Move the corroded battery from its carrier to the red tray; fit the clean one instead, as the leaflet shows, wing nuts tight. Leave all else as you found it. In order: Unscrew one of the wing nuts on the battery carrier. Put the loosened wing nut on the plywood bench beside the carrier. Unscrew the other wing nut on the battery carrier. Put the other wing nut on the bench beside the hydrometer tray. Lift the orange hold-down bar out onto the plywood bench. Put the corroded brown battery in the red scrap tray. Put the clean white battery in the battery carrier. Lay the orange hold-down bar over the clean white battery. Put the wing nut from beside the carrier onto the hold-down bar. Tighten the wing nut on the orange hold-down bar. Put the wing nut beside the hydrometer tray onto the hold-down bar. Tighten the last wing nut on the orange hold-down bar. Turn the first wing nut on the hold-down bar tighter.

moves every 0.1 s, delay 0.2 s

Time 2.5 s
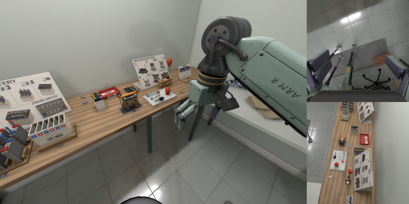C536 R536567314500600500596500527120e579549247

hold
B503499502
B510495507
B521491515
B532487523
B542483530
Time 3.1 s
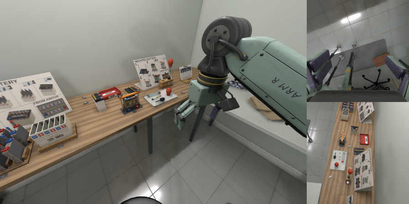C536 R536567314500600501596500527120e579549247

B549479535
B555477539
B560476542
B563475544
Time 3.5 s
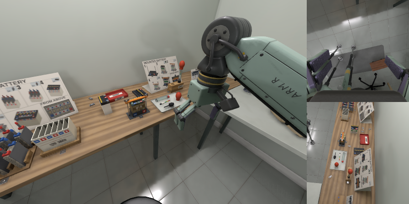C536 R536567314500600500596500527120e579549243

B562475544
B561476544
B558477541
B551479536
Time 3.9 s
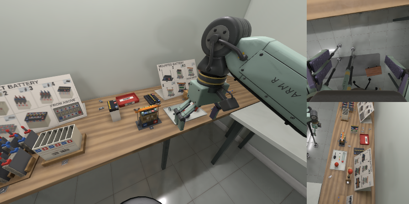C536 R536567314500600500596500527120e579549242

B545482532
B536485526
B527489519
B516493512
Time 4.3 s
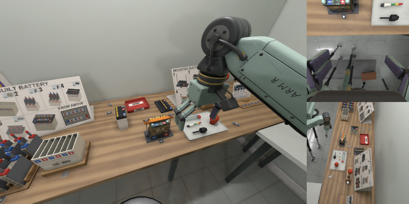C536 R536567314500600500596500527120e579549244

hold
hold
hold
hold
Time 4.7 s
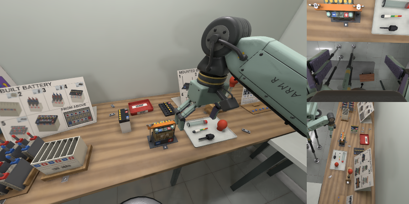C536 R536567314500600500596500527120e579549247

hold
R490502497500500500460
R478503493500500500460
R464505490500500500460
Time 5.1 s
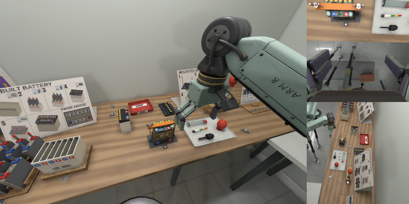C536 R536567314500600500596500527120e579549247

R454508489500500500460e497493515
R449510493500500500460e496495528
R449510501500500501460e494496540
R451510513499500501460e490496551
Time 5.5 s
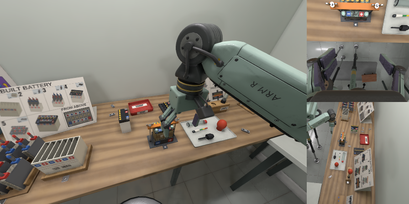C536 R520570310501600501596499527096e578547250

R455511523499500501460e486500560
R462511534500500501460e483500556
R469510543500501501460e480496547
R477509548500501501460e479495539
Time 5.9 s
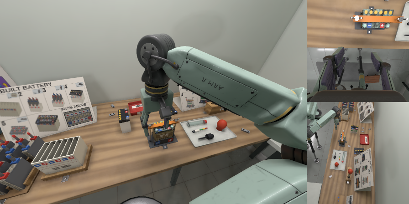C536 R500574316501600500596499527060e574545270

R483508548501500501460e481497533
R488506542501500501463
R493504529
R497502516
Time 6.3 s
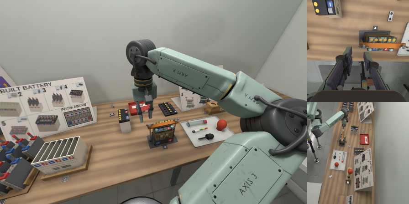C536 R491578335500600499596500526023e565543288

hold
hold
hold
R500507499
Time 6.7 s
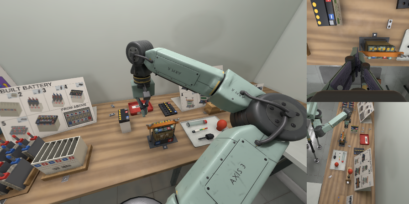C536 R489579341500600499597501526000e561543293

R500515496501500500500
R500522495
R499524494
R499522497
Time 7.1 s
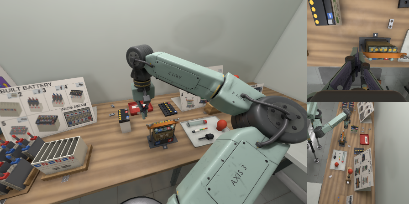C536 R489583340500600500597500526000e563544293

R500517498
R501510495e503501495
R502503492e503498493
R503500492
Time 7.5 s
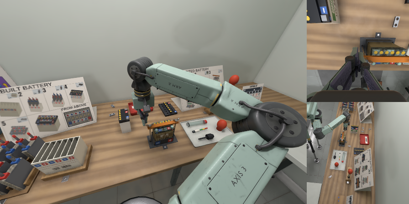C536 R489592339500600500597500526000e565549293

R503499493
R502500492
R503500488499500499500
R504500484
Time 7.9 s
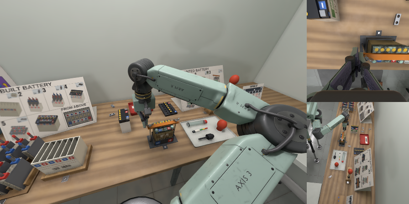C536 R490592336499600501597500526000e566548290

R506500480
R515500477
R523499483
R528500495
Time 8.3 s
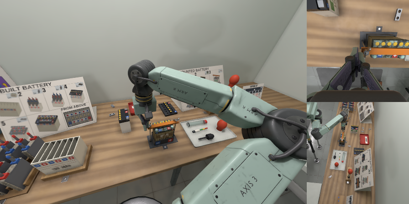C536 R491592331500600501596500527000e568549288

R527500505
R515500519e500502501
R500500531
R491500537
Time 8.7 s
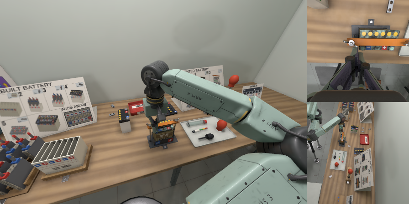C536 R502592330500600501597500526000e574553280

R488500536
R481500519
R474500500
R475500485
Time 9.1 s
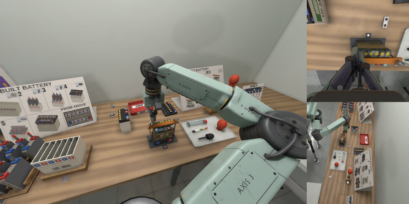C536 R499591344500600499597500526000e569552289

R480500476
R492500471e505494488
R504500471
R516500476
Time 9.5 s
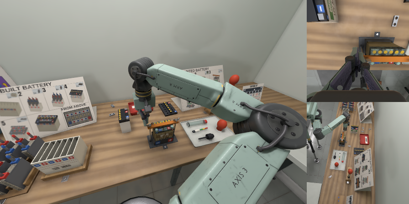C536 R490591337500600500597499526000e566549292

R524500483
R528500494
R527500505
R515500520
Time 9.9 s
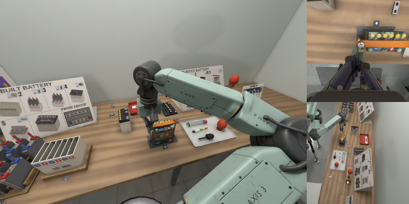C536 R497591328500600501597500526000e571551283

R500500531
R491500537e484492526
R488500535
R482499519
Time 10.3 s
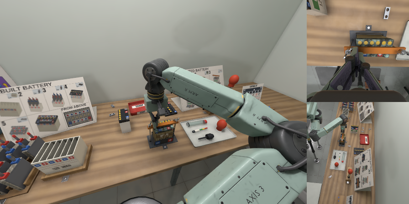C536 R501591337500600500597500526000e572554284

R475499500
R475500485
R480500476
R491500471
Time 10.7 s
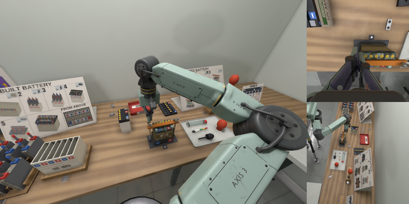C536 R493591343500600500597500526000e566551292

R504499471
R516500476e515503476
R523500482
R528500493
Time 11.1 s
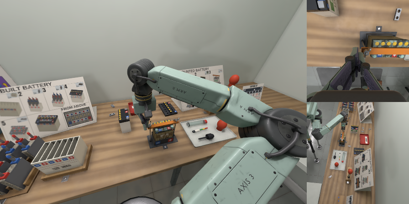C536 R492591331500600501597500526000e568550289

R528500505
R515500520
R500500532
R491500537
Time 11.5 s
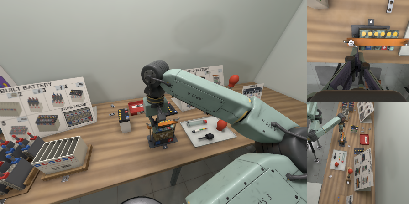C536 R502591330500600500597500526000e574554280

R488500535e484493525
R481500519
R475500502
R481500496
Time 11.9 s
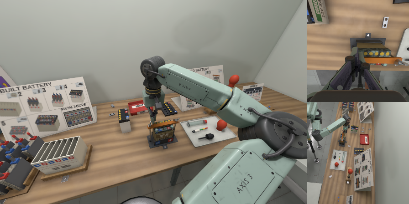C536 R499591344500600499597500526000e569553289

hold
hold
hold
hold
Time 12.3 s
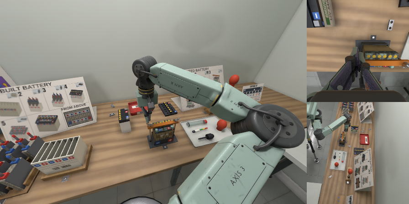C536 R493591343500600500597500526000e565551294

hold
R493500489
R488500478
R493499472
R504499471
R516500476
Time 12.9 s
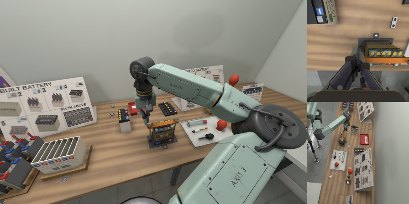C536 R490591339500600500597500526000e566550293

R524500482e517506474
R529500494
R528500506
R515500520
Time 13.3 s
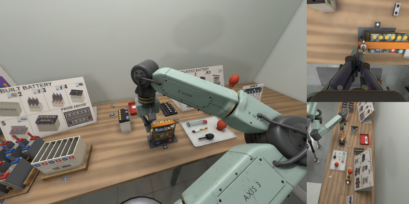C536 R495591328500600501597500526000e571552284

R499500531
R491500537
R488500534
R482500518e486492518
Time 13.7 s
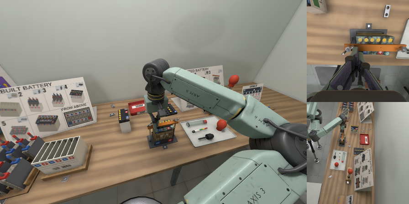C536 R502591335500600500597500526000e572555285

R475500500
R475500485
R480500476
R492499472
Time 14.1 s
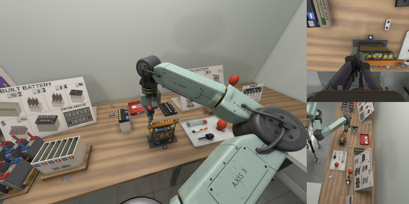C536 R495591343500600500597500526000e566552293

R504499472
R516500477
R521500482500500500528
R516500490
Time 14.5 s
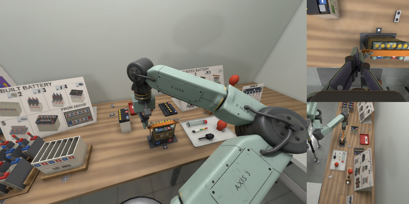C536 R491591333500600501597499526000e568551290

hold
R500500500499500500500
hold
hold
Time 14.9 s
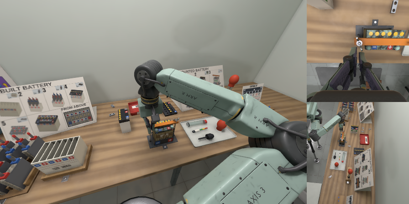C536 R497591328500600501597500526008e572553284

hold
hold
R500501501
R500502508
R499504515e496498507
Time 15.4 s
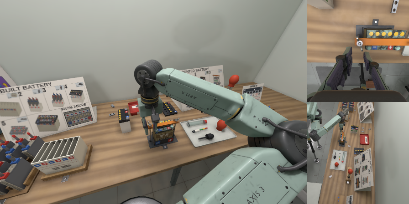C536 R496591328500600501597500526028e572553284

R498505518
R498504517
R498502511
R499501504
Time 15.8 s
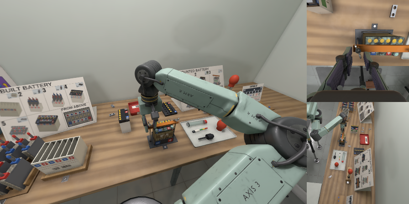C536 R496592333500600500597500526028e571553287

hold
R500500500500500500472
hold
hold
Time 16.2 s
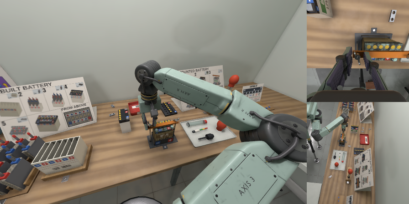C536 R496593336500600500597500526028e570554289

hold
hold
hold
hold
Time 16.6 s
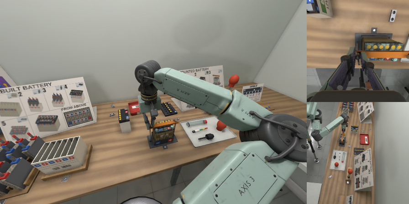C536 R496593336500600500597500526012e570554289

hold
hold
R500498500
R500496500
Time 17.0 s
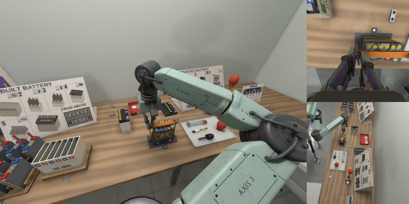C536 R496593336500600500597500526011e570554289

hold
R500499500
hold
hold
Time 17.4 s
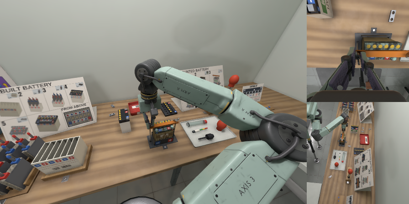C536 R496592336500600500597500526011e570553289

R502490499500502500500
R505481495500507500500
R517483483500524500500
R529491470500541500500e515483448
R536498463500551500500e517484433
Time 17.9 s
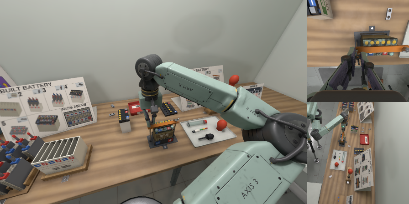C536 R497587334500600500598500518012e570551287

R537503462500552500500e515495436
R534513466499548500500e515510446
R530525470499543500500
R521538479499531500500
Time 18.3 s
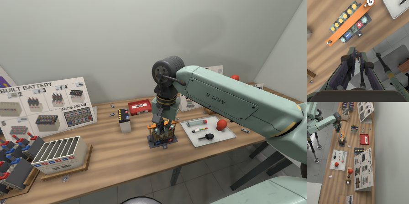C536 R512587319500600501586501448012e576546263

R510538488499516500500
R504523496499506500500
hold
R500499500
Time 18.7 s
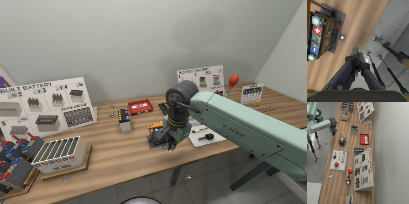C536 R519601311500600500560500420000e580553246

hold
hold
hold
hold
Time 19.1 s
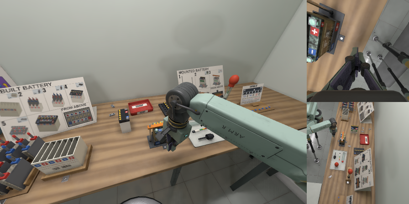C536 R520602311500600500560500420000e581553246

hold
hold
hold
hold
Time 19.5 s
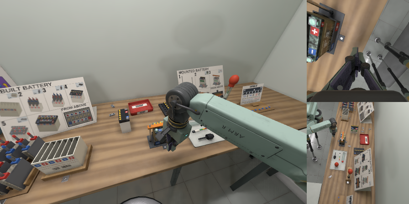C536 R520602311500600500560500420000e581553246

B497501497
B488505490
B476511479
B465517468
B456522460
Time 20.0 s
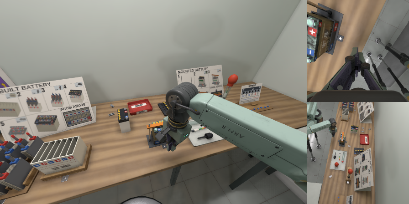C536 R520602311500600500560500420000e581553245

B449526454
B444527450
B442529447
B444528449
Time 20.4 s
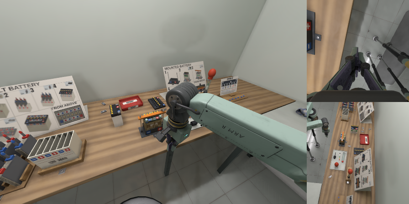C536 R520602311500600500560500420000e581553246

B445528450
B451524456
B459520463
B469515472
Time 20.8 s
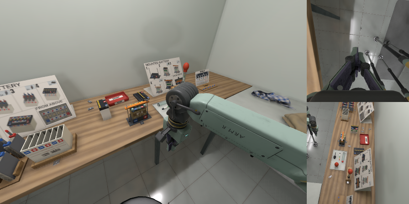C536 R520602311500600500560500420000e581553241

B479510480
hold
hold
hold
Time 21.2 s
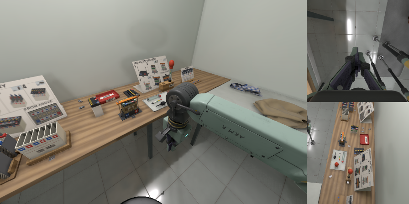C536 R520601312500600500560500420000e581554246

hold
hold
hold
hold
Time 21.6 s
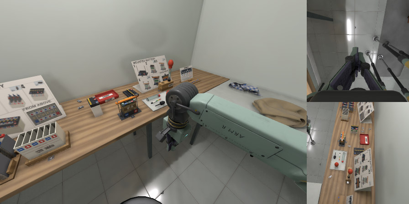C536 R520602311500600500560500420000e581553246

hold
R500501500
R500505500e500505500
R500510500e500510500
R500515500e500516500
R500520500e500520500
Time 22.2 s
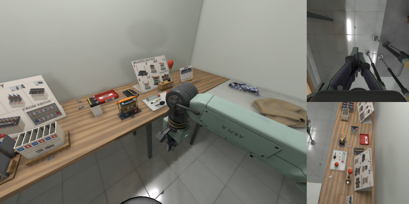C536 R520602311500600500560500420000e581553246

R500525500e500524500
R500527500e501525500
R500524500e501522500
R500520500e500520500
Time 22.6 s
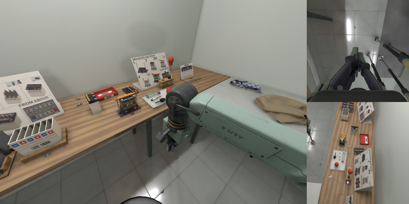C536 R520602311500600500560500420000e581554246

R500521500e500520500
R500521500e500521500
R500519500e500520500
R500520500e500520500
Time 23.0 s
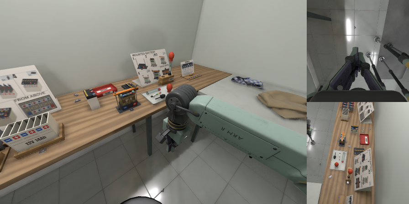C536 R520603311500600500560500420000e581554246

R500520500e500520500
R500521500e500521500
R500519500e500520500
R500519500e500520500
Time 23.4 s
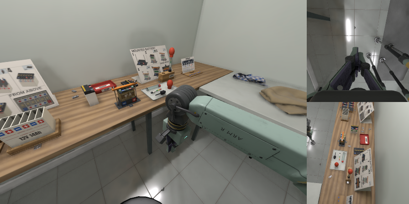C536 R520604311500600500560500420000e581554246

R500519500e500520500
R500521500e500520500
R500519500e500519500
R500518500e500519500
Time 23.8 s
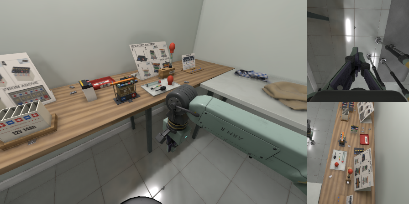C536 R520603311500600500560500420000e581554246

R500519500e500519500
R500519500e500519500
R500516500e499518500
R500512500e499516500
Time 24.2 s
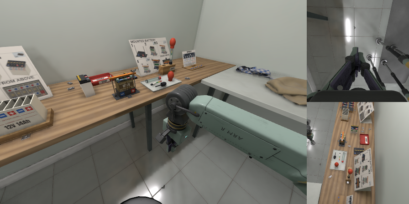C536 R520603311500600500560500420000e581555246

R500506500e499509500
hold
hold
hold
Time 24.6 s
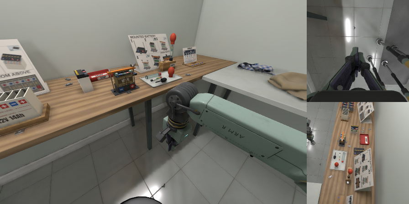C536 R520601311500600500560500420000e581553246

hold
R500503501500501500540
R500512502500506500540
R501523504500512500540
R501539508500520500540
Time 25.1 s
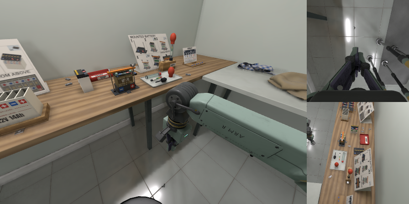C536 R520601311500600500560500420000e581553246

R501552510500526500540
R501559511501530500536
R501560512501531500500
R500562512501532500500
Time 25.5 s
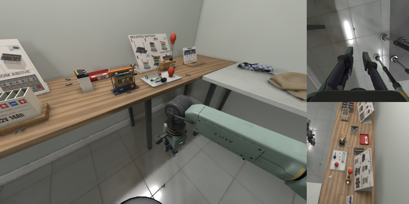C536 R520617314500600499535499407027e581555249

R500563512501533500500
R501562512501532500500
R501561512501531500500
R501562512501530499500
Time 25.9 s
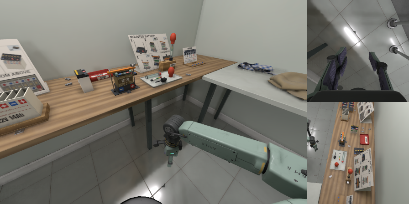C536 R520644319500600499489499401054e582561258

R501562510501526499500
R500563508501522500500e500547515
R500563507501518500500
R500563506501514500500
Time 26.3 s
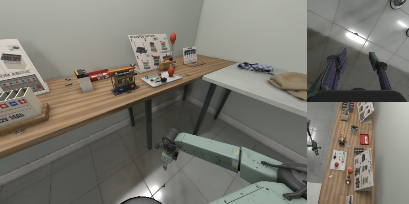C536 R521667324500600499453499412054e583576268

R500564504501510500500
R500563502e492543505
R500563501501502499500e490542505
R500563500e487541506
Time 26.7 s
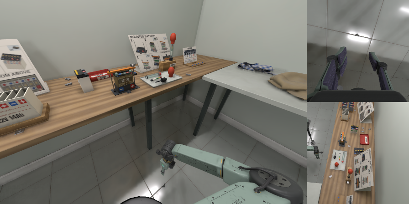C536 R521697326499600499432499427054e581595273

R500564500e485541505
R500564500e483540504
R500564500e481539504
R500562500e479538504
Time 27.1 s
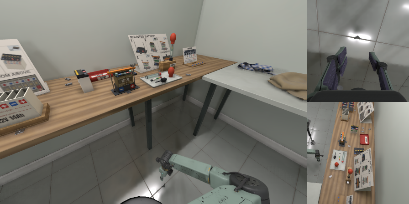C536 R521724327500600499431500428054e576613275

R500558500e478535504
R500546500e481528503
R500531500
R501516501
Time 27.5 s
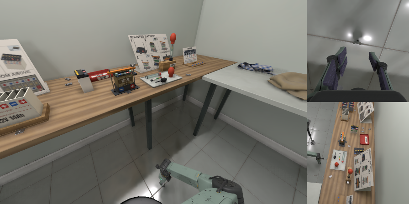C536 R521751327500600499431499428054e567629278

hold
hold
hold
R500500500
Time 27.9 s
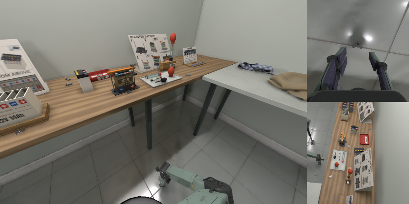C536 R521759327500600500431500428054e563634279

hold
R499504501500502500500
R498511503500505500500
R497519504500507500500
R498524503500506500500
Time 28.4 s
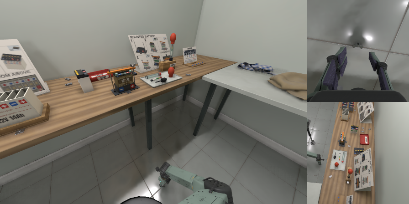C536 R521760327500600500429500429054e562635278

R498525502
R499522501
R500515500501501500500
hold
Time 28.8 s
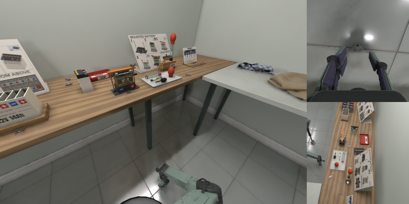C536 R520770328500600500425500434054e556641280

R500501500500500500500
hold
hold
R500501500
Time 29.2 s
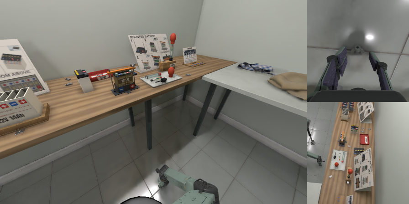C536 R520773328500600500424500435054e554643280

R500503500
R500505500
R500506500
R500506500
R500506500
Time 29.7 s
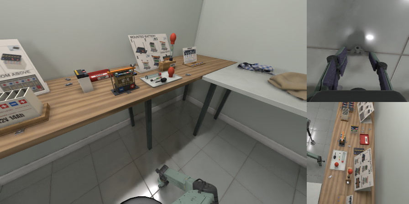C536 R520774328500600500424500435054e553644280

R500500500
hold
hold
hold
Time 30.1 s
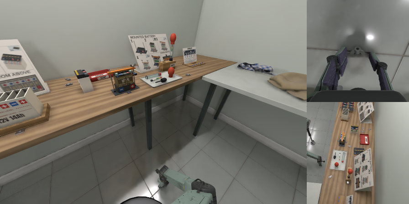C536 R520776328500600500424500435054e552645281

hold
hold
R500500501500501500500
R500499502500502500478
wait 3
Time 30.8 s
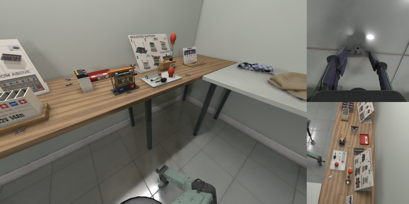C536 R520775329500600500423500436054e552645280

hold
hold
hold
R500500500500500500496
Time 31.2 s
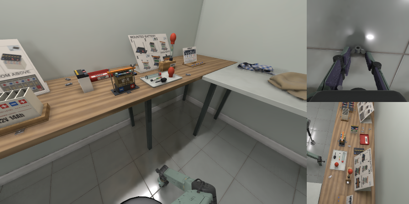C536 R520775329500600500423500436036e552645280

R500499500
R500493500
R500485500
R500474500
R500466500
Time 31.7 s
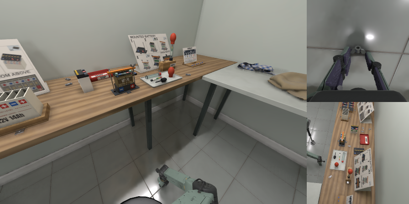C536 R520773329500600500423500436036e553644280

R500467500
R500474499
R500486499
R500495500
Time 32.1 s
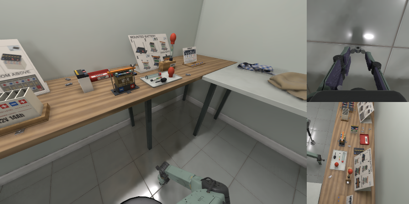C536 R520760329500600500423500436036e561636279

hold
hold
hold
R500498500
R500492500e500494498
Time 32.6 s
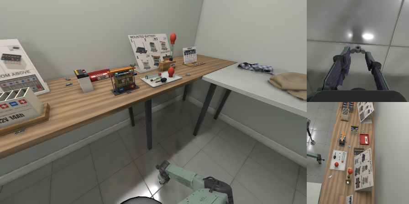C536 R520758328500600500423500436036e563634279

R500486500e499488498
R500481501e499482499
R500478500e501478500
R500474500e502476500
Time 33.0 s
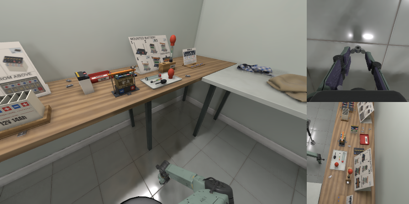C536 R520757329500600500423500436036e563635278

R500475500e502477499
R500477500e501478500
R500482500e499481500
R500481500e499480500
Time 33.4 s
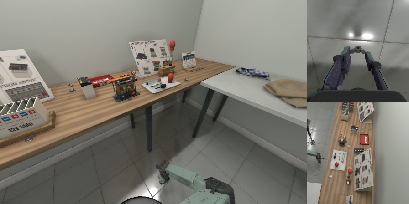C536 R520756329500600500423500436036e564634278

R500479500e500479500
R500478500e501478500
R500480500e500479500
R500479500e500479500
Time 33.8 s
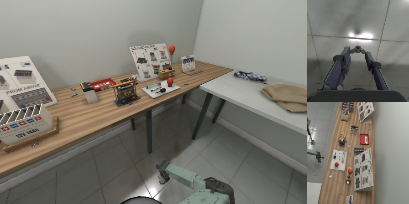C536 R520756328500600500423500436036e563635278

R500479500e500479500
R500481500e500480500
R500480500e500480500
R500480500e500480500
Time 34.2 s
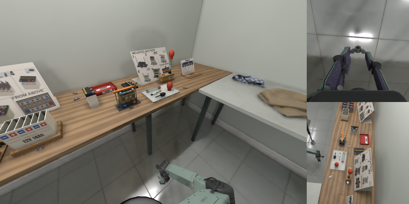C536 R520756328500600500423500436036e563635278

R500479501e500479500
R500480500e499479500
R500479500e500479500
R500479500e500479500
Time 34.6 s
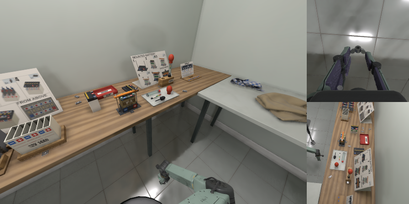C536 R520756329500600500423500436036e563635278

R500482500e499481500
R500488500e497485500
R500494500e497492500
hold
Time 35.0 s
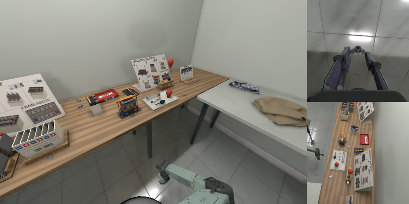C536 R520757329500600500423500436036e563635278

hold
hold
hold
R500497500
R499488500
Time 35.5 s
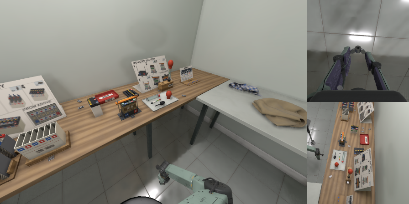C536 R520758329500600500423500436036e562635278

R498475500501500501500
R496458501
R495445501501500501500
R494438501501501501500e521468492
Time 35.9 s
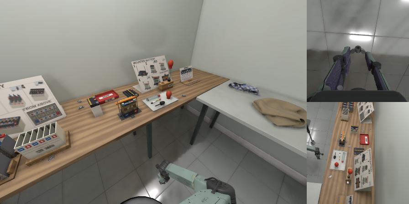C536 R519753329500600501423500436036e565632277

R494435500501501502500e520467490
R494434500e518466492
R494435501501500501500
R494435501501501501500
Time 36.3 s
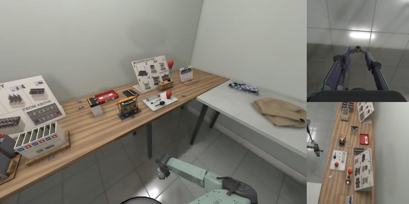C536 R517727329498600504423501437036e574618274

R495435501501501502500
R494435501501500502500
R494434501501500502500e508464494
R494433501501501501500e507466493
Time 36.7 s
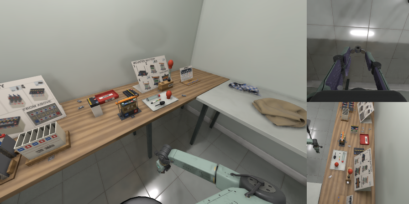C536 R515700329496600506422501438036e580603271

R494433501501501501500e505468493
R494435501501500502500e503467494
R494436501501500502500
R494434501501501502500
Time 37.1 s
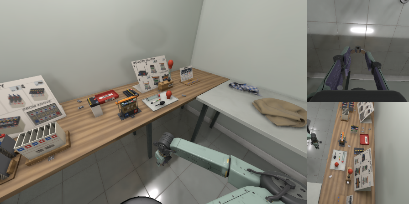C536 R512671329495599508421501438036e583588268

R494433501501501502500
R493436501501500502500
R491435503502500502500e497473497
R486437505503500503500e496478502
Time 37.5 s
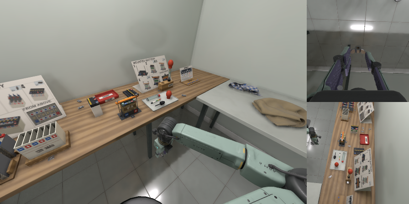C536 R510643330492599511421501439036e583574265

R479439509505501505500
R468448513508501507500
R458457518511500509500
R451471522513500511500
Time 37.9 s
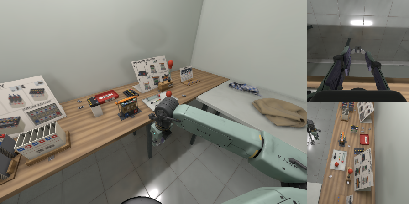C536 R504617331489598516420501439036e581563265

R446481524514500512500
R444490525516500512500
R441495526517500513500
R441497526517500513500
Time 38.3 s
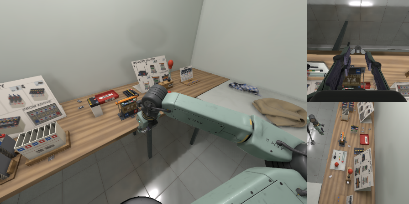C536 R485603340476592532420500440036e577559276

R441498526517499513500
R443498526516499513500e478514542
R442499526516500513500e474522547
R446506524516500513500
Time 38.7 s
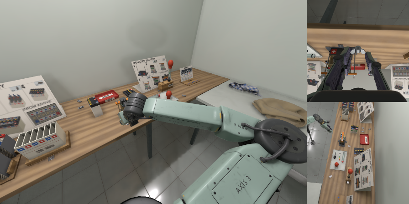C536 R461602350462576552420501440036e570559291

R454515520516500512500
R466527515514500511500
R480536509511500509500
R490537504508500507500e497553502
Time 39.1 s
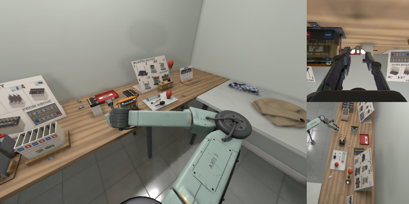C536 R438605360450555567420501440036e559572310

R496530500506500504500e499538497
R499517499
hold
hold
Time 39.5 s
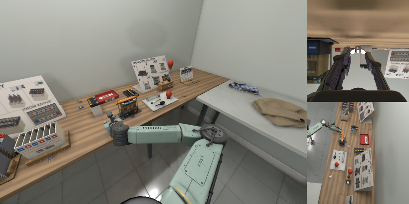C536 R433619362445541573420501440036e557593312

hold
R500505500
R500509500
R501508499
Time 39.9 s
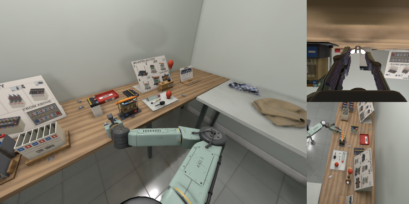C536 R433620362445541573420501440036e557594312

R503505497
R505504494
R505504493
R505504493e506506494
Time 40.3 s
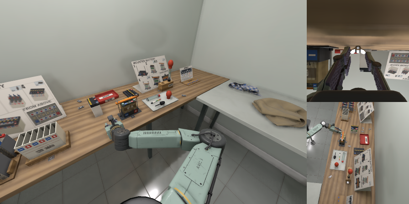C536 R433622362445540573420501440036e557597311

R505504493
R503503495499500500500
hold
R500502499
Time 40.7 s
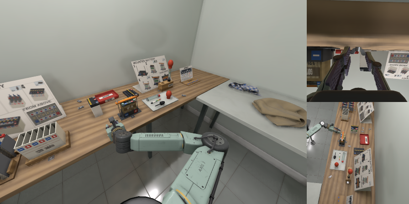C536 R435623359445540573420501440036e559599308

hold
R500502499499500500519
R500501499
hold
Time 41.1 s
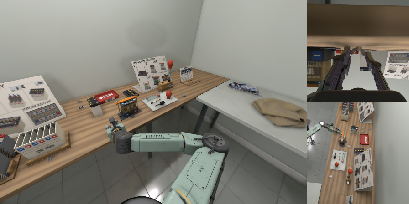C536 R436623359445540573420501440036e560600308

hold
R500498501
R499489502
R497480504499500498500
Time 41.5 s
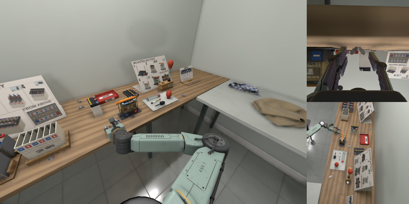C536 R435623359445540573420500440055e560600308

R498473504496498492500e495450513
R499470503493495484500
R501473499489492477500
R501477497486490473500e479429507
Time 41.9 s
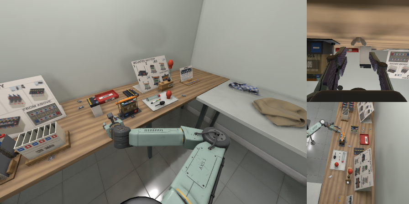C536 R435616360446545572421503439055e558589311

R504479495486486471500e478450505
R508480493487482471500e478459503
R513481491490477472500e484468500
R518482490492473474460e489492505
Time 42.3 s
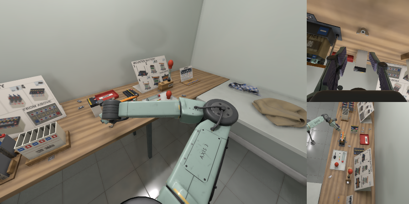C536 R436605359459573554435519426055e550559314

R524485489495468476460e498508505
R528488489498465479460e505507499
R532488489500461481460e510504494
R535487488501459482460e513504491
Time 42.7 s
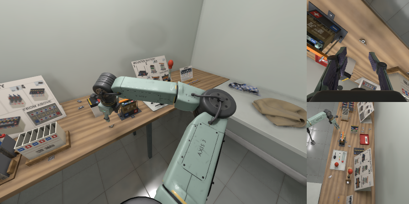C536 R443597355474591533477528407051e546553315

R536488488501458483465
R536489488500458484500
R535489488499458486500
R535490489498458487500e512504491
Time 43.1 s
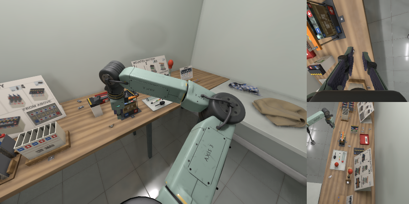C536 R457591350483596522540528413017e551554311

R535489489497457488500e512495486
R535488488496457489500e512486481
R536488487496457490500e512488481
R535489488495458491500e511490482
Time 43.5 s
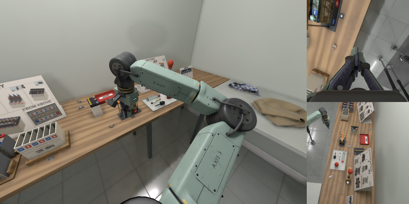C536 R469587345489598514583517447000e557555307

R530491490495463493500e508493486
R523493493495471495500e506490486
R514496496497483497500e503491490
Re501495495
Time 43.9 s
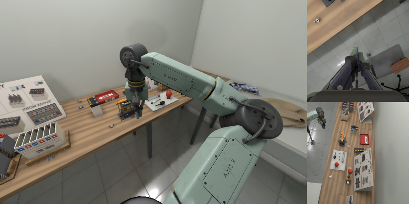C536 R483581340497600504600503506000e561551299

hold
hold
hold
B505498504
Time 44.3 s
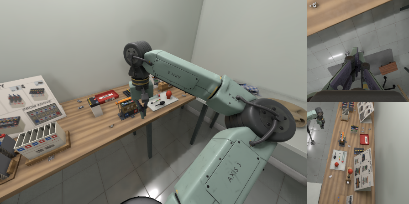C536 R488579339500600500596500526000e562548296

B514494513
B526489524
B538485534
B548481542
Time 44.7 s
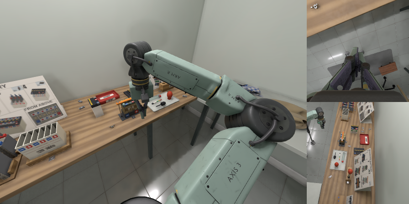C536 R488579339500600500597500526000e562549297

R500501501 B555479548
B558478551
B561477555
B560477555
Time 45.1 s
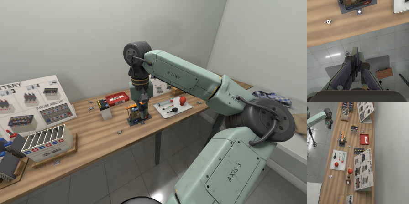C536 R488579339500600500597500526000e561548301

B556479550
B550481544
B541484537
B531488529
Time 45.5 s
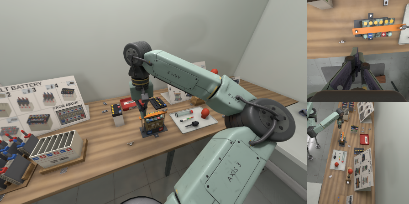C536 R488580339500600500597500526000e560548300

B520492518
B508497508
hold
hold
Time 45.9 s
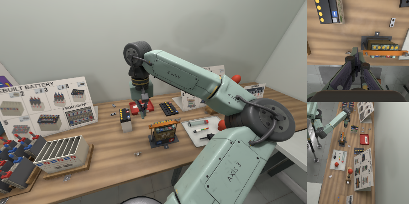C536 R488580339500600500597500526000e562548296

hold
hold
hold
hold
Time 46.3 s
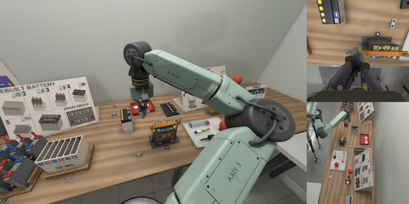C536 R488579339500600500597500526000e562548297

R510502502
R521503505e511506489
R534505507e516498475
R543506509500501500500e518500471
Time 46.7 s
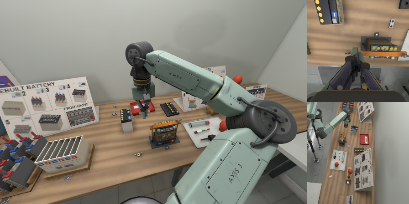C536 R491580339500600500597500526000e563549296

R549507510e518508474
R550509511e517514478
R546512511e513502474
R542515509e510501477
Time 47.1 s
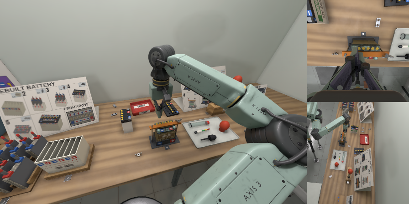C536 R509583343500600500597500525000e570551286

R528518506500501499500e508506486
R512519503e506510495
R503512501
R500504500
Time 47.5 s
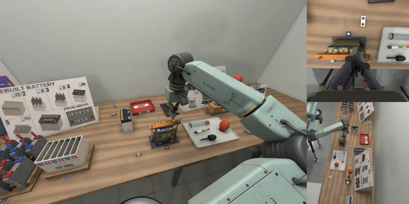C536 R524590347500600500597500524000e575554277

hold
hold
R501500495
R502500491
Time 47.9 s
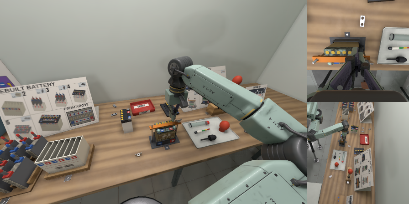C536 R524592347500600500597500524000e576555277

R503500491
R502500493
R502500491
R503500487
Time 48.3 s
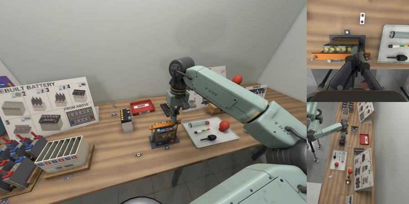C536 R525592344500600501597500524000e577556274

R504500484
R506500481
R513500479
R522500485
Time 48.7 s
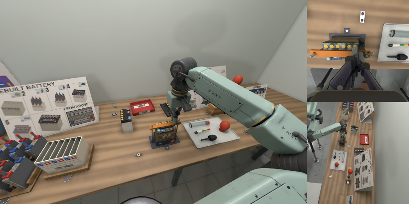C536 R526592341500600501597500525000e578556271

R528501495e505500478
R528500505e500488482
R515500519500500500500e495486503
R500500531e492490523
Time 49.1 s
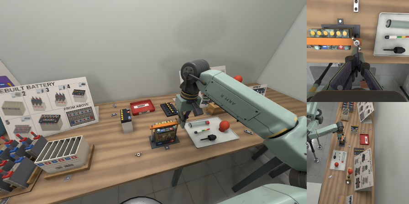C536 R534592336500600500597500525000e580558263

R491500537
R488500535
R481500519
R474500501
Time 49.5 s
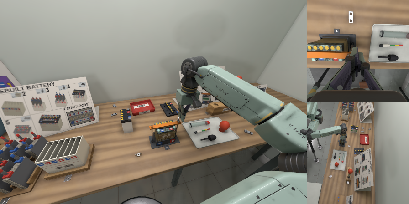C536 R536592348499600500597501525000e578554269

R474500486
R479500477
R492500472
R504499471
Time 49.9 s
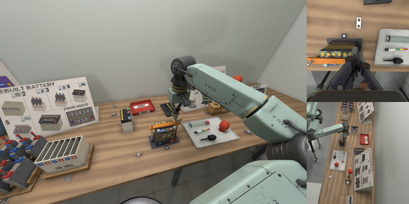C536 R526592348500600500597500525000e575552275

R515500476
R523500482e507504474
R529500493
R528499504
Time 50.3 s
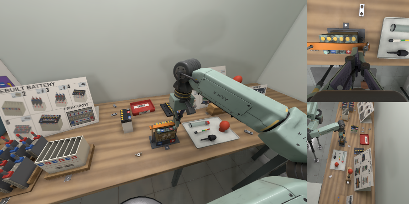C536 R529592337500600501597500525000e579554266

R515500519
R500501531
R491501537
R488500535
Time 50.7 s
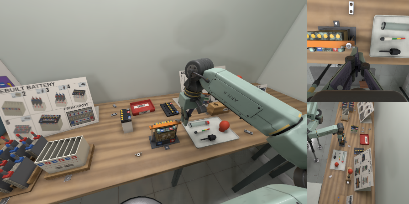C536 R537591341499600500597501525000e580555263

R482499519
R475499502
R474500486e498493497
R480500477
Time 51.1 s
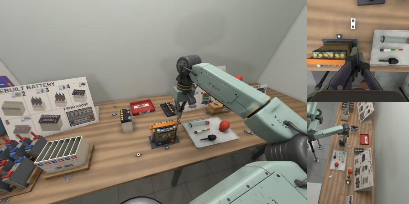C536 R532591351500600500597500525000e576554275

R493500471
R504500471
R515500476
R523500482
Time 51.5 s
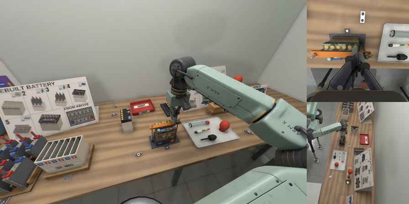C536 R525591342500600501597500525000e576552271

R528500493
R528500504
R515500519
R500500531e492492526
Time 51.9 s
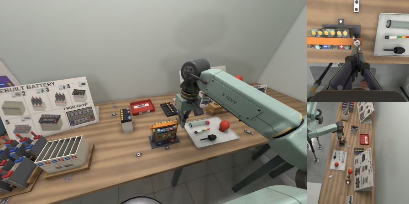C536 R535591336499600501597500525000e580555262

R492500537e489491533
R489500535
R481500518
R475499503
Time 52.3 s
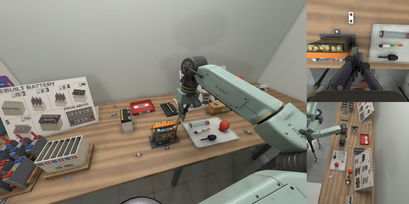C536 R536591348500600500597501525000e578554270

R481500496
R491500498
hold
hold
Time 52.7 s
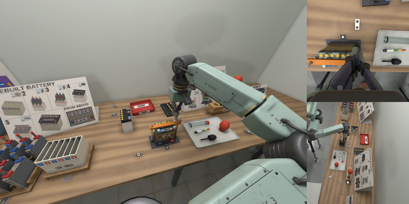C536 R529591351500600500597500525000e575553276

R493500489
R488500478
R493499471
R504499471
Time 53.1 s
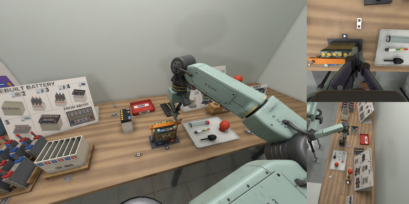C536 R526591348500600500597500525000e575553276

R515500476
R523500482e507504475
R528500494
R528500505
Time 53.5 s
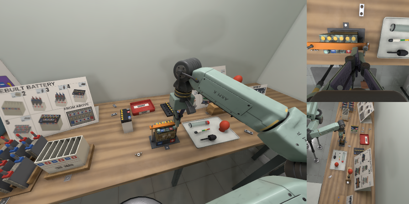C536 R529591337500600501597500525000e579554266

R515500519
R500500530
R492500537
R488500536
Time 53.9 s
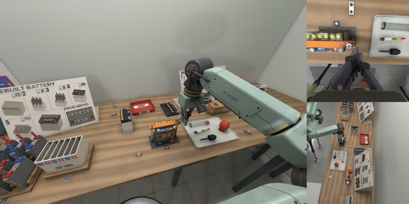C536 R537591340499600500597501525000e580556263

R481500518
R474499500e494492509
R475500486
R480500477
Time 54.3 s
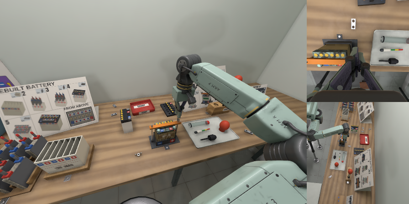C536 R531591351500600500597500525000e576554276

R493500472
R504499471
R515500476
R521500482499500500528
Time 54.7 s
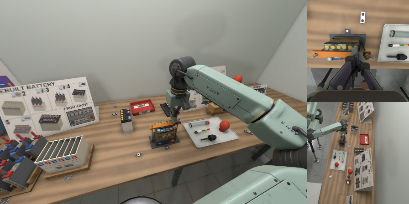C536 R525591342500600501597500525000e577553272

R515500490
R506500497
hold
hold
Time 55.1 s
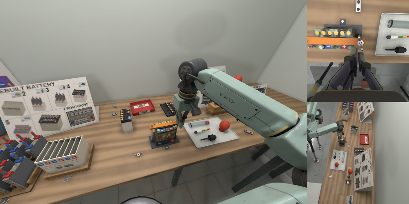C536 R532591335500600500597500525005e580556263

hold
hold
hold
R500500501
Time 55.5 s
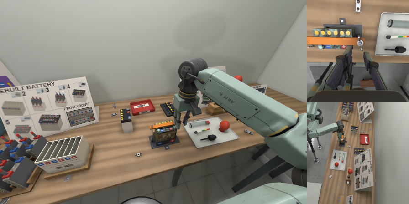C536 R532591335500600500597500525028e580555263

R499502508
R498504515
R498505518
R498504517e496497513
R499502511
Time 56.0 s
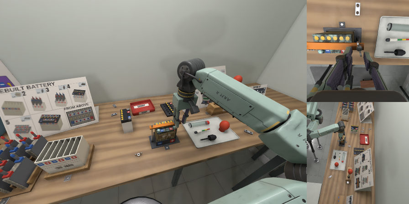C536 R531592339500600500597500525028e579556266

hold
hold
R500500500500500500472
hold
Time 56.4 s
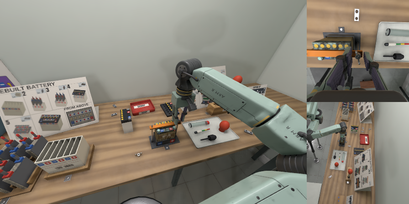C536 R531593343500600500597500525028e578555270

hold
hold
hold
hold
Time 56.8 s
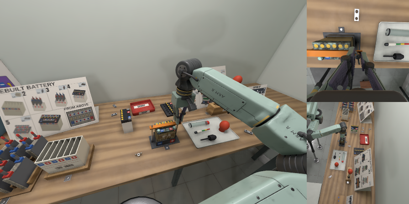C536 R531593343500600500597500525013e578555270

hold
hold
hold
R500498500
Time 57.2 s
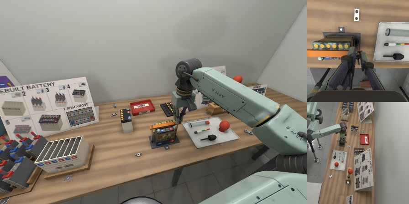C536 R531593343500600500597500525011e578555270

R500497500
R499497500
hold
hold
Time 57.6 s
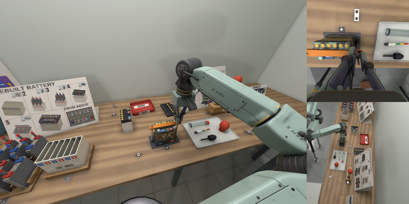C536 R531592343500600500597500525011e578555270

hold
R501490498500502500500
R503481494500508500500
R511483480500524500500
R520491467501541500500e503485454
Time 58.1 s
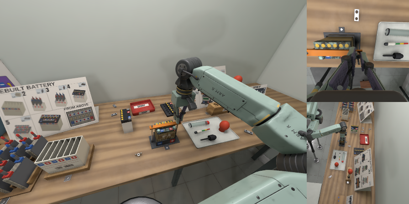C536 R531591343500600500597500524011e578554270

R524498461500550500500e503488445
R524503461500551500500e501494448
R523514462499549500500e503506452
R520526466499544501500
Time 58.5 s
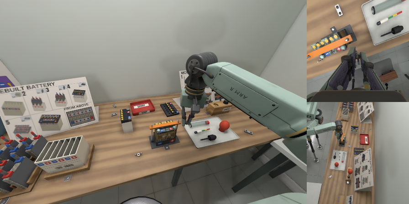C536 R538586332500600501596500473011e578548254

R514538477499531501500
R508546487500517500500e506524482
R503551495500507499500e509530494
R501550499e508527497
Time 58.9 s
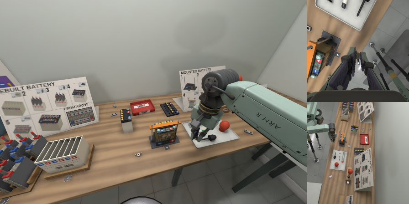C536 R546596318500600500563500422011e579552235

R499543500500500500500e505520499
R499536500
R500526500
R500516500501500500519
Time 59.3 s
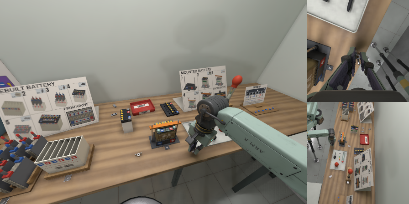C536 R547615316500600500557500418011e582563234

R500508499
R500502500500500500500
hold
hold
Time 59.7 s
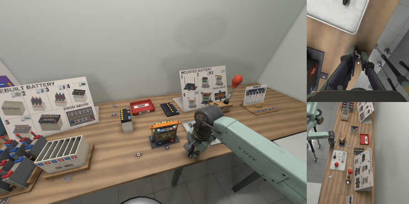C536 R547625316500600500558500418016e583567233

hold
hold
hold
R500489500
R500477500
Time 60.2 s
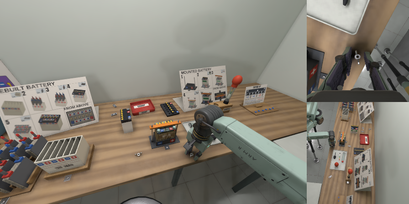C536 R547625316500600500558500418030e583567234

R500462499500504500500e498489501
R500453500500508500500e497485503
R499448501500511500500e494476505
R495448503499512500500e492469508
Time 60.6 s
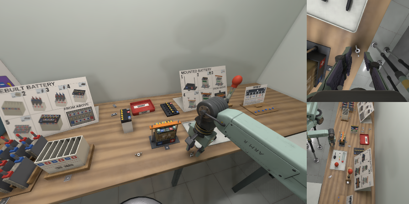C536 R547616316500600501556500417030e583563233

R484454511499512500500e491466518
R473465519499511500504e493473531
R463478526500509500500e496485544
R458489530500508500500e498496553
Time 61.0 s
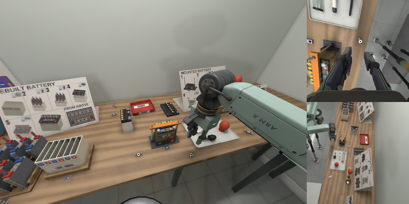C536 R543593319500600500540500408030e580552237

R456497531500507500500e494495554
R457501529500506500500e493502554
R462508526500505500500e493506547
R471515520500503501500
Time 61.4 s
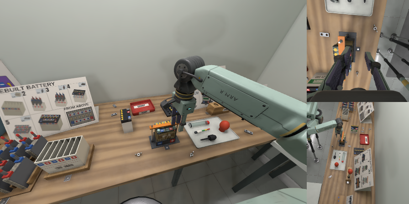C536 R525588332501600500529499404034e577547258

R483518512501502501500
R495516504
R500510500
hold
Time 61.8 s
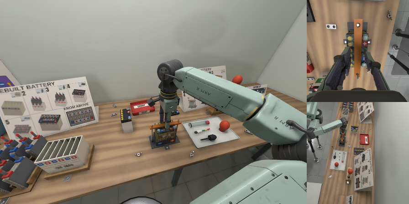C536 R514594339500600500524499403034e574548274

hold
R500500500500500500466
hold
hold
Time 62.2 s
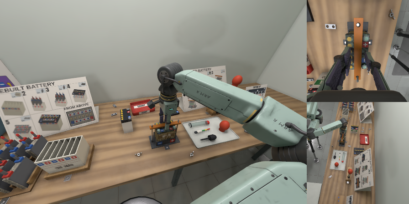C536 R514596339500600500524500403034e575550273

hold
hold
hold
hold
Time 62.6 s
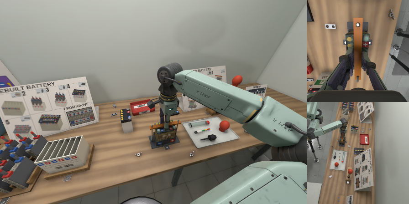C536 R514596339500600500524500403018e575550273

hold
hold
hold
R500490500
R502480498
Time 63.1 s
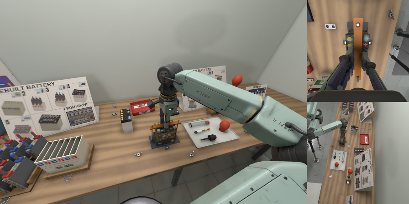C536 R514596339500600500524500403017e575550273

R510476489
R519478479
R529487469
R533499465
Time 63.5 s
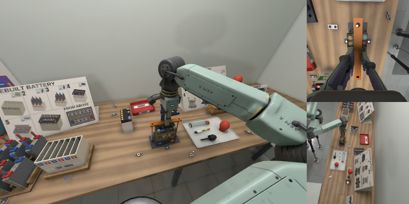C536 R516589337500600500524500403017e575548271

R530515467e513518457
R525528473e508512457
R516540483e504507467
R507547492e504512482
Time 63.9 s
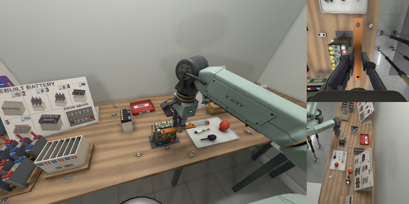C536 R528588324500600501524501403017e580553254

R502550498e506519493
R500551500
R500543500
R500535500
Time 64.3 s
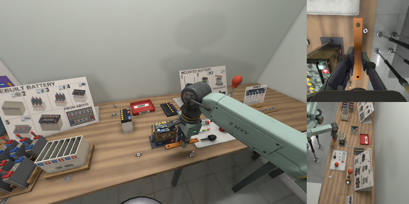C536 R533608319500600499524499403017e582558245

R500524500
R500516500501500500510
R500508500
R500502500500500500500
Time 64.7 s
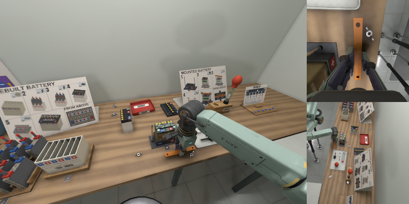C536 R533623319500600500524500403017e584566245

hold
hold
hold
R500490500
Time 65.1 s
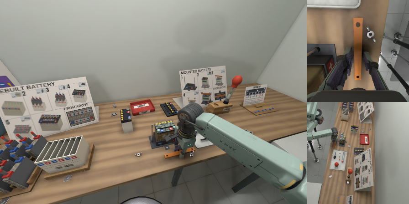C536 R533625319500600500524500403027e584567245

R500479500
R500465500
R500456500500500500528
R500452500
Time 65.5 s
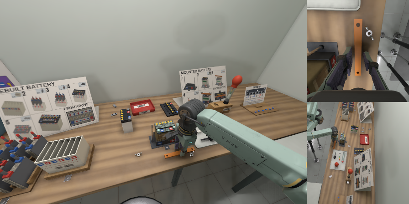C536 R533619319500600500524500403027e584565245

R498451501
R492454508
R485461517499500500540e490473525
R476475527499500500533e488474537
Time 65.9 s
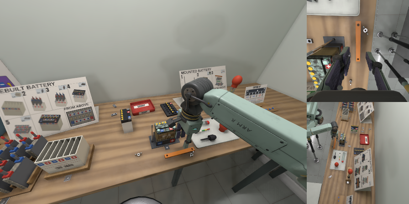C536 R532599320500600501524501403043e582556245

R469491533e490489549
R467504535e493505554
R470514532e492508547
R482526520
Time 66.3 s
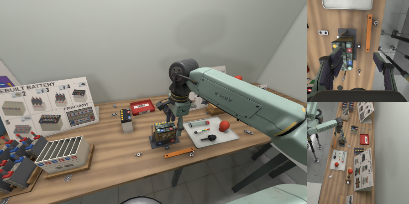C536 R521590332500600499524499403078e577547260

R492534508
R499531502
R500520500
R500510500
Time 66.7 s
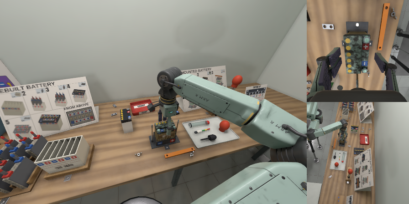C536 R514601339500600499524499403080e575551274

hold
hold
R500500500500500500460
R500500499500500500460
R500500500500500500460
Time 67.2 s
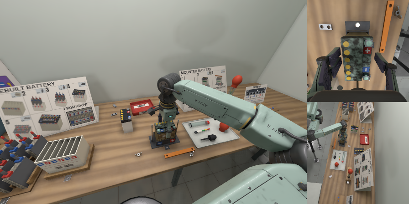C536 R514605339500600500524500403080e576554274

R500500500500500500460
R500500500500500500460
R500500500500500500460
R500500499500500500460
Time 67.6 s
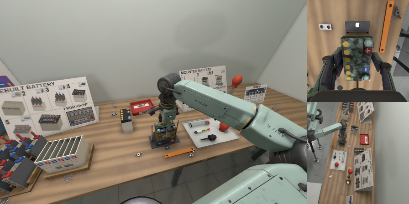C536 R514605339500600500524500403062e576554274

R500500499500500500490
R500500499500500500490
R500500499500500500490
hold
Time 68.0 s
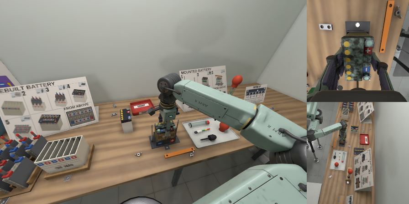C536 R514605339500600500524500403056e576554274

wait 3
R500489499
R500476499
R500459500
R500449500
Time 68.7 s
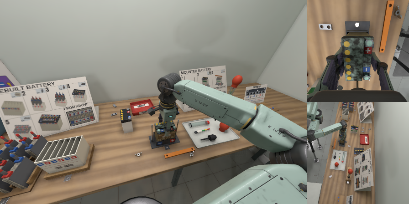C536 R514604338500600500524500403055e576554273

R500446500e491481504
R499442501e491488510
R497443505e490493519
R494451511500499500500e487495526
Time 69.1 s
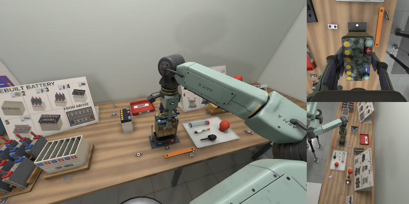C536 R515589338500600500524500403055e574547274

R486466525e481493533
R479480537501499500500e475491536
R475491543501498499500e471485533
R475496544e470486530
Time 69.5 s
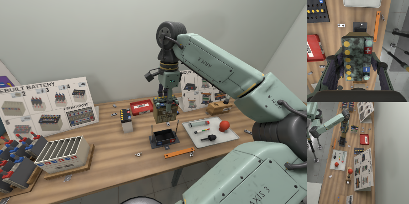C536 R512567344500600499525499403055e567544285

R475496545501498500500e468491533
R475497546e466497534
R475497546501499500500e463498534
R475497545501499500500e460499532
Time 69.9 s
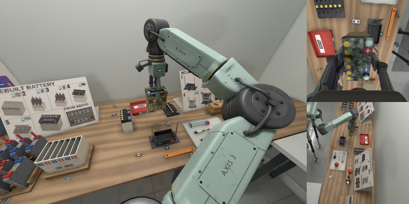C536 R501565362500600499528499404055e555540299

R475497545501498500500e457502531
R475500544e455503528
R475506544501498499500e453505526
R476513542
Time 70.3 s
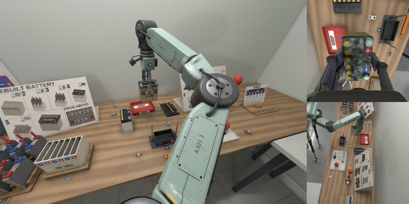C536 R491565382500600499530499405055e538540314

R479523537502499500500
R483532529502499500500
R490540520
R494543512
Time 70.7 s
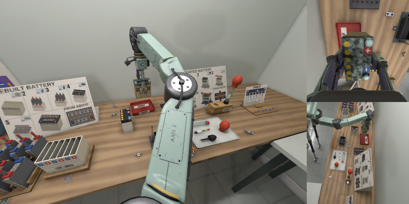C536 R481572399500600499532499405055e519544324

R498536505
R500524501
R500510499
R500500499
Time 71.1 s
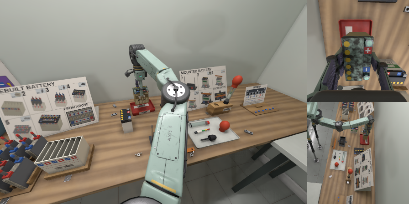C536 R478589405500600500532500405055e519553328

hold
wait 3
R500494498
hold
hold
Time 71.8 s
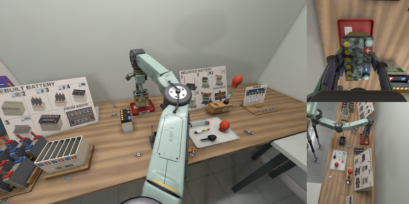C536 R478594405500600500532500405055e521555328

hold
R501506499
R501516499
R501520500
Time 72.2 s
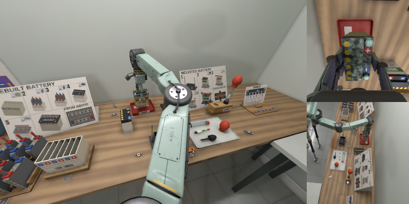C536 R478594405500600500532500405055e521555328

R499517500
R500513499
R500508499
R501501499
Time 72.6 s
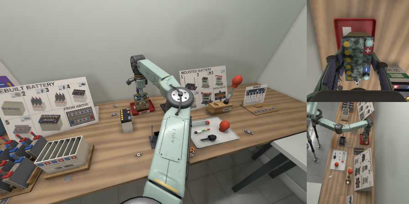C536 R478603405500600500532500405055e524559329

R500498499
hold
hold
R500496500
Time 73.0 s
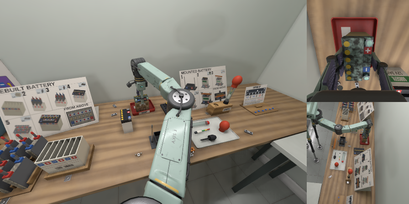C536 R478606405500600500532500405055e524560329

hold
hold
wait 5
R500499499500500500518
hold
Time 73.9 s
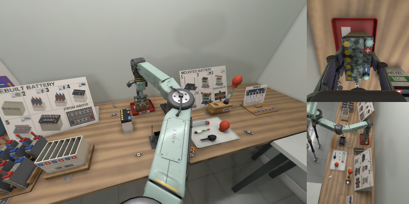C536 R478606405500600500532500405055e524560329

hold
hold
hold
hold
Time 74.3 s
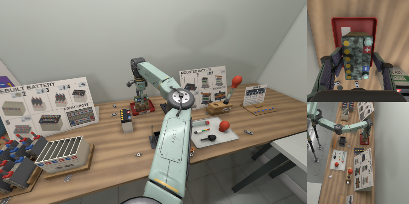C536 R478606405500600500532500405074e524560329

R500499500
R500491500
R500479499
R500464499500499500500
R498458494500494500516
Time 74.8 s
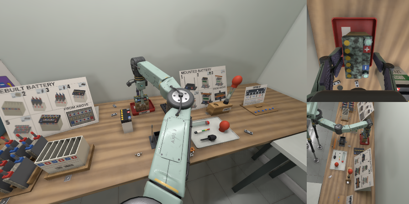C536 R478603405500600500532500405074e524560329

R491467479500479500500
R484482465500464500500
R481493456500455500500
R480498453499451500500
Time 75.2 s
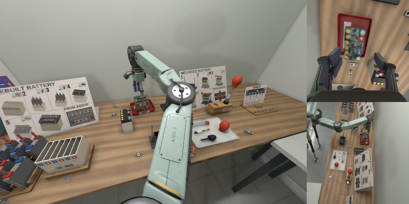C536 R476589401500600500545500411078e523553327

R480500452499451500500
R479501451499449500500
R480501453499451500500
R481501456499454500500e508501496
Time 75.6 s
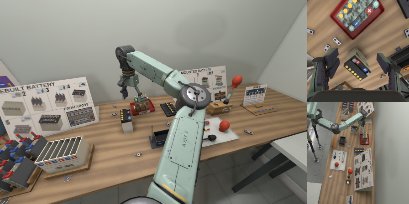C536 R468587382500600501592500460090e532552323

R485503465499465500500e505494495
R491505478498478500500e503495496
R495504489498489500500
hold
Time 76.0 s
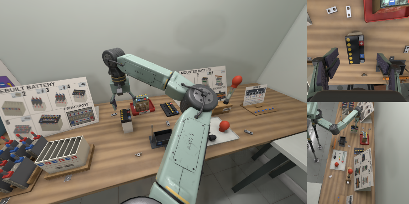C536 R460588363500600501597499525090e536552321

hold
hold
hold
hold
R500501501
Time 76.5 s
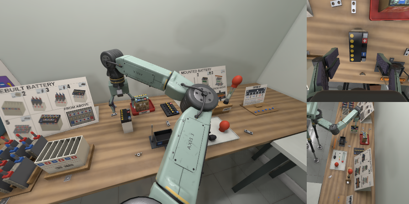C536 R459588361500600500595500531090e536552321

R500502501
hold
hold
R500501500
R500507500
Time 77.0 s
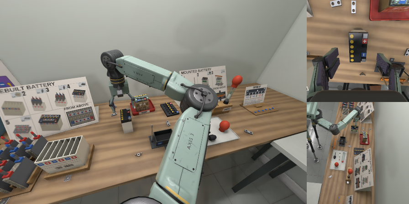C536 R459589361500600500595500531090e536552321

R500516501
R501523501
R501527500500501500500
R501527500
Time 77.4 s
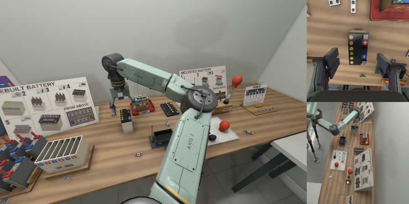C536 R459592362500600500595500531090e537553321

R500523501
R500518500
R500513500
R500507500500501501500
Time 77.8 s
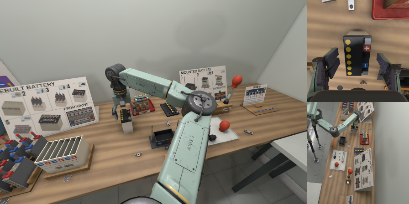C536 R459603362501600500595500530090e538559322

hold
hold
R500499500500500500460
R500500500500500500460
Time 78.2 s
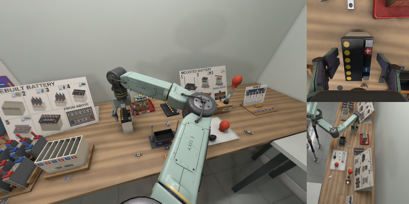C536 R459607362500600500596500529090e539561322

R500500500500500500460
R500500500500500500460
R500500500500500500460
R500500500500500500460
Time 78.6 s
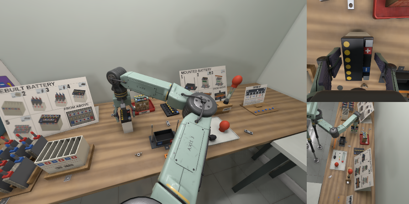C536 R459607362500600500596500529076e539561322

R500500500500500500460
R500500500500500500460
R500500500500500500490
R500500500500500500490
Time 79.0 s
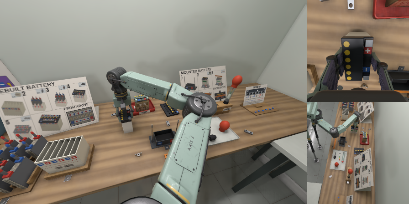C536 R459607362500600500596500529056e539561322

R500500500500500500490
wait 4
R500489500
R500476500
R500458500501503500500
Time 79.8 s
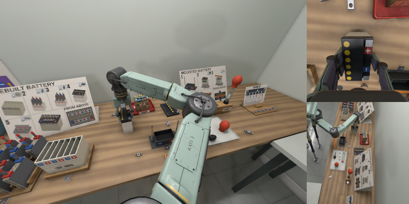C536 R459607362500600500596500529055e539561322

R500443499501507500500
R500439499501510500500
R502443498500512500500
R511448495500517500500
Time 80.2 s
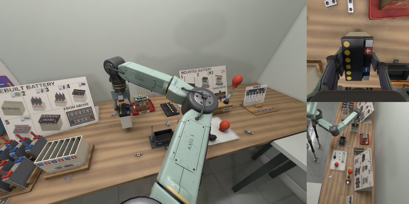C536 R459592362500600500597500525055e537553321

R521452491501524500500
R533463486501530500500
R541473482500534500500e529479467
R547484480500535500500e534484462
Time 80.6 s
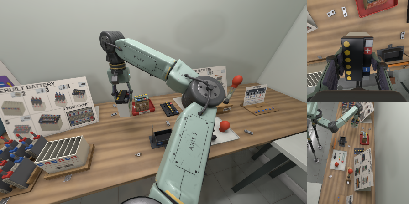C536 R464571360500600500600500499055e536542316

R548491480500535499500e534489460
R548495479500535499500e534500465
R549496479499535500500e534513472
R548497479499534500500e532520476
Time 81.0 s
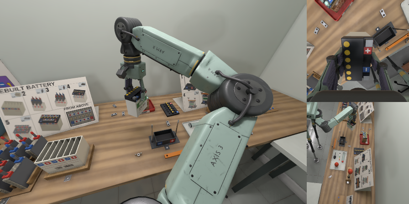C536 R482565352500600501587501450055e550536300

R548499480499534500500e530519473
R546506481500533499500
R540516483500528499500
R525531489500517500500
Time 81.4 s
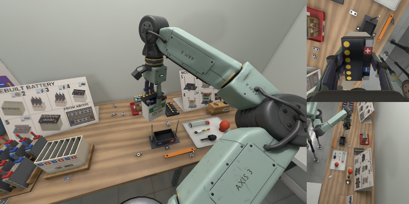C536 R503565343500600500551500414055e564542289

R511542495499508500500
R502544499499502500500e511517493
R499540500e506504490
R500531499e504500490
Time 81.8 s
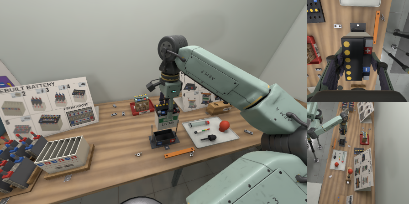C536 R514578339500600500525500403055e573549278

R500520499e503504496
R500509500e503504498
hold
hold
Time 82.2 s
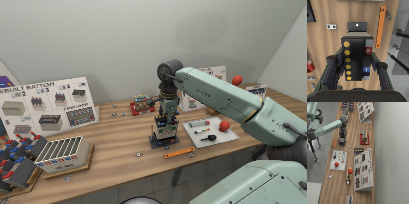C536 R514593338500600500524500403055e575552275

hold
R500496499
hold
hold
R500495499
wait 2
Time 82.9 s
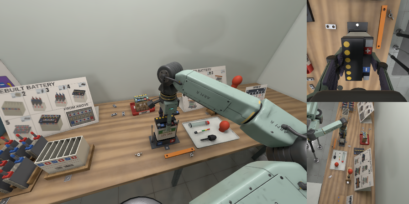C536 R514595338500600500525500403055e576553275

hold
R500498500
R500500500
R499501501
R499501501
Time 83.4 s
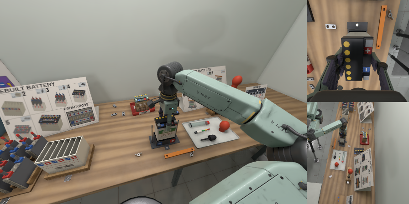C536 R514595338500600500525500403055e576553275

R500502500
R500502499
R500502499
R500501500
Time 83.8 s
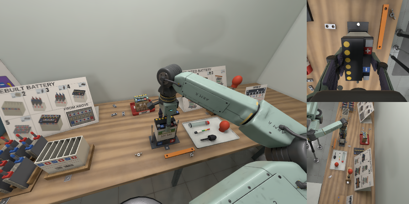C536 R514597339500600500525500403055e576554275

R500501500
R500501499
R500502499
R500502500
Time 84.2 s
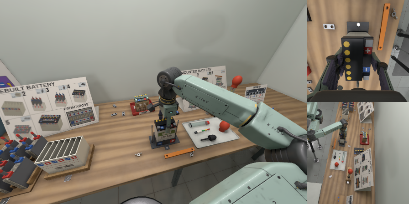C536 R514600339500600500525500403055e576555275

R500502500
R500502499
R500501499
R500501500
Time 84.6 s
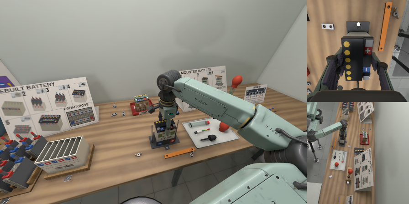C536 R514602339500600500525500403055e577556275

R500502500
R500502500
R500501499
R500502499
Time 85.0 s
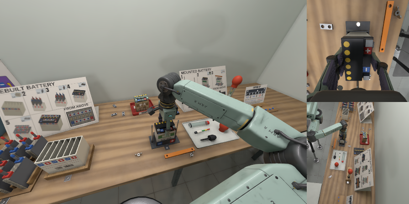C536 R514605339500600500525500403055e577558275

hold
R500496500
hold
hold
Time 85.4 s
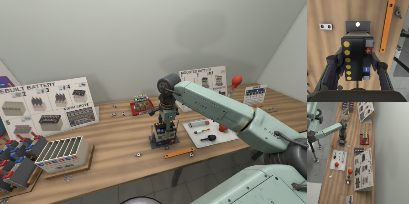C536 R514605339500600500525501403055e577558275

hold
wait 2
R500500500500500500516
hold
hold
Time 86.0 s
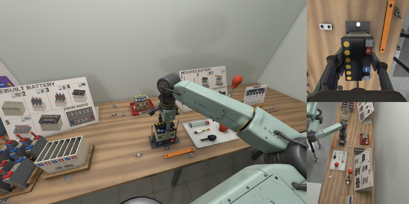C536 R514605339500600500525500403055e577558275

hold
R500501499
hold
R500497500
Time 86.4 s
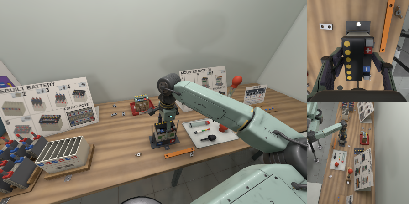C536 R514605339500600500525500403070e577558275

R500488500
R501477499
R504465496
R510464489500500500460
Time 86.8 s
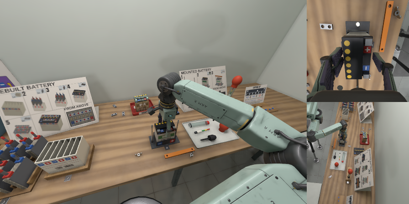C536 R514603339500600500525500403072e577557275

R521477477500500500460
R530491468500500500460e511500455
R533501465e509497445
R530511468e507504451
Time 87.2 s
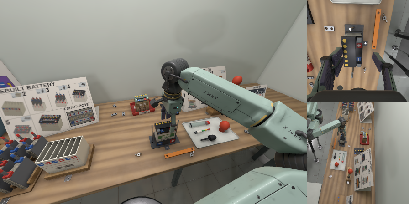C536 R519590334500600501525500403072e578553269

R523526476e508518465
R515540485499500500460e507523478
R506546493499500500462
R501544498
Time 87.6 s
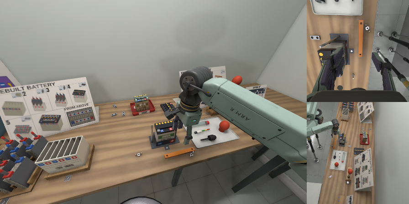C536 R531595321500600501525501403065e582556249

R500535500
R500521500
R500509500
hold
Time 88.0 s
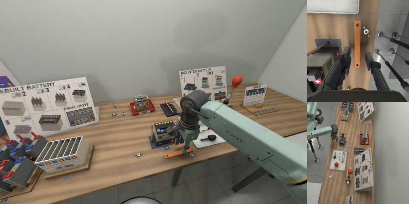C536 R533613319500600500525500403030e584565246

hold
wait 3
R500500501
hold
hold
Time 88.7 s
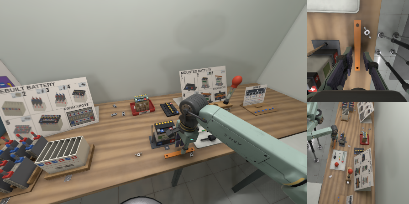C536 R533616319500600500525500403027e584567246

hold
R500512500
R501523499
R501523499
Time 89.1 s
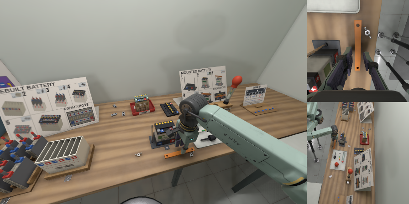C536 R533616319500600500525500403027e584567246

R500518500
R499510500
R500504500
hold
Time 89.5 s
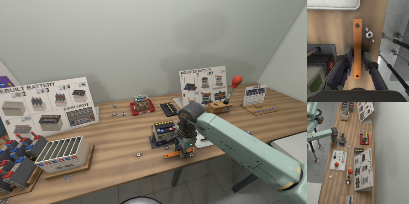C536 R533624319500600500525500403027e585571246

R500500500500500500473
R500499500
hold
hold
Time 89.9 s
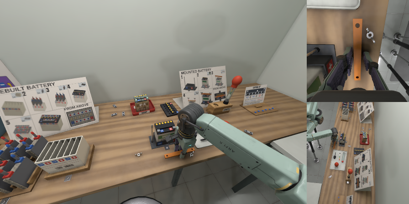C536 R533626319500600500525500403025e585572246

hold
hold
hold
hold
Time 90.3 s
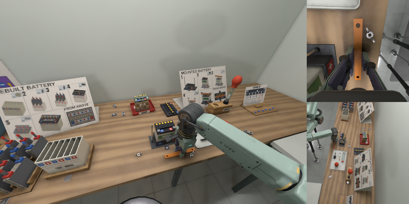C536 R533625319500600500525500403017e585571246

hold
hold
R500491500
R500479500
R500466500
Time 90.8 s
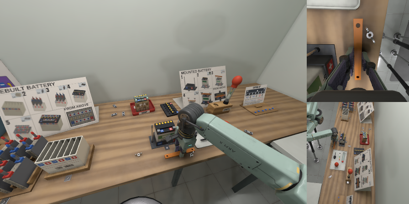C536 R533625319500600500525500403017e585571246

R500457500
R500451500
R499452501
R496453505
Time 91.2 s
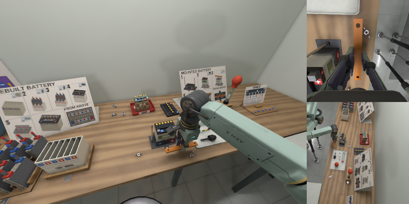C536 R533609319500600500525500403017e584565246

R490456511
R481468521
R472481530e487474539
R468492534
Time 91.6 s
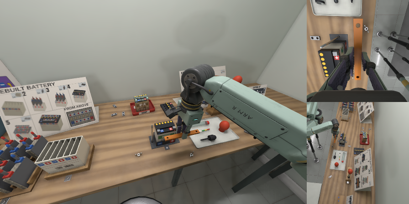C536 R531592321500600500525500403017e581555250

R469498533e487492545
R476504525e491502536
R485508517
R494506507
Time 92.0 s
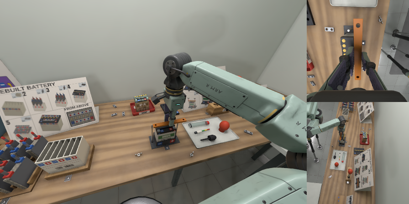C536 R517587336500600499525499403017e575547268

hold
R500500500
hold
hold
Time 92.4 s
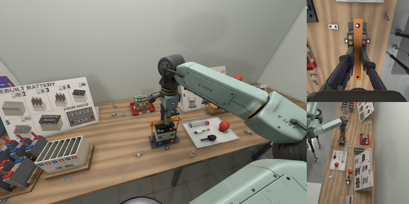C536 R515589339500600500525500403017e574548273

R500501501
R500503501
R500505501
R500505500
R500506500
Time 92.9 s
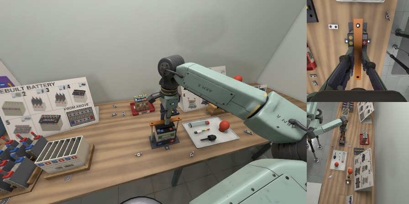C536 R515590339500600500525500403017e574548274

R500506500
R499506500
R499505500
R500505500
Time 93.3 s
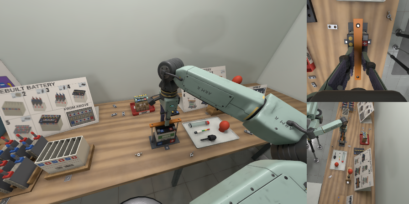C536 R515592339500600500525500403017e574549274

R500506500
R500506500
R500506500
R500505500
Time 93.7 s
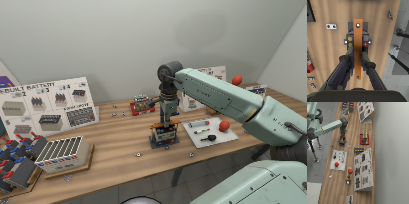C536 R514595339500600500525500403017e575550274

R500505500
R500503500
R500500500
hold
hold
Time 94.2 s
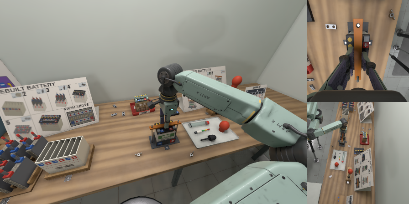C536 R514596339500600500525500403017e575551274

hold
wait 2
R500500500500500500511
hold
hold
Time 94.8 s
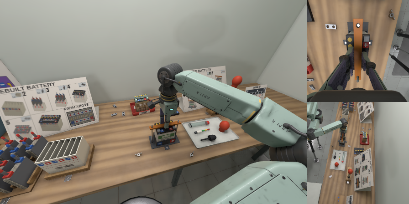C536 R514596339500600500525500403017e575551274

hold
hold
R500494500
R500485500
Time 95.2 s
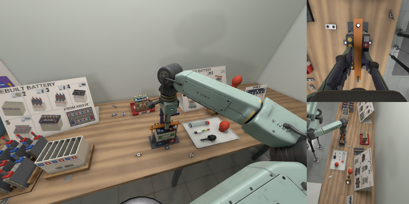C536 R514596339500600500525500403028e575551274

R493479495500501500500
R482478487500503500500e494488502
R471484480500505500500e493490506
R463493475500506500500e494499514
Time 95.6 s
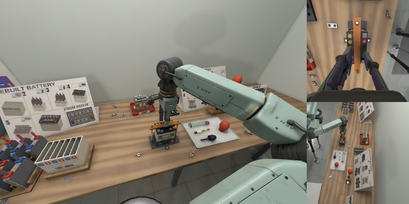C536 R512590337500600500523500403028e574549274

R460499472499506500500e493501518
R459501472499506500500e491497519
R460507472500506500500e490502523
R463516474500506500500e490503523
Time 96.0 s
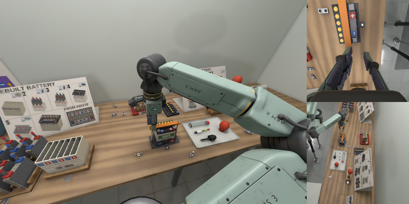C536 R499587328500600500516500401028e571546278

R470529480499505501500e492503517
R482540488499503501500
R491547494
R497549499
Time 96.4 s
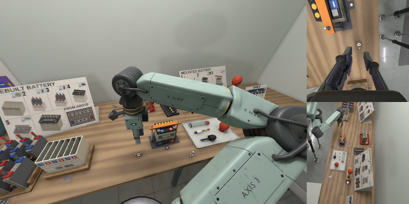C536 R483595317501600500507500400028e567546287

R500542500
R500532500
R500518500
R500508500
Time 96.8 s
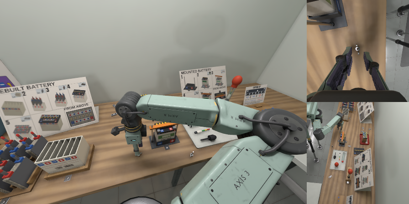C536 R481614316500600499507499400028e568552291

hold
hold
R497494500500500500532
R492487499
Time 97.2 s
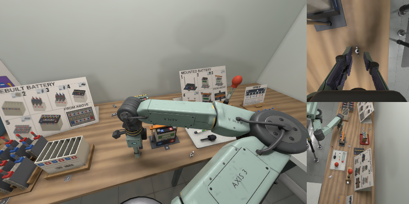C536 R481617316500600500507500400028e568554291

R487478499
R485475499e488492513
R487477500e490503517
R490484499e492504514
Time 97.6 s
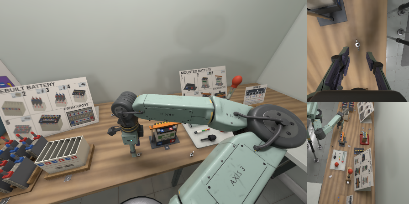C536 R478611316500600500507500400046e566551293

R494492500e495500507
Re498499502
R500500500
hold
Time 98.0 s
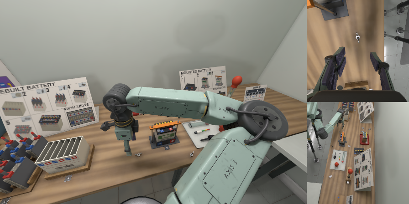C536 R474605316500600500507500400060e562551298

R502500500500500500470
R512502500
R521506501
R519518501
R511530500
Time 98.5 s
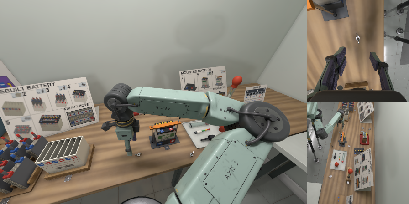C536 R476605316500600500507500400055e564552297

R504536500
R502534500
R500528500
R500518500
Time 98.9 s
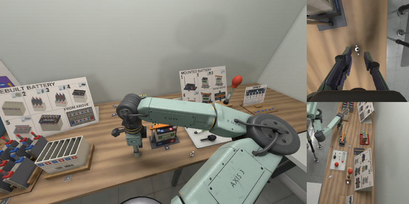C536 R481614316500600500507500400030e569559293

R500509500
R500503500
hold
R500500500500501500470
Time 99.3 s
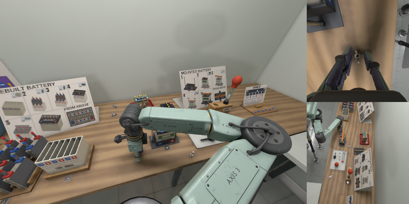C536 R482625316500600500507500400030e569563294

hold
hold
hold
hold
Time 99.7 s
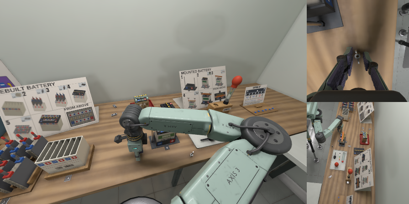C536 R481625316500600500506500400021e569563294

hold
hold
hold
hold
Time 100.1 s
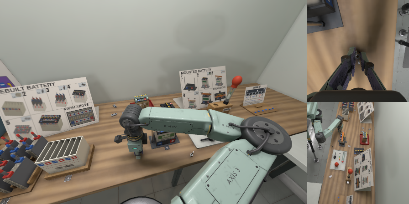C536 R482625316500600500506500400011e569563294

hold
R500488500
R500474500500498500500
R500460500500488500500
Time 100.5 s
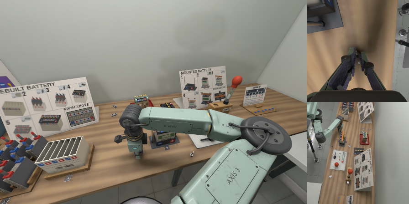C536 R482625316500600500506499400011e569563294

R500450500500477500500
R501444501500470500500
R504444504499466500500e494486501
R512451513499461500500e497484494
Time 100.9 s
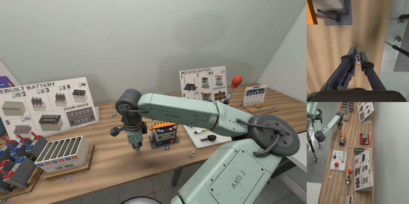C536 R482607316500600501528501404011e569559293

R521461524500457499500e501487490
R529478533500457500500e505489484
R533492538500461500500e506494485
R528502531500471499500e505497489
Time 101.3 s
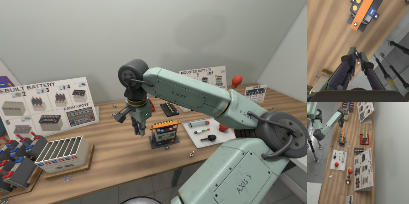C536 R488587323500600500576501435011e568553291

R518507520501481499500e503497492
R508506510501491499500e502496494
hold
hold
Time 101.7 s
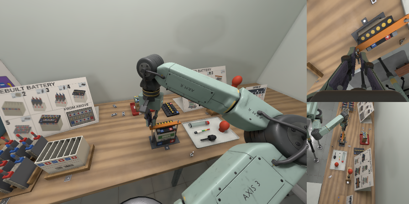C536 R498589334500600500595500468011e570552286

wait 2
R500502500
R500504500
R500505500
R500505500
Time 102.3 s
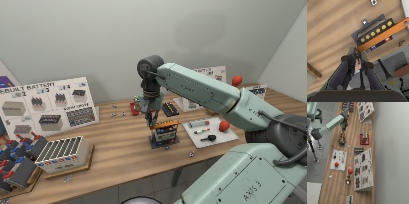C536 R498589335500600500595500468011e570551286

R501506500
R500506500
R500506500
R500505500
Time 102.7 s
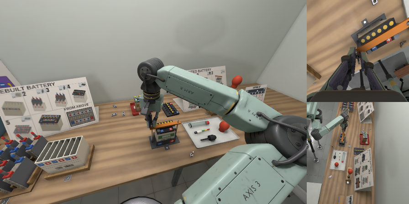C536 R498591335500600500595500468011e571552286

R500504500
hold
R500500500
hold
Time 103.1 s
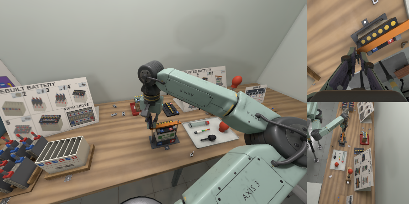C536 R498593335500600500595500468011e571553286

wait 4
R500500500500500500510
R500500500500500500509
hold
hold
R500500501
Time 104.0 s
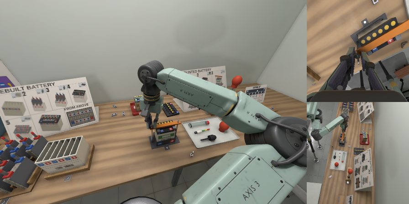C536 R498593335500600500595500468018e571553286

R501499506
R502497513
R503496518
R502496520
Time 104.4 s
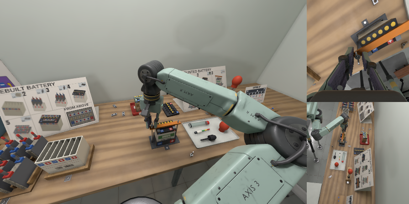C536 R498593336500600500595500468020e571553286

R501497513
hold
hold
R501500500501500500480
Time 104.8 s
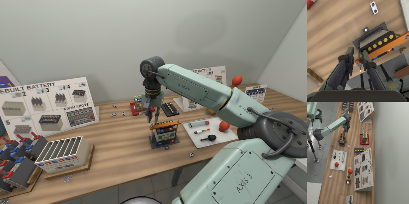C536 R499591343500600500595500468020e569553290

hold
R500500500
hold
hold
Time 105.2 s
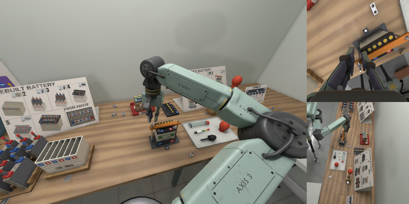C536 R499591343500600500595500468013e569553290

hold
R502500500
R512500496
R522500490
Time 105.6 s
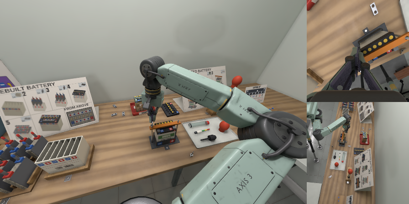C536 R499591343500600501595500468000e569553290

R515500479
R500500469
R490500464499499500500
R487500465
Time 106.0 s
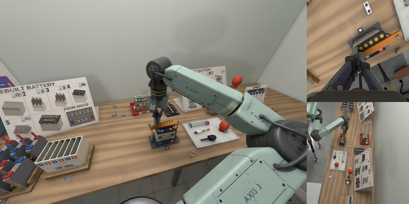C536 R505591339500600501595500468000e572555284

R481500481e496491501
R475501500e488487515
R475501516
R480501525
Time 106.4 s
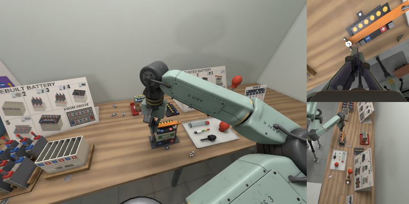C536 R499591326500600501595500469000e574553280

R493500529
R505500529
R516500523
R525500517
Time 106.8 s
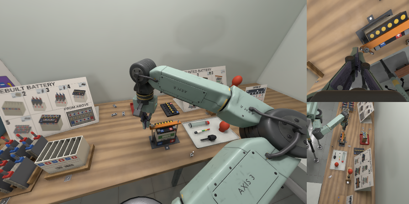C536 R492591333500600500595500469000e568550290

R529500506
R529500495
R515500481
R499500469e508497481
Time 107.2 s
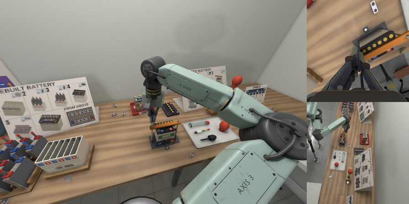C536 R501591342499600500595501469000e570553288

R489500464e505494484
R486500466e503494488
R481500482
R475500499
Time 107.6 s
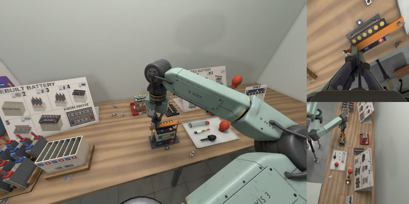C536 R504592333500600500595500469000e574554280

R475500515
R481500524
R493500529
R505500529
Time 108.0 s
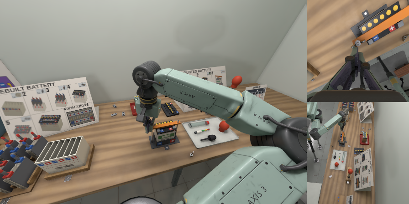C536 R494592329500600500595500469000e570550285

R516500524
R524501518
R529501506e512505483
R528500494
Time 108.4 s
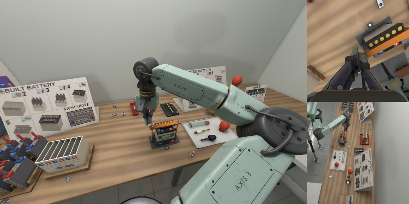C536 R495591340500600499595500469000e568551290

R515499480
R499500469
R490500465
R486500465
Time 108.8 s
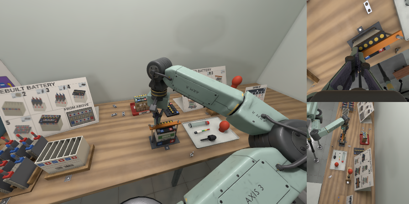C536 R505592338500600500595500469000e572553283

R481500482
R475500500
R475500516
R480500525
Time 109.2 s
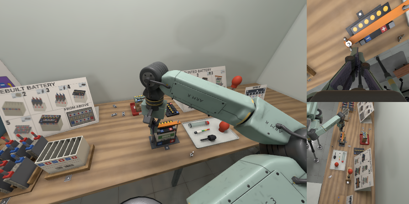C536 R501592326500600501595500469000e574552279

R493500528e489496517
R505500529
R516500523
R524501518
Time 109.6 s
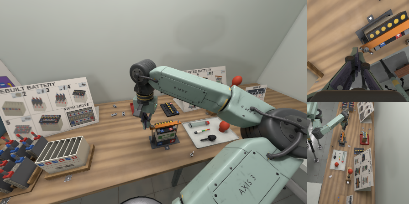C536 R492592335500600500595499469000e568549289

R529501506
R528500494
R515500481
R499500470
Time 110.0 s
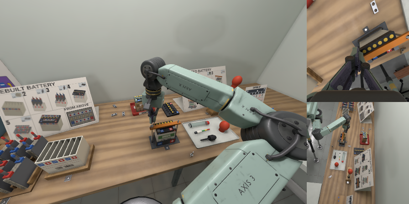C536 R501592342499600500595500469000e570552287

R490500465
R486500465e503493486
R481500481
R475500499
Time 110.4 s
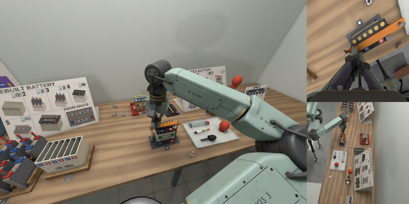C536 R504592333500600500595500469000e574553279

R475500515
R480500523
R489500518
hold
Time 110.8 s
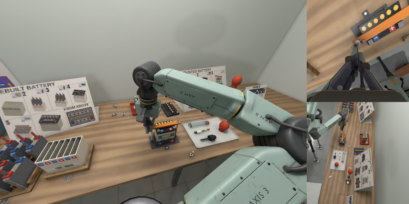C536 R495592328500600500595500469000e570549284

hold
hold
R504501512
R508500522
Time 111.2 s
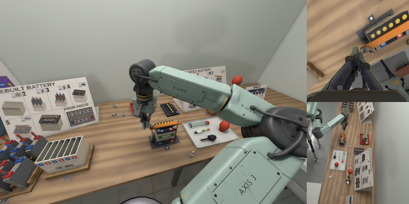C536 R492592333500600500595500469000e568548288

R508491516500501500500
R510483504501503500530
R522485491501508500500e510494477
R537493483500513500500e518499462
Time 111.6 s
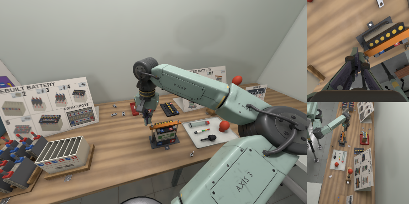C536 R494591339500600500595500468000e567549289

R546498480500515500500e522505455
R548500479500516500500e520508453
R548500479500517500500e517508452
R548500479499517500500
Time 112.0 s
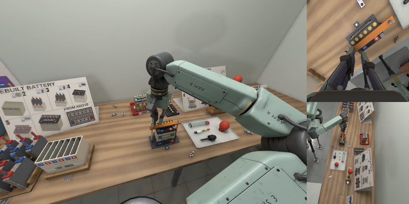C536 R507587334500600501589501453019e573548276

R547500480499516499500
R547502480499516499500e504500451
R546509480499516499500e500495447
R542518481500514500500e500504454
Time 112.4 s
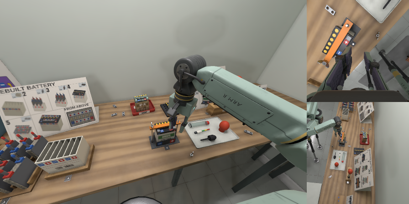C536 R528587325499600501575501433030e580553256

R531532487500510500500e504517468
R518543492500506499500e505522481
R508549497500503499500e505522490
R502548499
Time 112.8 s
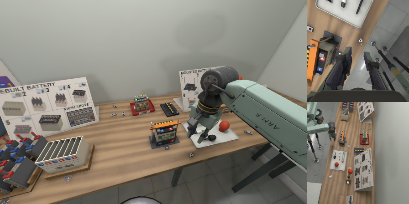C536 R545594317499600501560501420030e581555237

R500540500
R499528500500500500500
R499514500
hold
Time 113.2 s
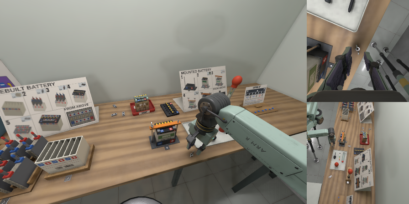C536 R547614316500600500558500418030e583565234

hold
hold
R500509499
R500517499
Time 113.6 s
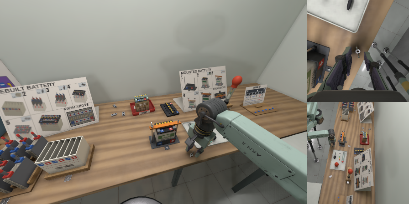C536 R547618317500600500558500418030e583566234

R500519500
R500515500
R500509500
R500503500
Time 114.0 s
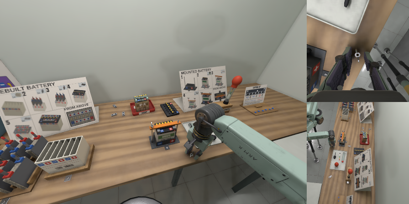C536 R547624316500600500558500418030e584569234

hold
R500500500500500500470
hold
hold
hold
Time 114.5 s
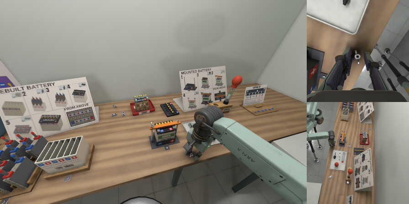C536 R547625316500600500558500418028e584570234

hold
hold
hold
hold
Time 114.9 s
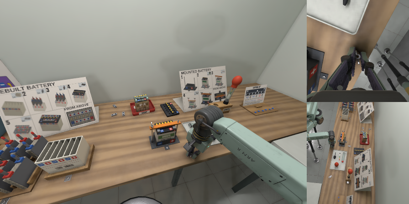C536 R547625316500600500558500418011e584570234

hold
hold
R500490500
R500478500500501500500
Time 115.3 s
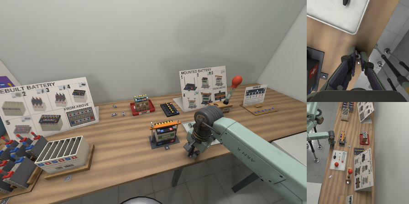C536 R547625316500600500558500418011e584570234

R500464500500506500500
R500454500500511500500
R500449500499514500500
R498449502499516500500
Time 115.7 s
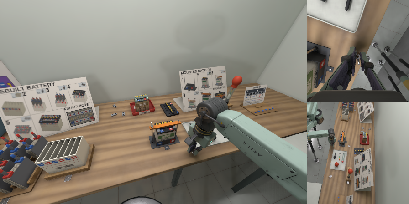C536 R547614316500600501553501415011e583566234

R494452510500519500500
R489458519500521500500e493473525
R482471531500521500500e496483541
R477484540500520500500e497491552
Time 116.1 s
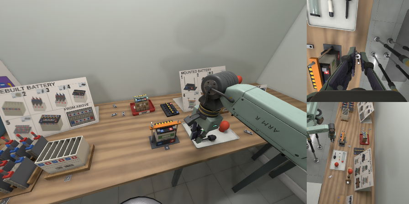C536 R545593319500600501530500405011e580553236

R474494544500518500500e495494555
R476499542500516500500e493498550
R481504532501512500500e494501537
R488508520501507500500
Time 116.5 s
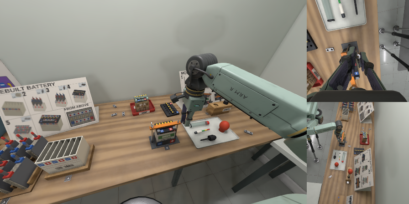C536 R536587335500600499502499400011e578547256

R495506509501503500500
R499503503
hold
hold
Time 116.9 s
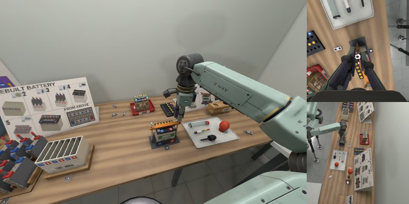C536 R531589343500600500493500400011e576547267

hold
R500501500
R500503500
R500505500
R500506500
R500506500
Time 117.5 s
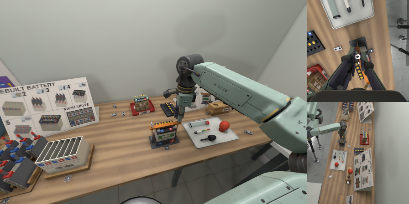C536 R531589343500600500493500400011e576548267

R500506500
R500506500
R500505500
R500505500
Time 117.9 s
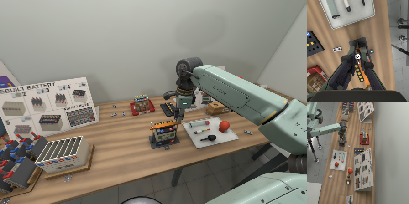C536 R531592343500600500493500400011e576549267

hold
R500500500
hold
hold
hold
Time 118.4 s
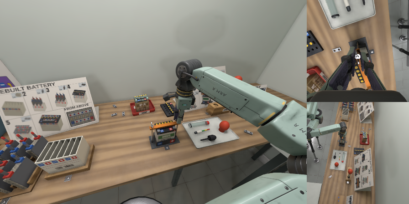C536 R531593343500600500493500400011e577550267

hold
hold
R500500500500500500510
R500500500500500500509
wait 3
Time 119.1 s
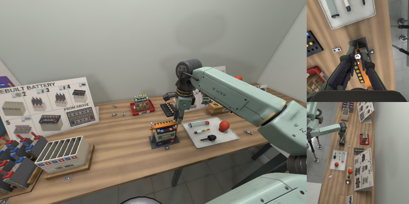C536 R531593343500600500493500400018e577550267

R505499500
R512497501
R518496502
R520495503
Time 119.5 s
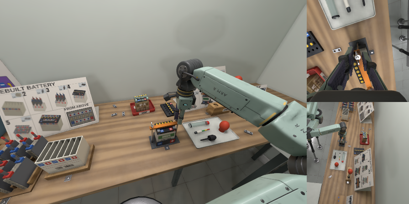C536 R533593343500600500493500400020e577550267

R515497502
R507499500
R501500500
R500500500500500500480
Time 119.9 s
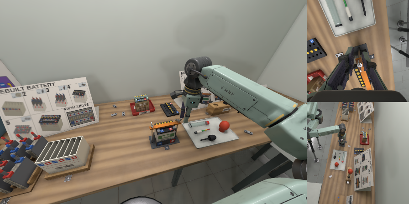C536 R539591344500600500493500400020e578551265

hold
R500500500
hold
hold
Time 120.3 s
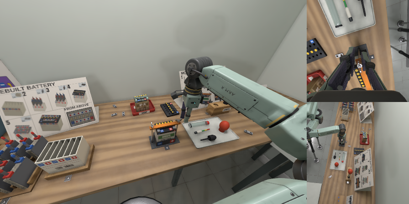C536 R539591344500600500493500400012e578551265

hold
hold
R499500490
R496500477
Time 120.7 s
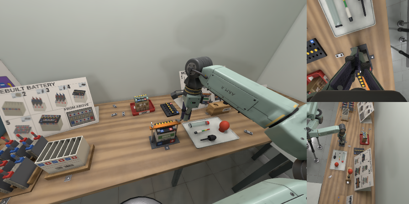C536 R539591344500600500493500400000e578551265

R486500478
R473499490
R464500501
R461500503
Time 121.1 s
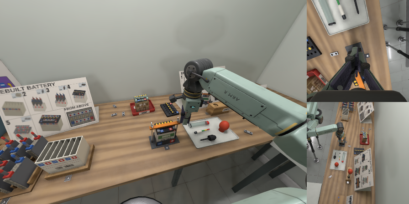C536 R537591338500600500493500400000e578551260

R474500511500500500500
R491500522
R507501527
R518501526
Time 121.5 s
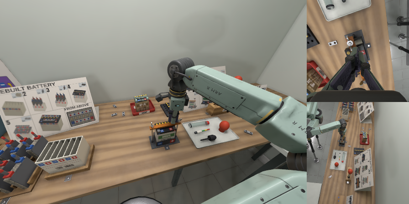C536 R523591340501600500493500400000e576547268

R525500515
R529500504e504502490
R528500492
R524500483
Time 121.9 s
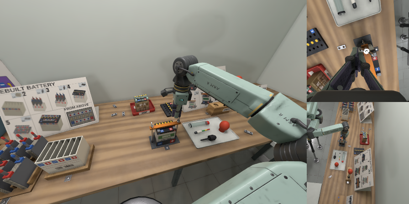C536 R530591349500600500493500400000e575549273

R515500475
R505500470
R489500478
R473500492
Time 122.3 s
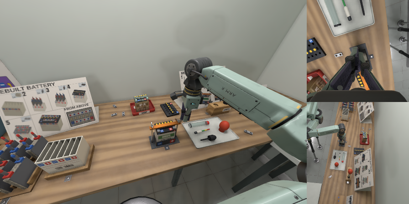C536 R539591341500600501493501400000e578550263

R463500501
R460500504
R473500512
R491500522
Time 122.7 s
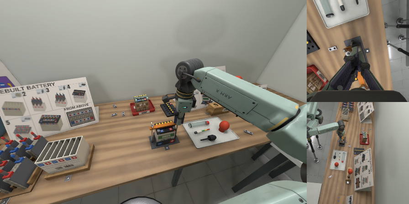C536 R527592337500600500493500400000e577548262

R507501527
R517500525
R526500516
R530500504
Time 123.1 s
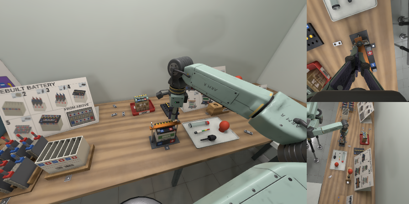C536 R525592346500600499493499400000e574547272

R528501492
R524500483
R514500475e506500472
R504500470
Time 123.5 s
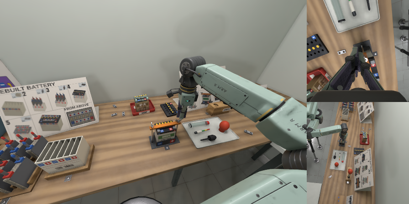C536 R536592346500600500493500400000e576549269

R488500478
R473500492
R464500502
R462500504e493494523
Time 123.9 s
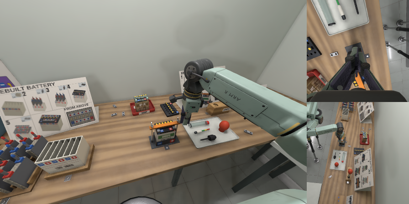C536 R536591337500600501492501400000e578549259

R474500511e494500526
R490500522e495503526
R506501528
R517501525
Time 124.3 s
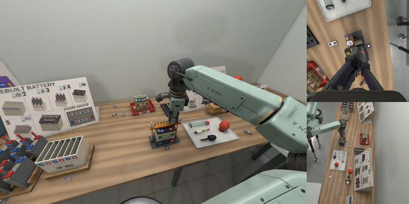C536 R523592340501600500493500400000e576547268

R526500516
R530500504
R528500492
R524500482
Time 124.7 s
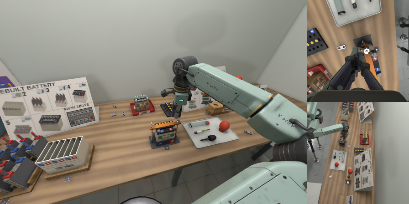C536 R531592349500600500493500400000e575549273

R514500475
R505500470
R488500479
R473500492
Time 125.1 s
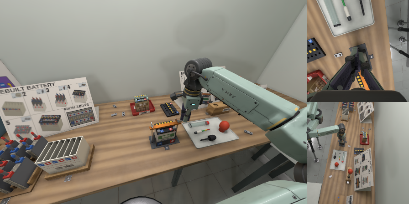C536 R539592341500600501493501400000e578552264

R463500501
R461500503e493496524
R473500512e493498525
R491500523e493500525
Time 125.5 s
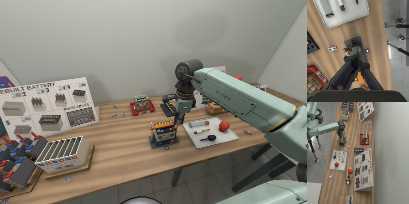C536 R528592337500600500493500400000e578550263

R507500528
R517500525
R516501516
R509501506
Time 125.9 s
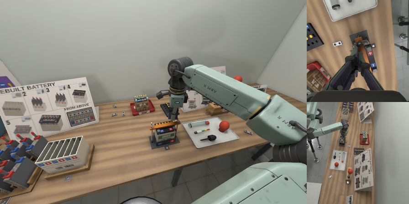C536 R524592345500600500493500400000e575550273

hold
hold
R512500499
R524500497
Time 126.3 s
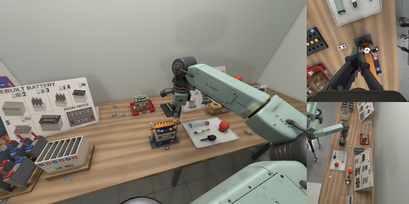C536 R528592349500600500493500400000e575551274

R527500489
R522500482500500500540
R513500486500500500540
R506501492499500499540
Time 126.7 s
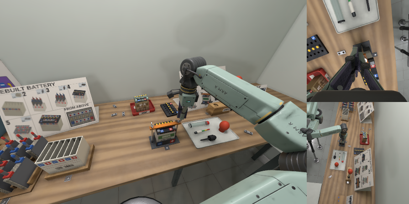C536 R536592347500600500493500400000e577552269

R501500499500500500538
R499500500
hold
hold
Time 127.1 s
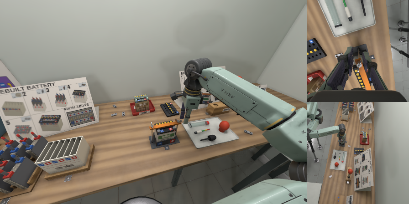C536 R539592343500600500493500400023e579553265

hold
R499501500
R492502500
R485504499499499500500
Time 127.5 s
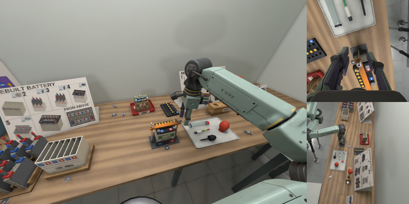C536 R539592343500600501493500400044e579554265

R481504499500490499500
R483504499500479500500
R490503500500466500500e501508507
R497501500500454500500e500501501
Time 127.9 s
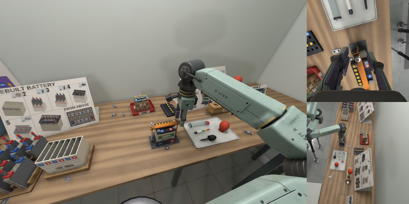C536 R533594343501600500503500400044e578554267

R500500500500449500500e500501500
R501500501500448501500e499499501
R501500503499448501500e500501502
R501500503500448500500e499498502
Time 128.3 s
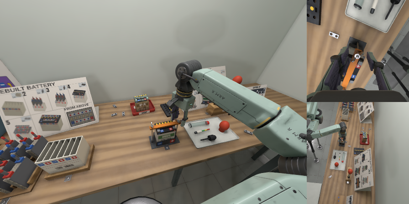C536 R531594343500600501565500424044e578555269

R499500503500446500500
R499500503500450500460e500505505
R499501502500469500460
R500500501500489500460
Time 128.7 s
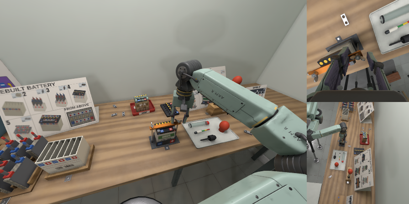C536 R531594344500600500600500490044e578556270

R500499500500498500463
R500500500
hold
hold
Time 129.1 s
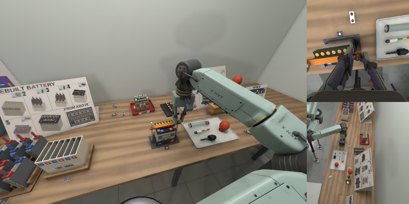C536 R531594345500600500600500509020e578557271

hold
hold
hold
hold
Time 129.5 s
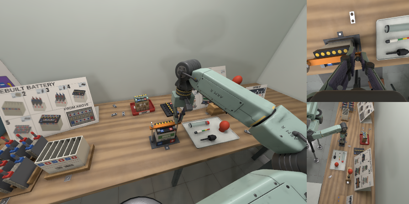C536 R531594345500600500600500509013e578557271

hold
R502500499500525500500e498487493
R503500499500550500500
R504500498500561499500
R503500497500562499500e496484490
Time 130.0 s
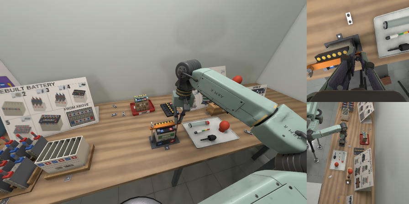C536 R531594345500600500599500486013e578555270

R503500496500562500500e497490493
R502500496500562500500e500499496
R501499496500563500500e500498496
R500499495499563500500e501500497
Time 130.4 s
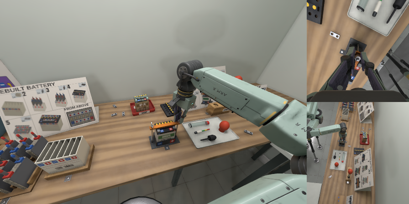C536 R532594344500600501553501415013e576548266

R499499495500562500500e500499497
R498499496500562500500e500498497
R498499496500563500500e500501501
R497499497500560500500e499497499
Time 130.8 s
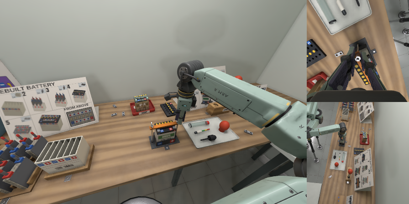C536 R532594342500600501468501405013e577548265

R497499498500545500500e499498499
R498499498500527500500e501503502
R498499499500518500500
R498499499500517500500
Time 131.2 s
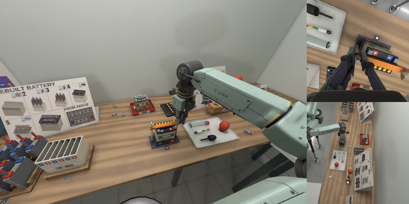C536 R532594342500600500415500448013e577548265

R498499499500517500500
R498499499500516500500
R498499499500514500500
R499499499500512500500
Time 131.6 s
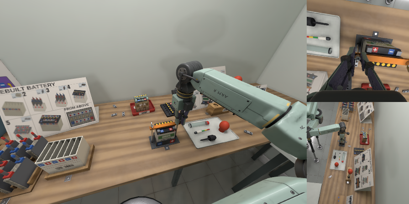C536 R532595342500600500407500464013e577548265

R499499499500510500500e499499500
R499499499500510500500
R498499499500510500500e501503502
R498499499500509500500
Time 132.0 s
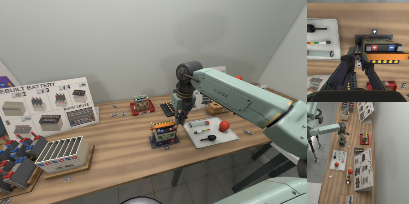C536 R531594341500600500403500477013e576547264

R499499499500508500500
R499499499500508500500e500502501
R499499499499507500500
R499499500499507500500
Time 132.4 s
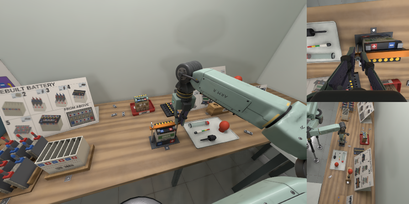C536 R531594341501600500401501484013e576548264

R499499499500507500500e500501501
R499499499500507500500
R499499499500508500500
R499499500500510500500
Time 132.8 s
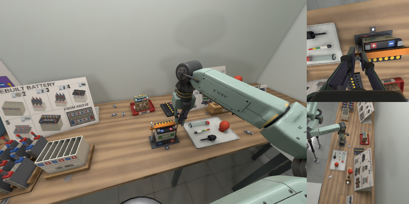C536 R531594341501600500401501490013e577549265

R499499500500511500500
R499499500500511500500
R499499500500511500500
R499499500500511500500
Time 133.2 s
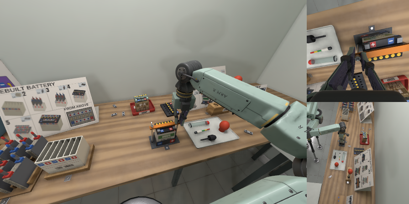C536 R531594341500600500400500498013e577548265

R499499500500511500500
R499499500500511500500
R499499500500513500500e500499500
R500500500500499500500e500500500
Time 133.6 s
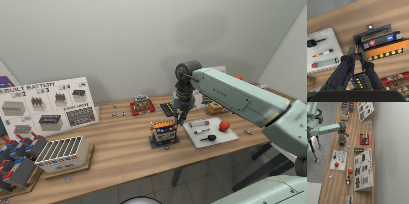C536 R531594341500600500400500507013e576547265

hold
hold
hold
hold
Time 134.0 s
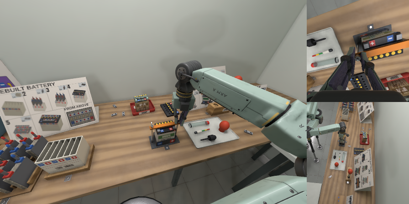C536 R531594342501600500400501504013e576547265

R499500500500499500500
R499500500500495500510
R499500500500496500508
hold
hold
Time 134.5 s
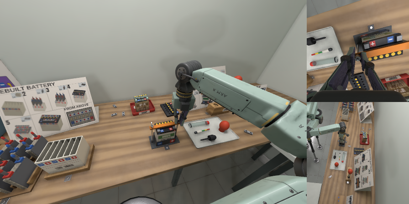C536 R531594341501600500400501500013e576548265

R502498500
R500488500500499500500
R496480499500494500518e499501506
R487482498500474500500e501510514
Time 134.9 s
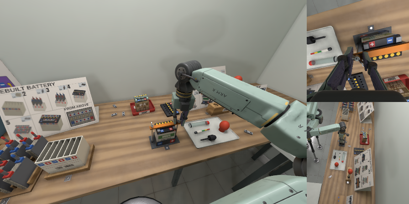C536 R531594341501600500400501499022e576548265

R477487496499454500500
R471496495499443500500e498511521
R471500495499442501500e496504517
R471500494499442501500e495500515
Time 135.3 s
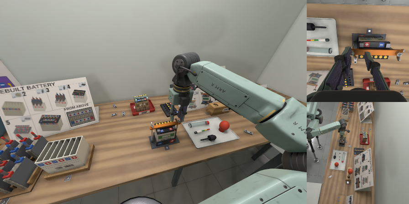C536 R526587340501600500407501464037e576551270

R471500495500443500500e494499516
R471500495500442500500e494500516
R471500495500442501500e493500517
R472503494499443501500e493501517
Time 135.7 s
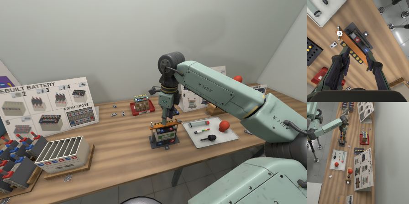C536 R513587338501600500465500406040e574551277

R474506495500446501500e493502516
R482515497500464500500e497507512
R492521499500485500460e501511507
R498516500e503509502
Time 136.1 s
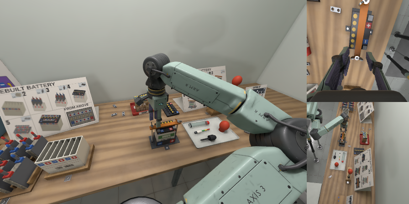C536 R501588336500600500546500411040e571552284

R500506500500499501500e502504499
hold
hold
hold
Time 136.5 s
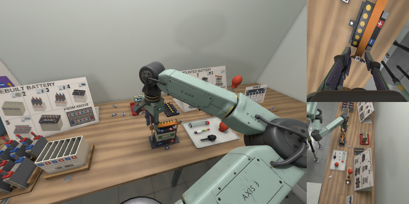C536 R499594336500600500558500418029e572555286

R500499500
hold
hold
R500499499
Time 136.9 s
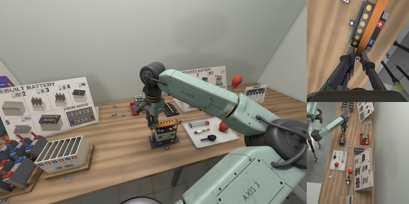C536 R499594336500600500558500419014e572555286

hold
hold
R501499498500525500500
R501499497500548500500
R500499496500558499500e497476485
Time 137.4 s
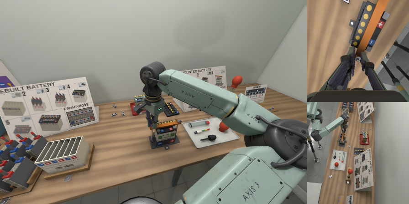C536 R499594336500600500558500419013e572555286

R500499496499558499500e497484491
R499499496500559500500e499495496
R498499496500559500500e501500499
R498499497500559500500e499497499
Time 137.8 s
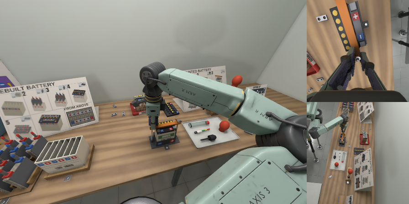C536 R500594335500600500497500400013e571547281

R497499497500560500500e499497500
R496499498500561500500e499499502
R496499499500561500500e499502504
R496499499500561500500e498499502
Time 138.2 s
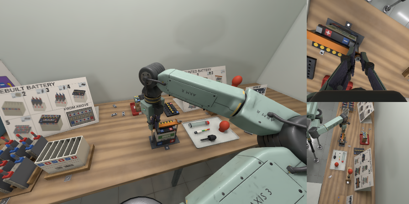C536 R499594333500600500417500444013e571547280

R496499500500560500500e498498502
R496499501500561500500e498499503
R497499502500559500500e497494501
R498499502500545500500e498496500
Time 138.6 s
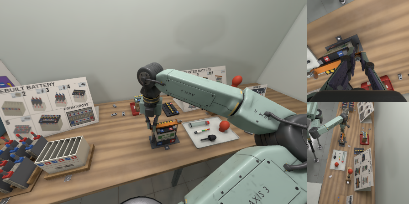C536 R498594333500600500403500524013e570547282

R499499501500527500500e500502503
R499499501500519500500e500503503
R499499501500518500500
R499499501500518500500
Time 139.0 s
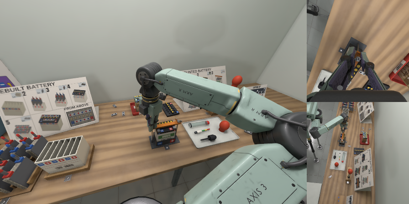C536 R497594334500600500433500574013e570548283

R499499501500517500500
R499499501500514500500e499495498
R499499501500512500500e500499500
R500499501500511500500e500501501
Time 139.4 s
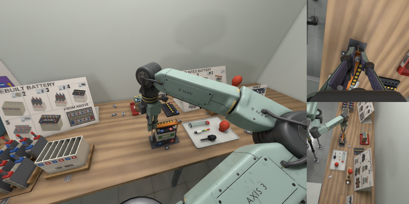C536 R497594334500600500449500586013e569546282

R500499501500511500500e500501501
R499499501500511500500e500502502
R499499501500511500500
R499499501500511500500e500498499
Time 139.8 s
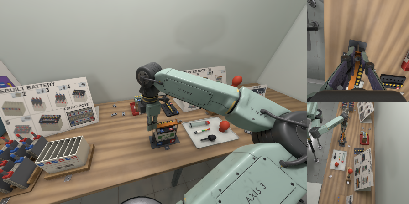C536 R497594334500600500458500591013e570547283

R500499501500513500500
R500499501500513500500
R500499501500512500500
R500499501500511500500
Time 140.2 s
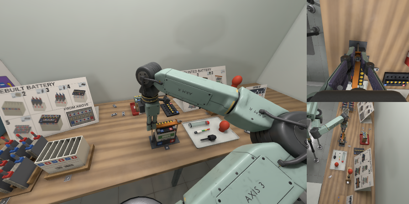C536 R496594334500600500469500595013e570547283

R500499501500511500500
R500499501500512500500e499498500
R500499501500513500500e500502502
R500500500500500500500e500500500
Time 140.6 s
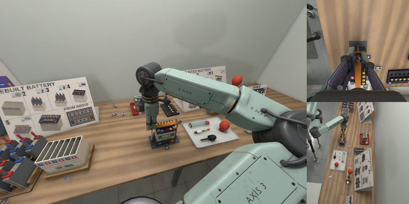C536 R496594334500600500477500597013e569546283

hold
hold
hold
hold
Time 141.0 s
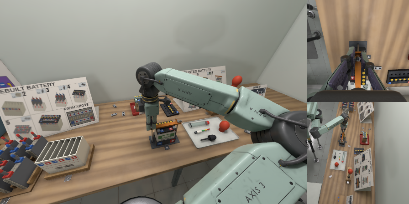C536 R496594334500600500476500597013e570547283

R500500500500503500500
R500499500500499500500
R500499500500495500510
R500499500500496500508
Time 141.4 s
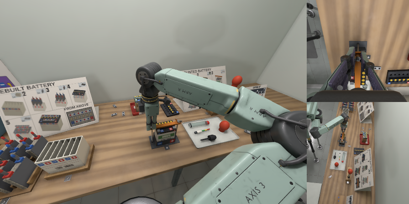C536 R496594334500600500474500597013e570547283

hold
hold
R501498499
R500490500
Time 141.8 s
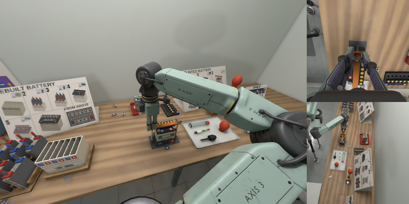C536 R496594334500600500470500595021e570548284

R501479499
R507467495e499492494
R514462490500499500540e504499491
R526470482500499500540e511505480
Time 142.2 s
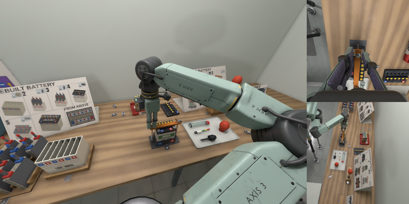C536 R497588334500600500470500595021e569546283

R535482474500500500540e517509467
R540488470500500500540e517504453
R542488469499500500540e514499446
R540488470499500500540e508496444
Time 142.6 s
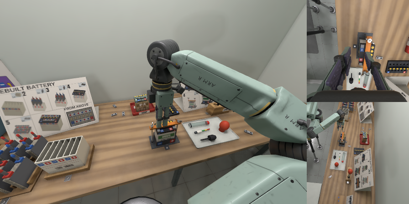C536 R509577325500600501470499595038e573547274

R540489470499500499540e505497445
R540489470499500499540e502499447
R539489471499500500540e501504455
R532491476500500500540e499504462
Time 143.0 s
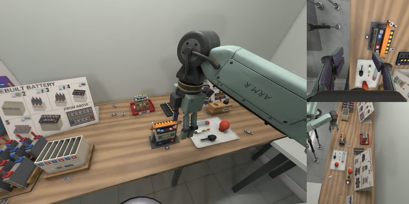C536 R526572313500600500470500595073e578547251

R523493483500500500533e498503474
R512497491
R504499497499500499500
hold
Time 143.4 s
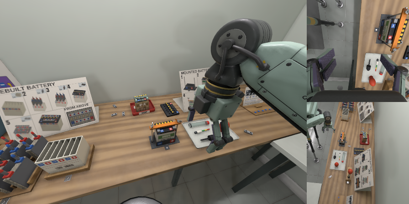C536 R538568304499600501470499595109e578548235

hold
hold
hold
hold
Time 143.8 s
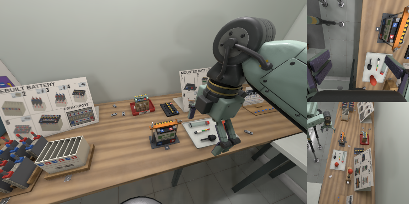C536 R538568304500600500470500595120e578548234

hold
hold
hold
hold
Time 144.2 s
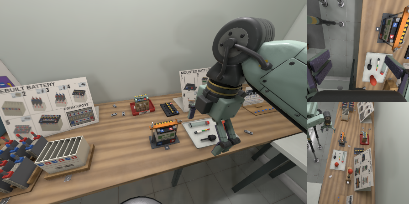C536 R538568304500600500470500595120e578548234

hold
hold
hold
hold
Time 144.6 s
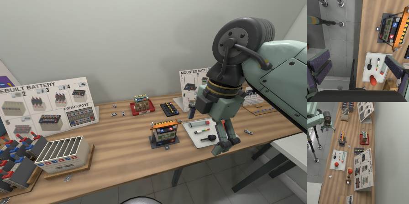C536 R538568304500600500470500595120e578548234

done
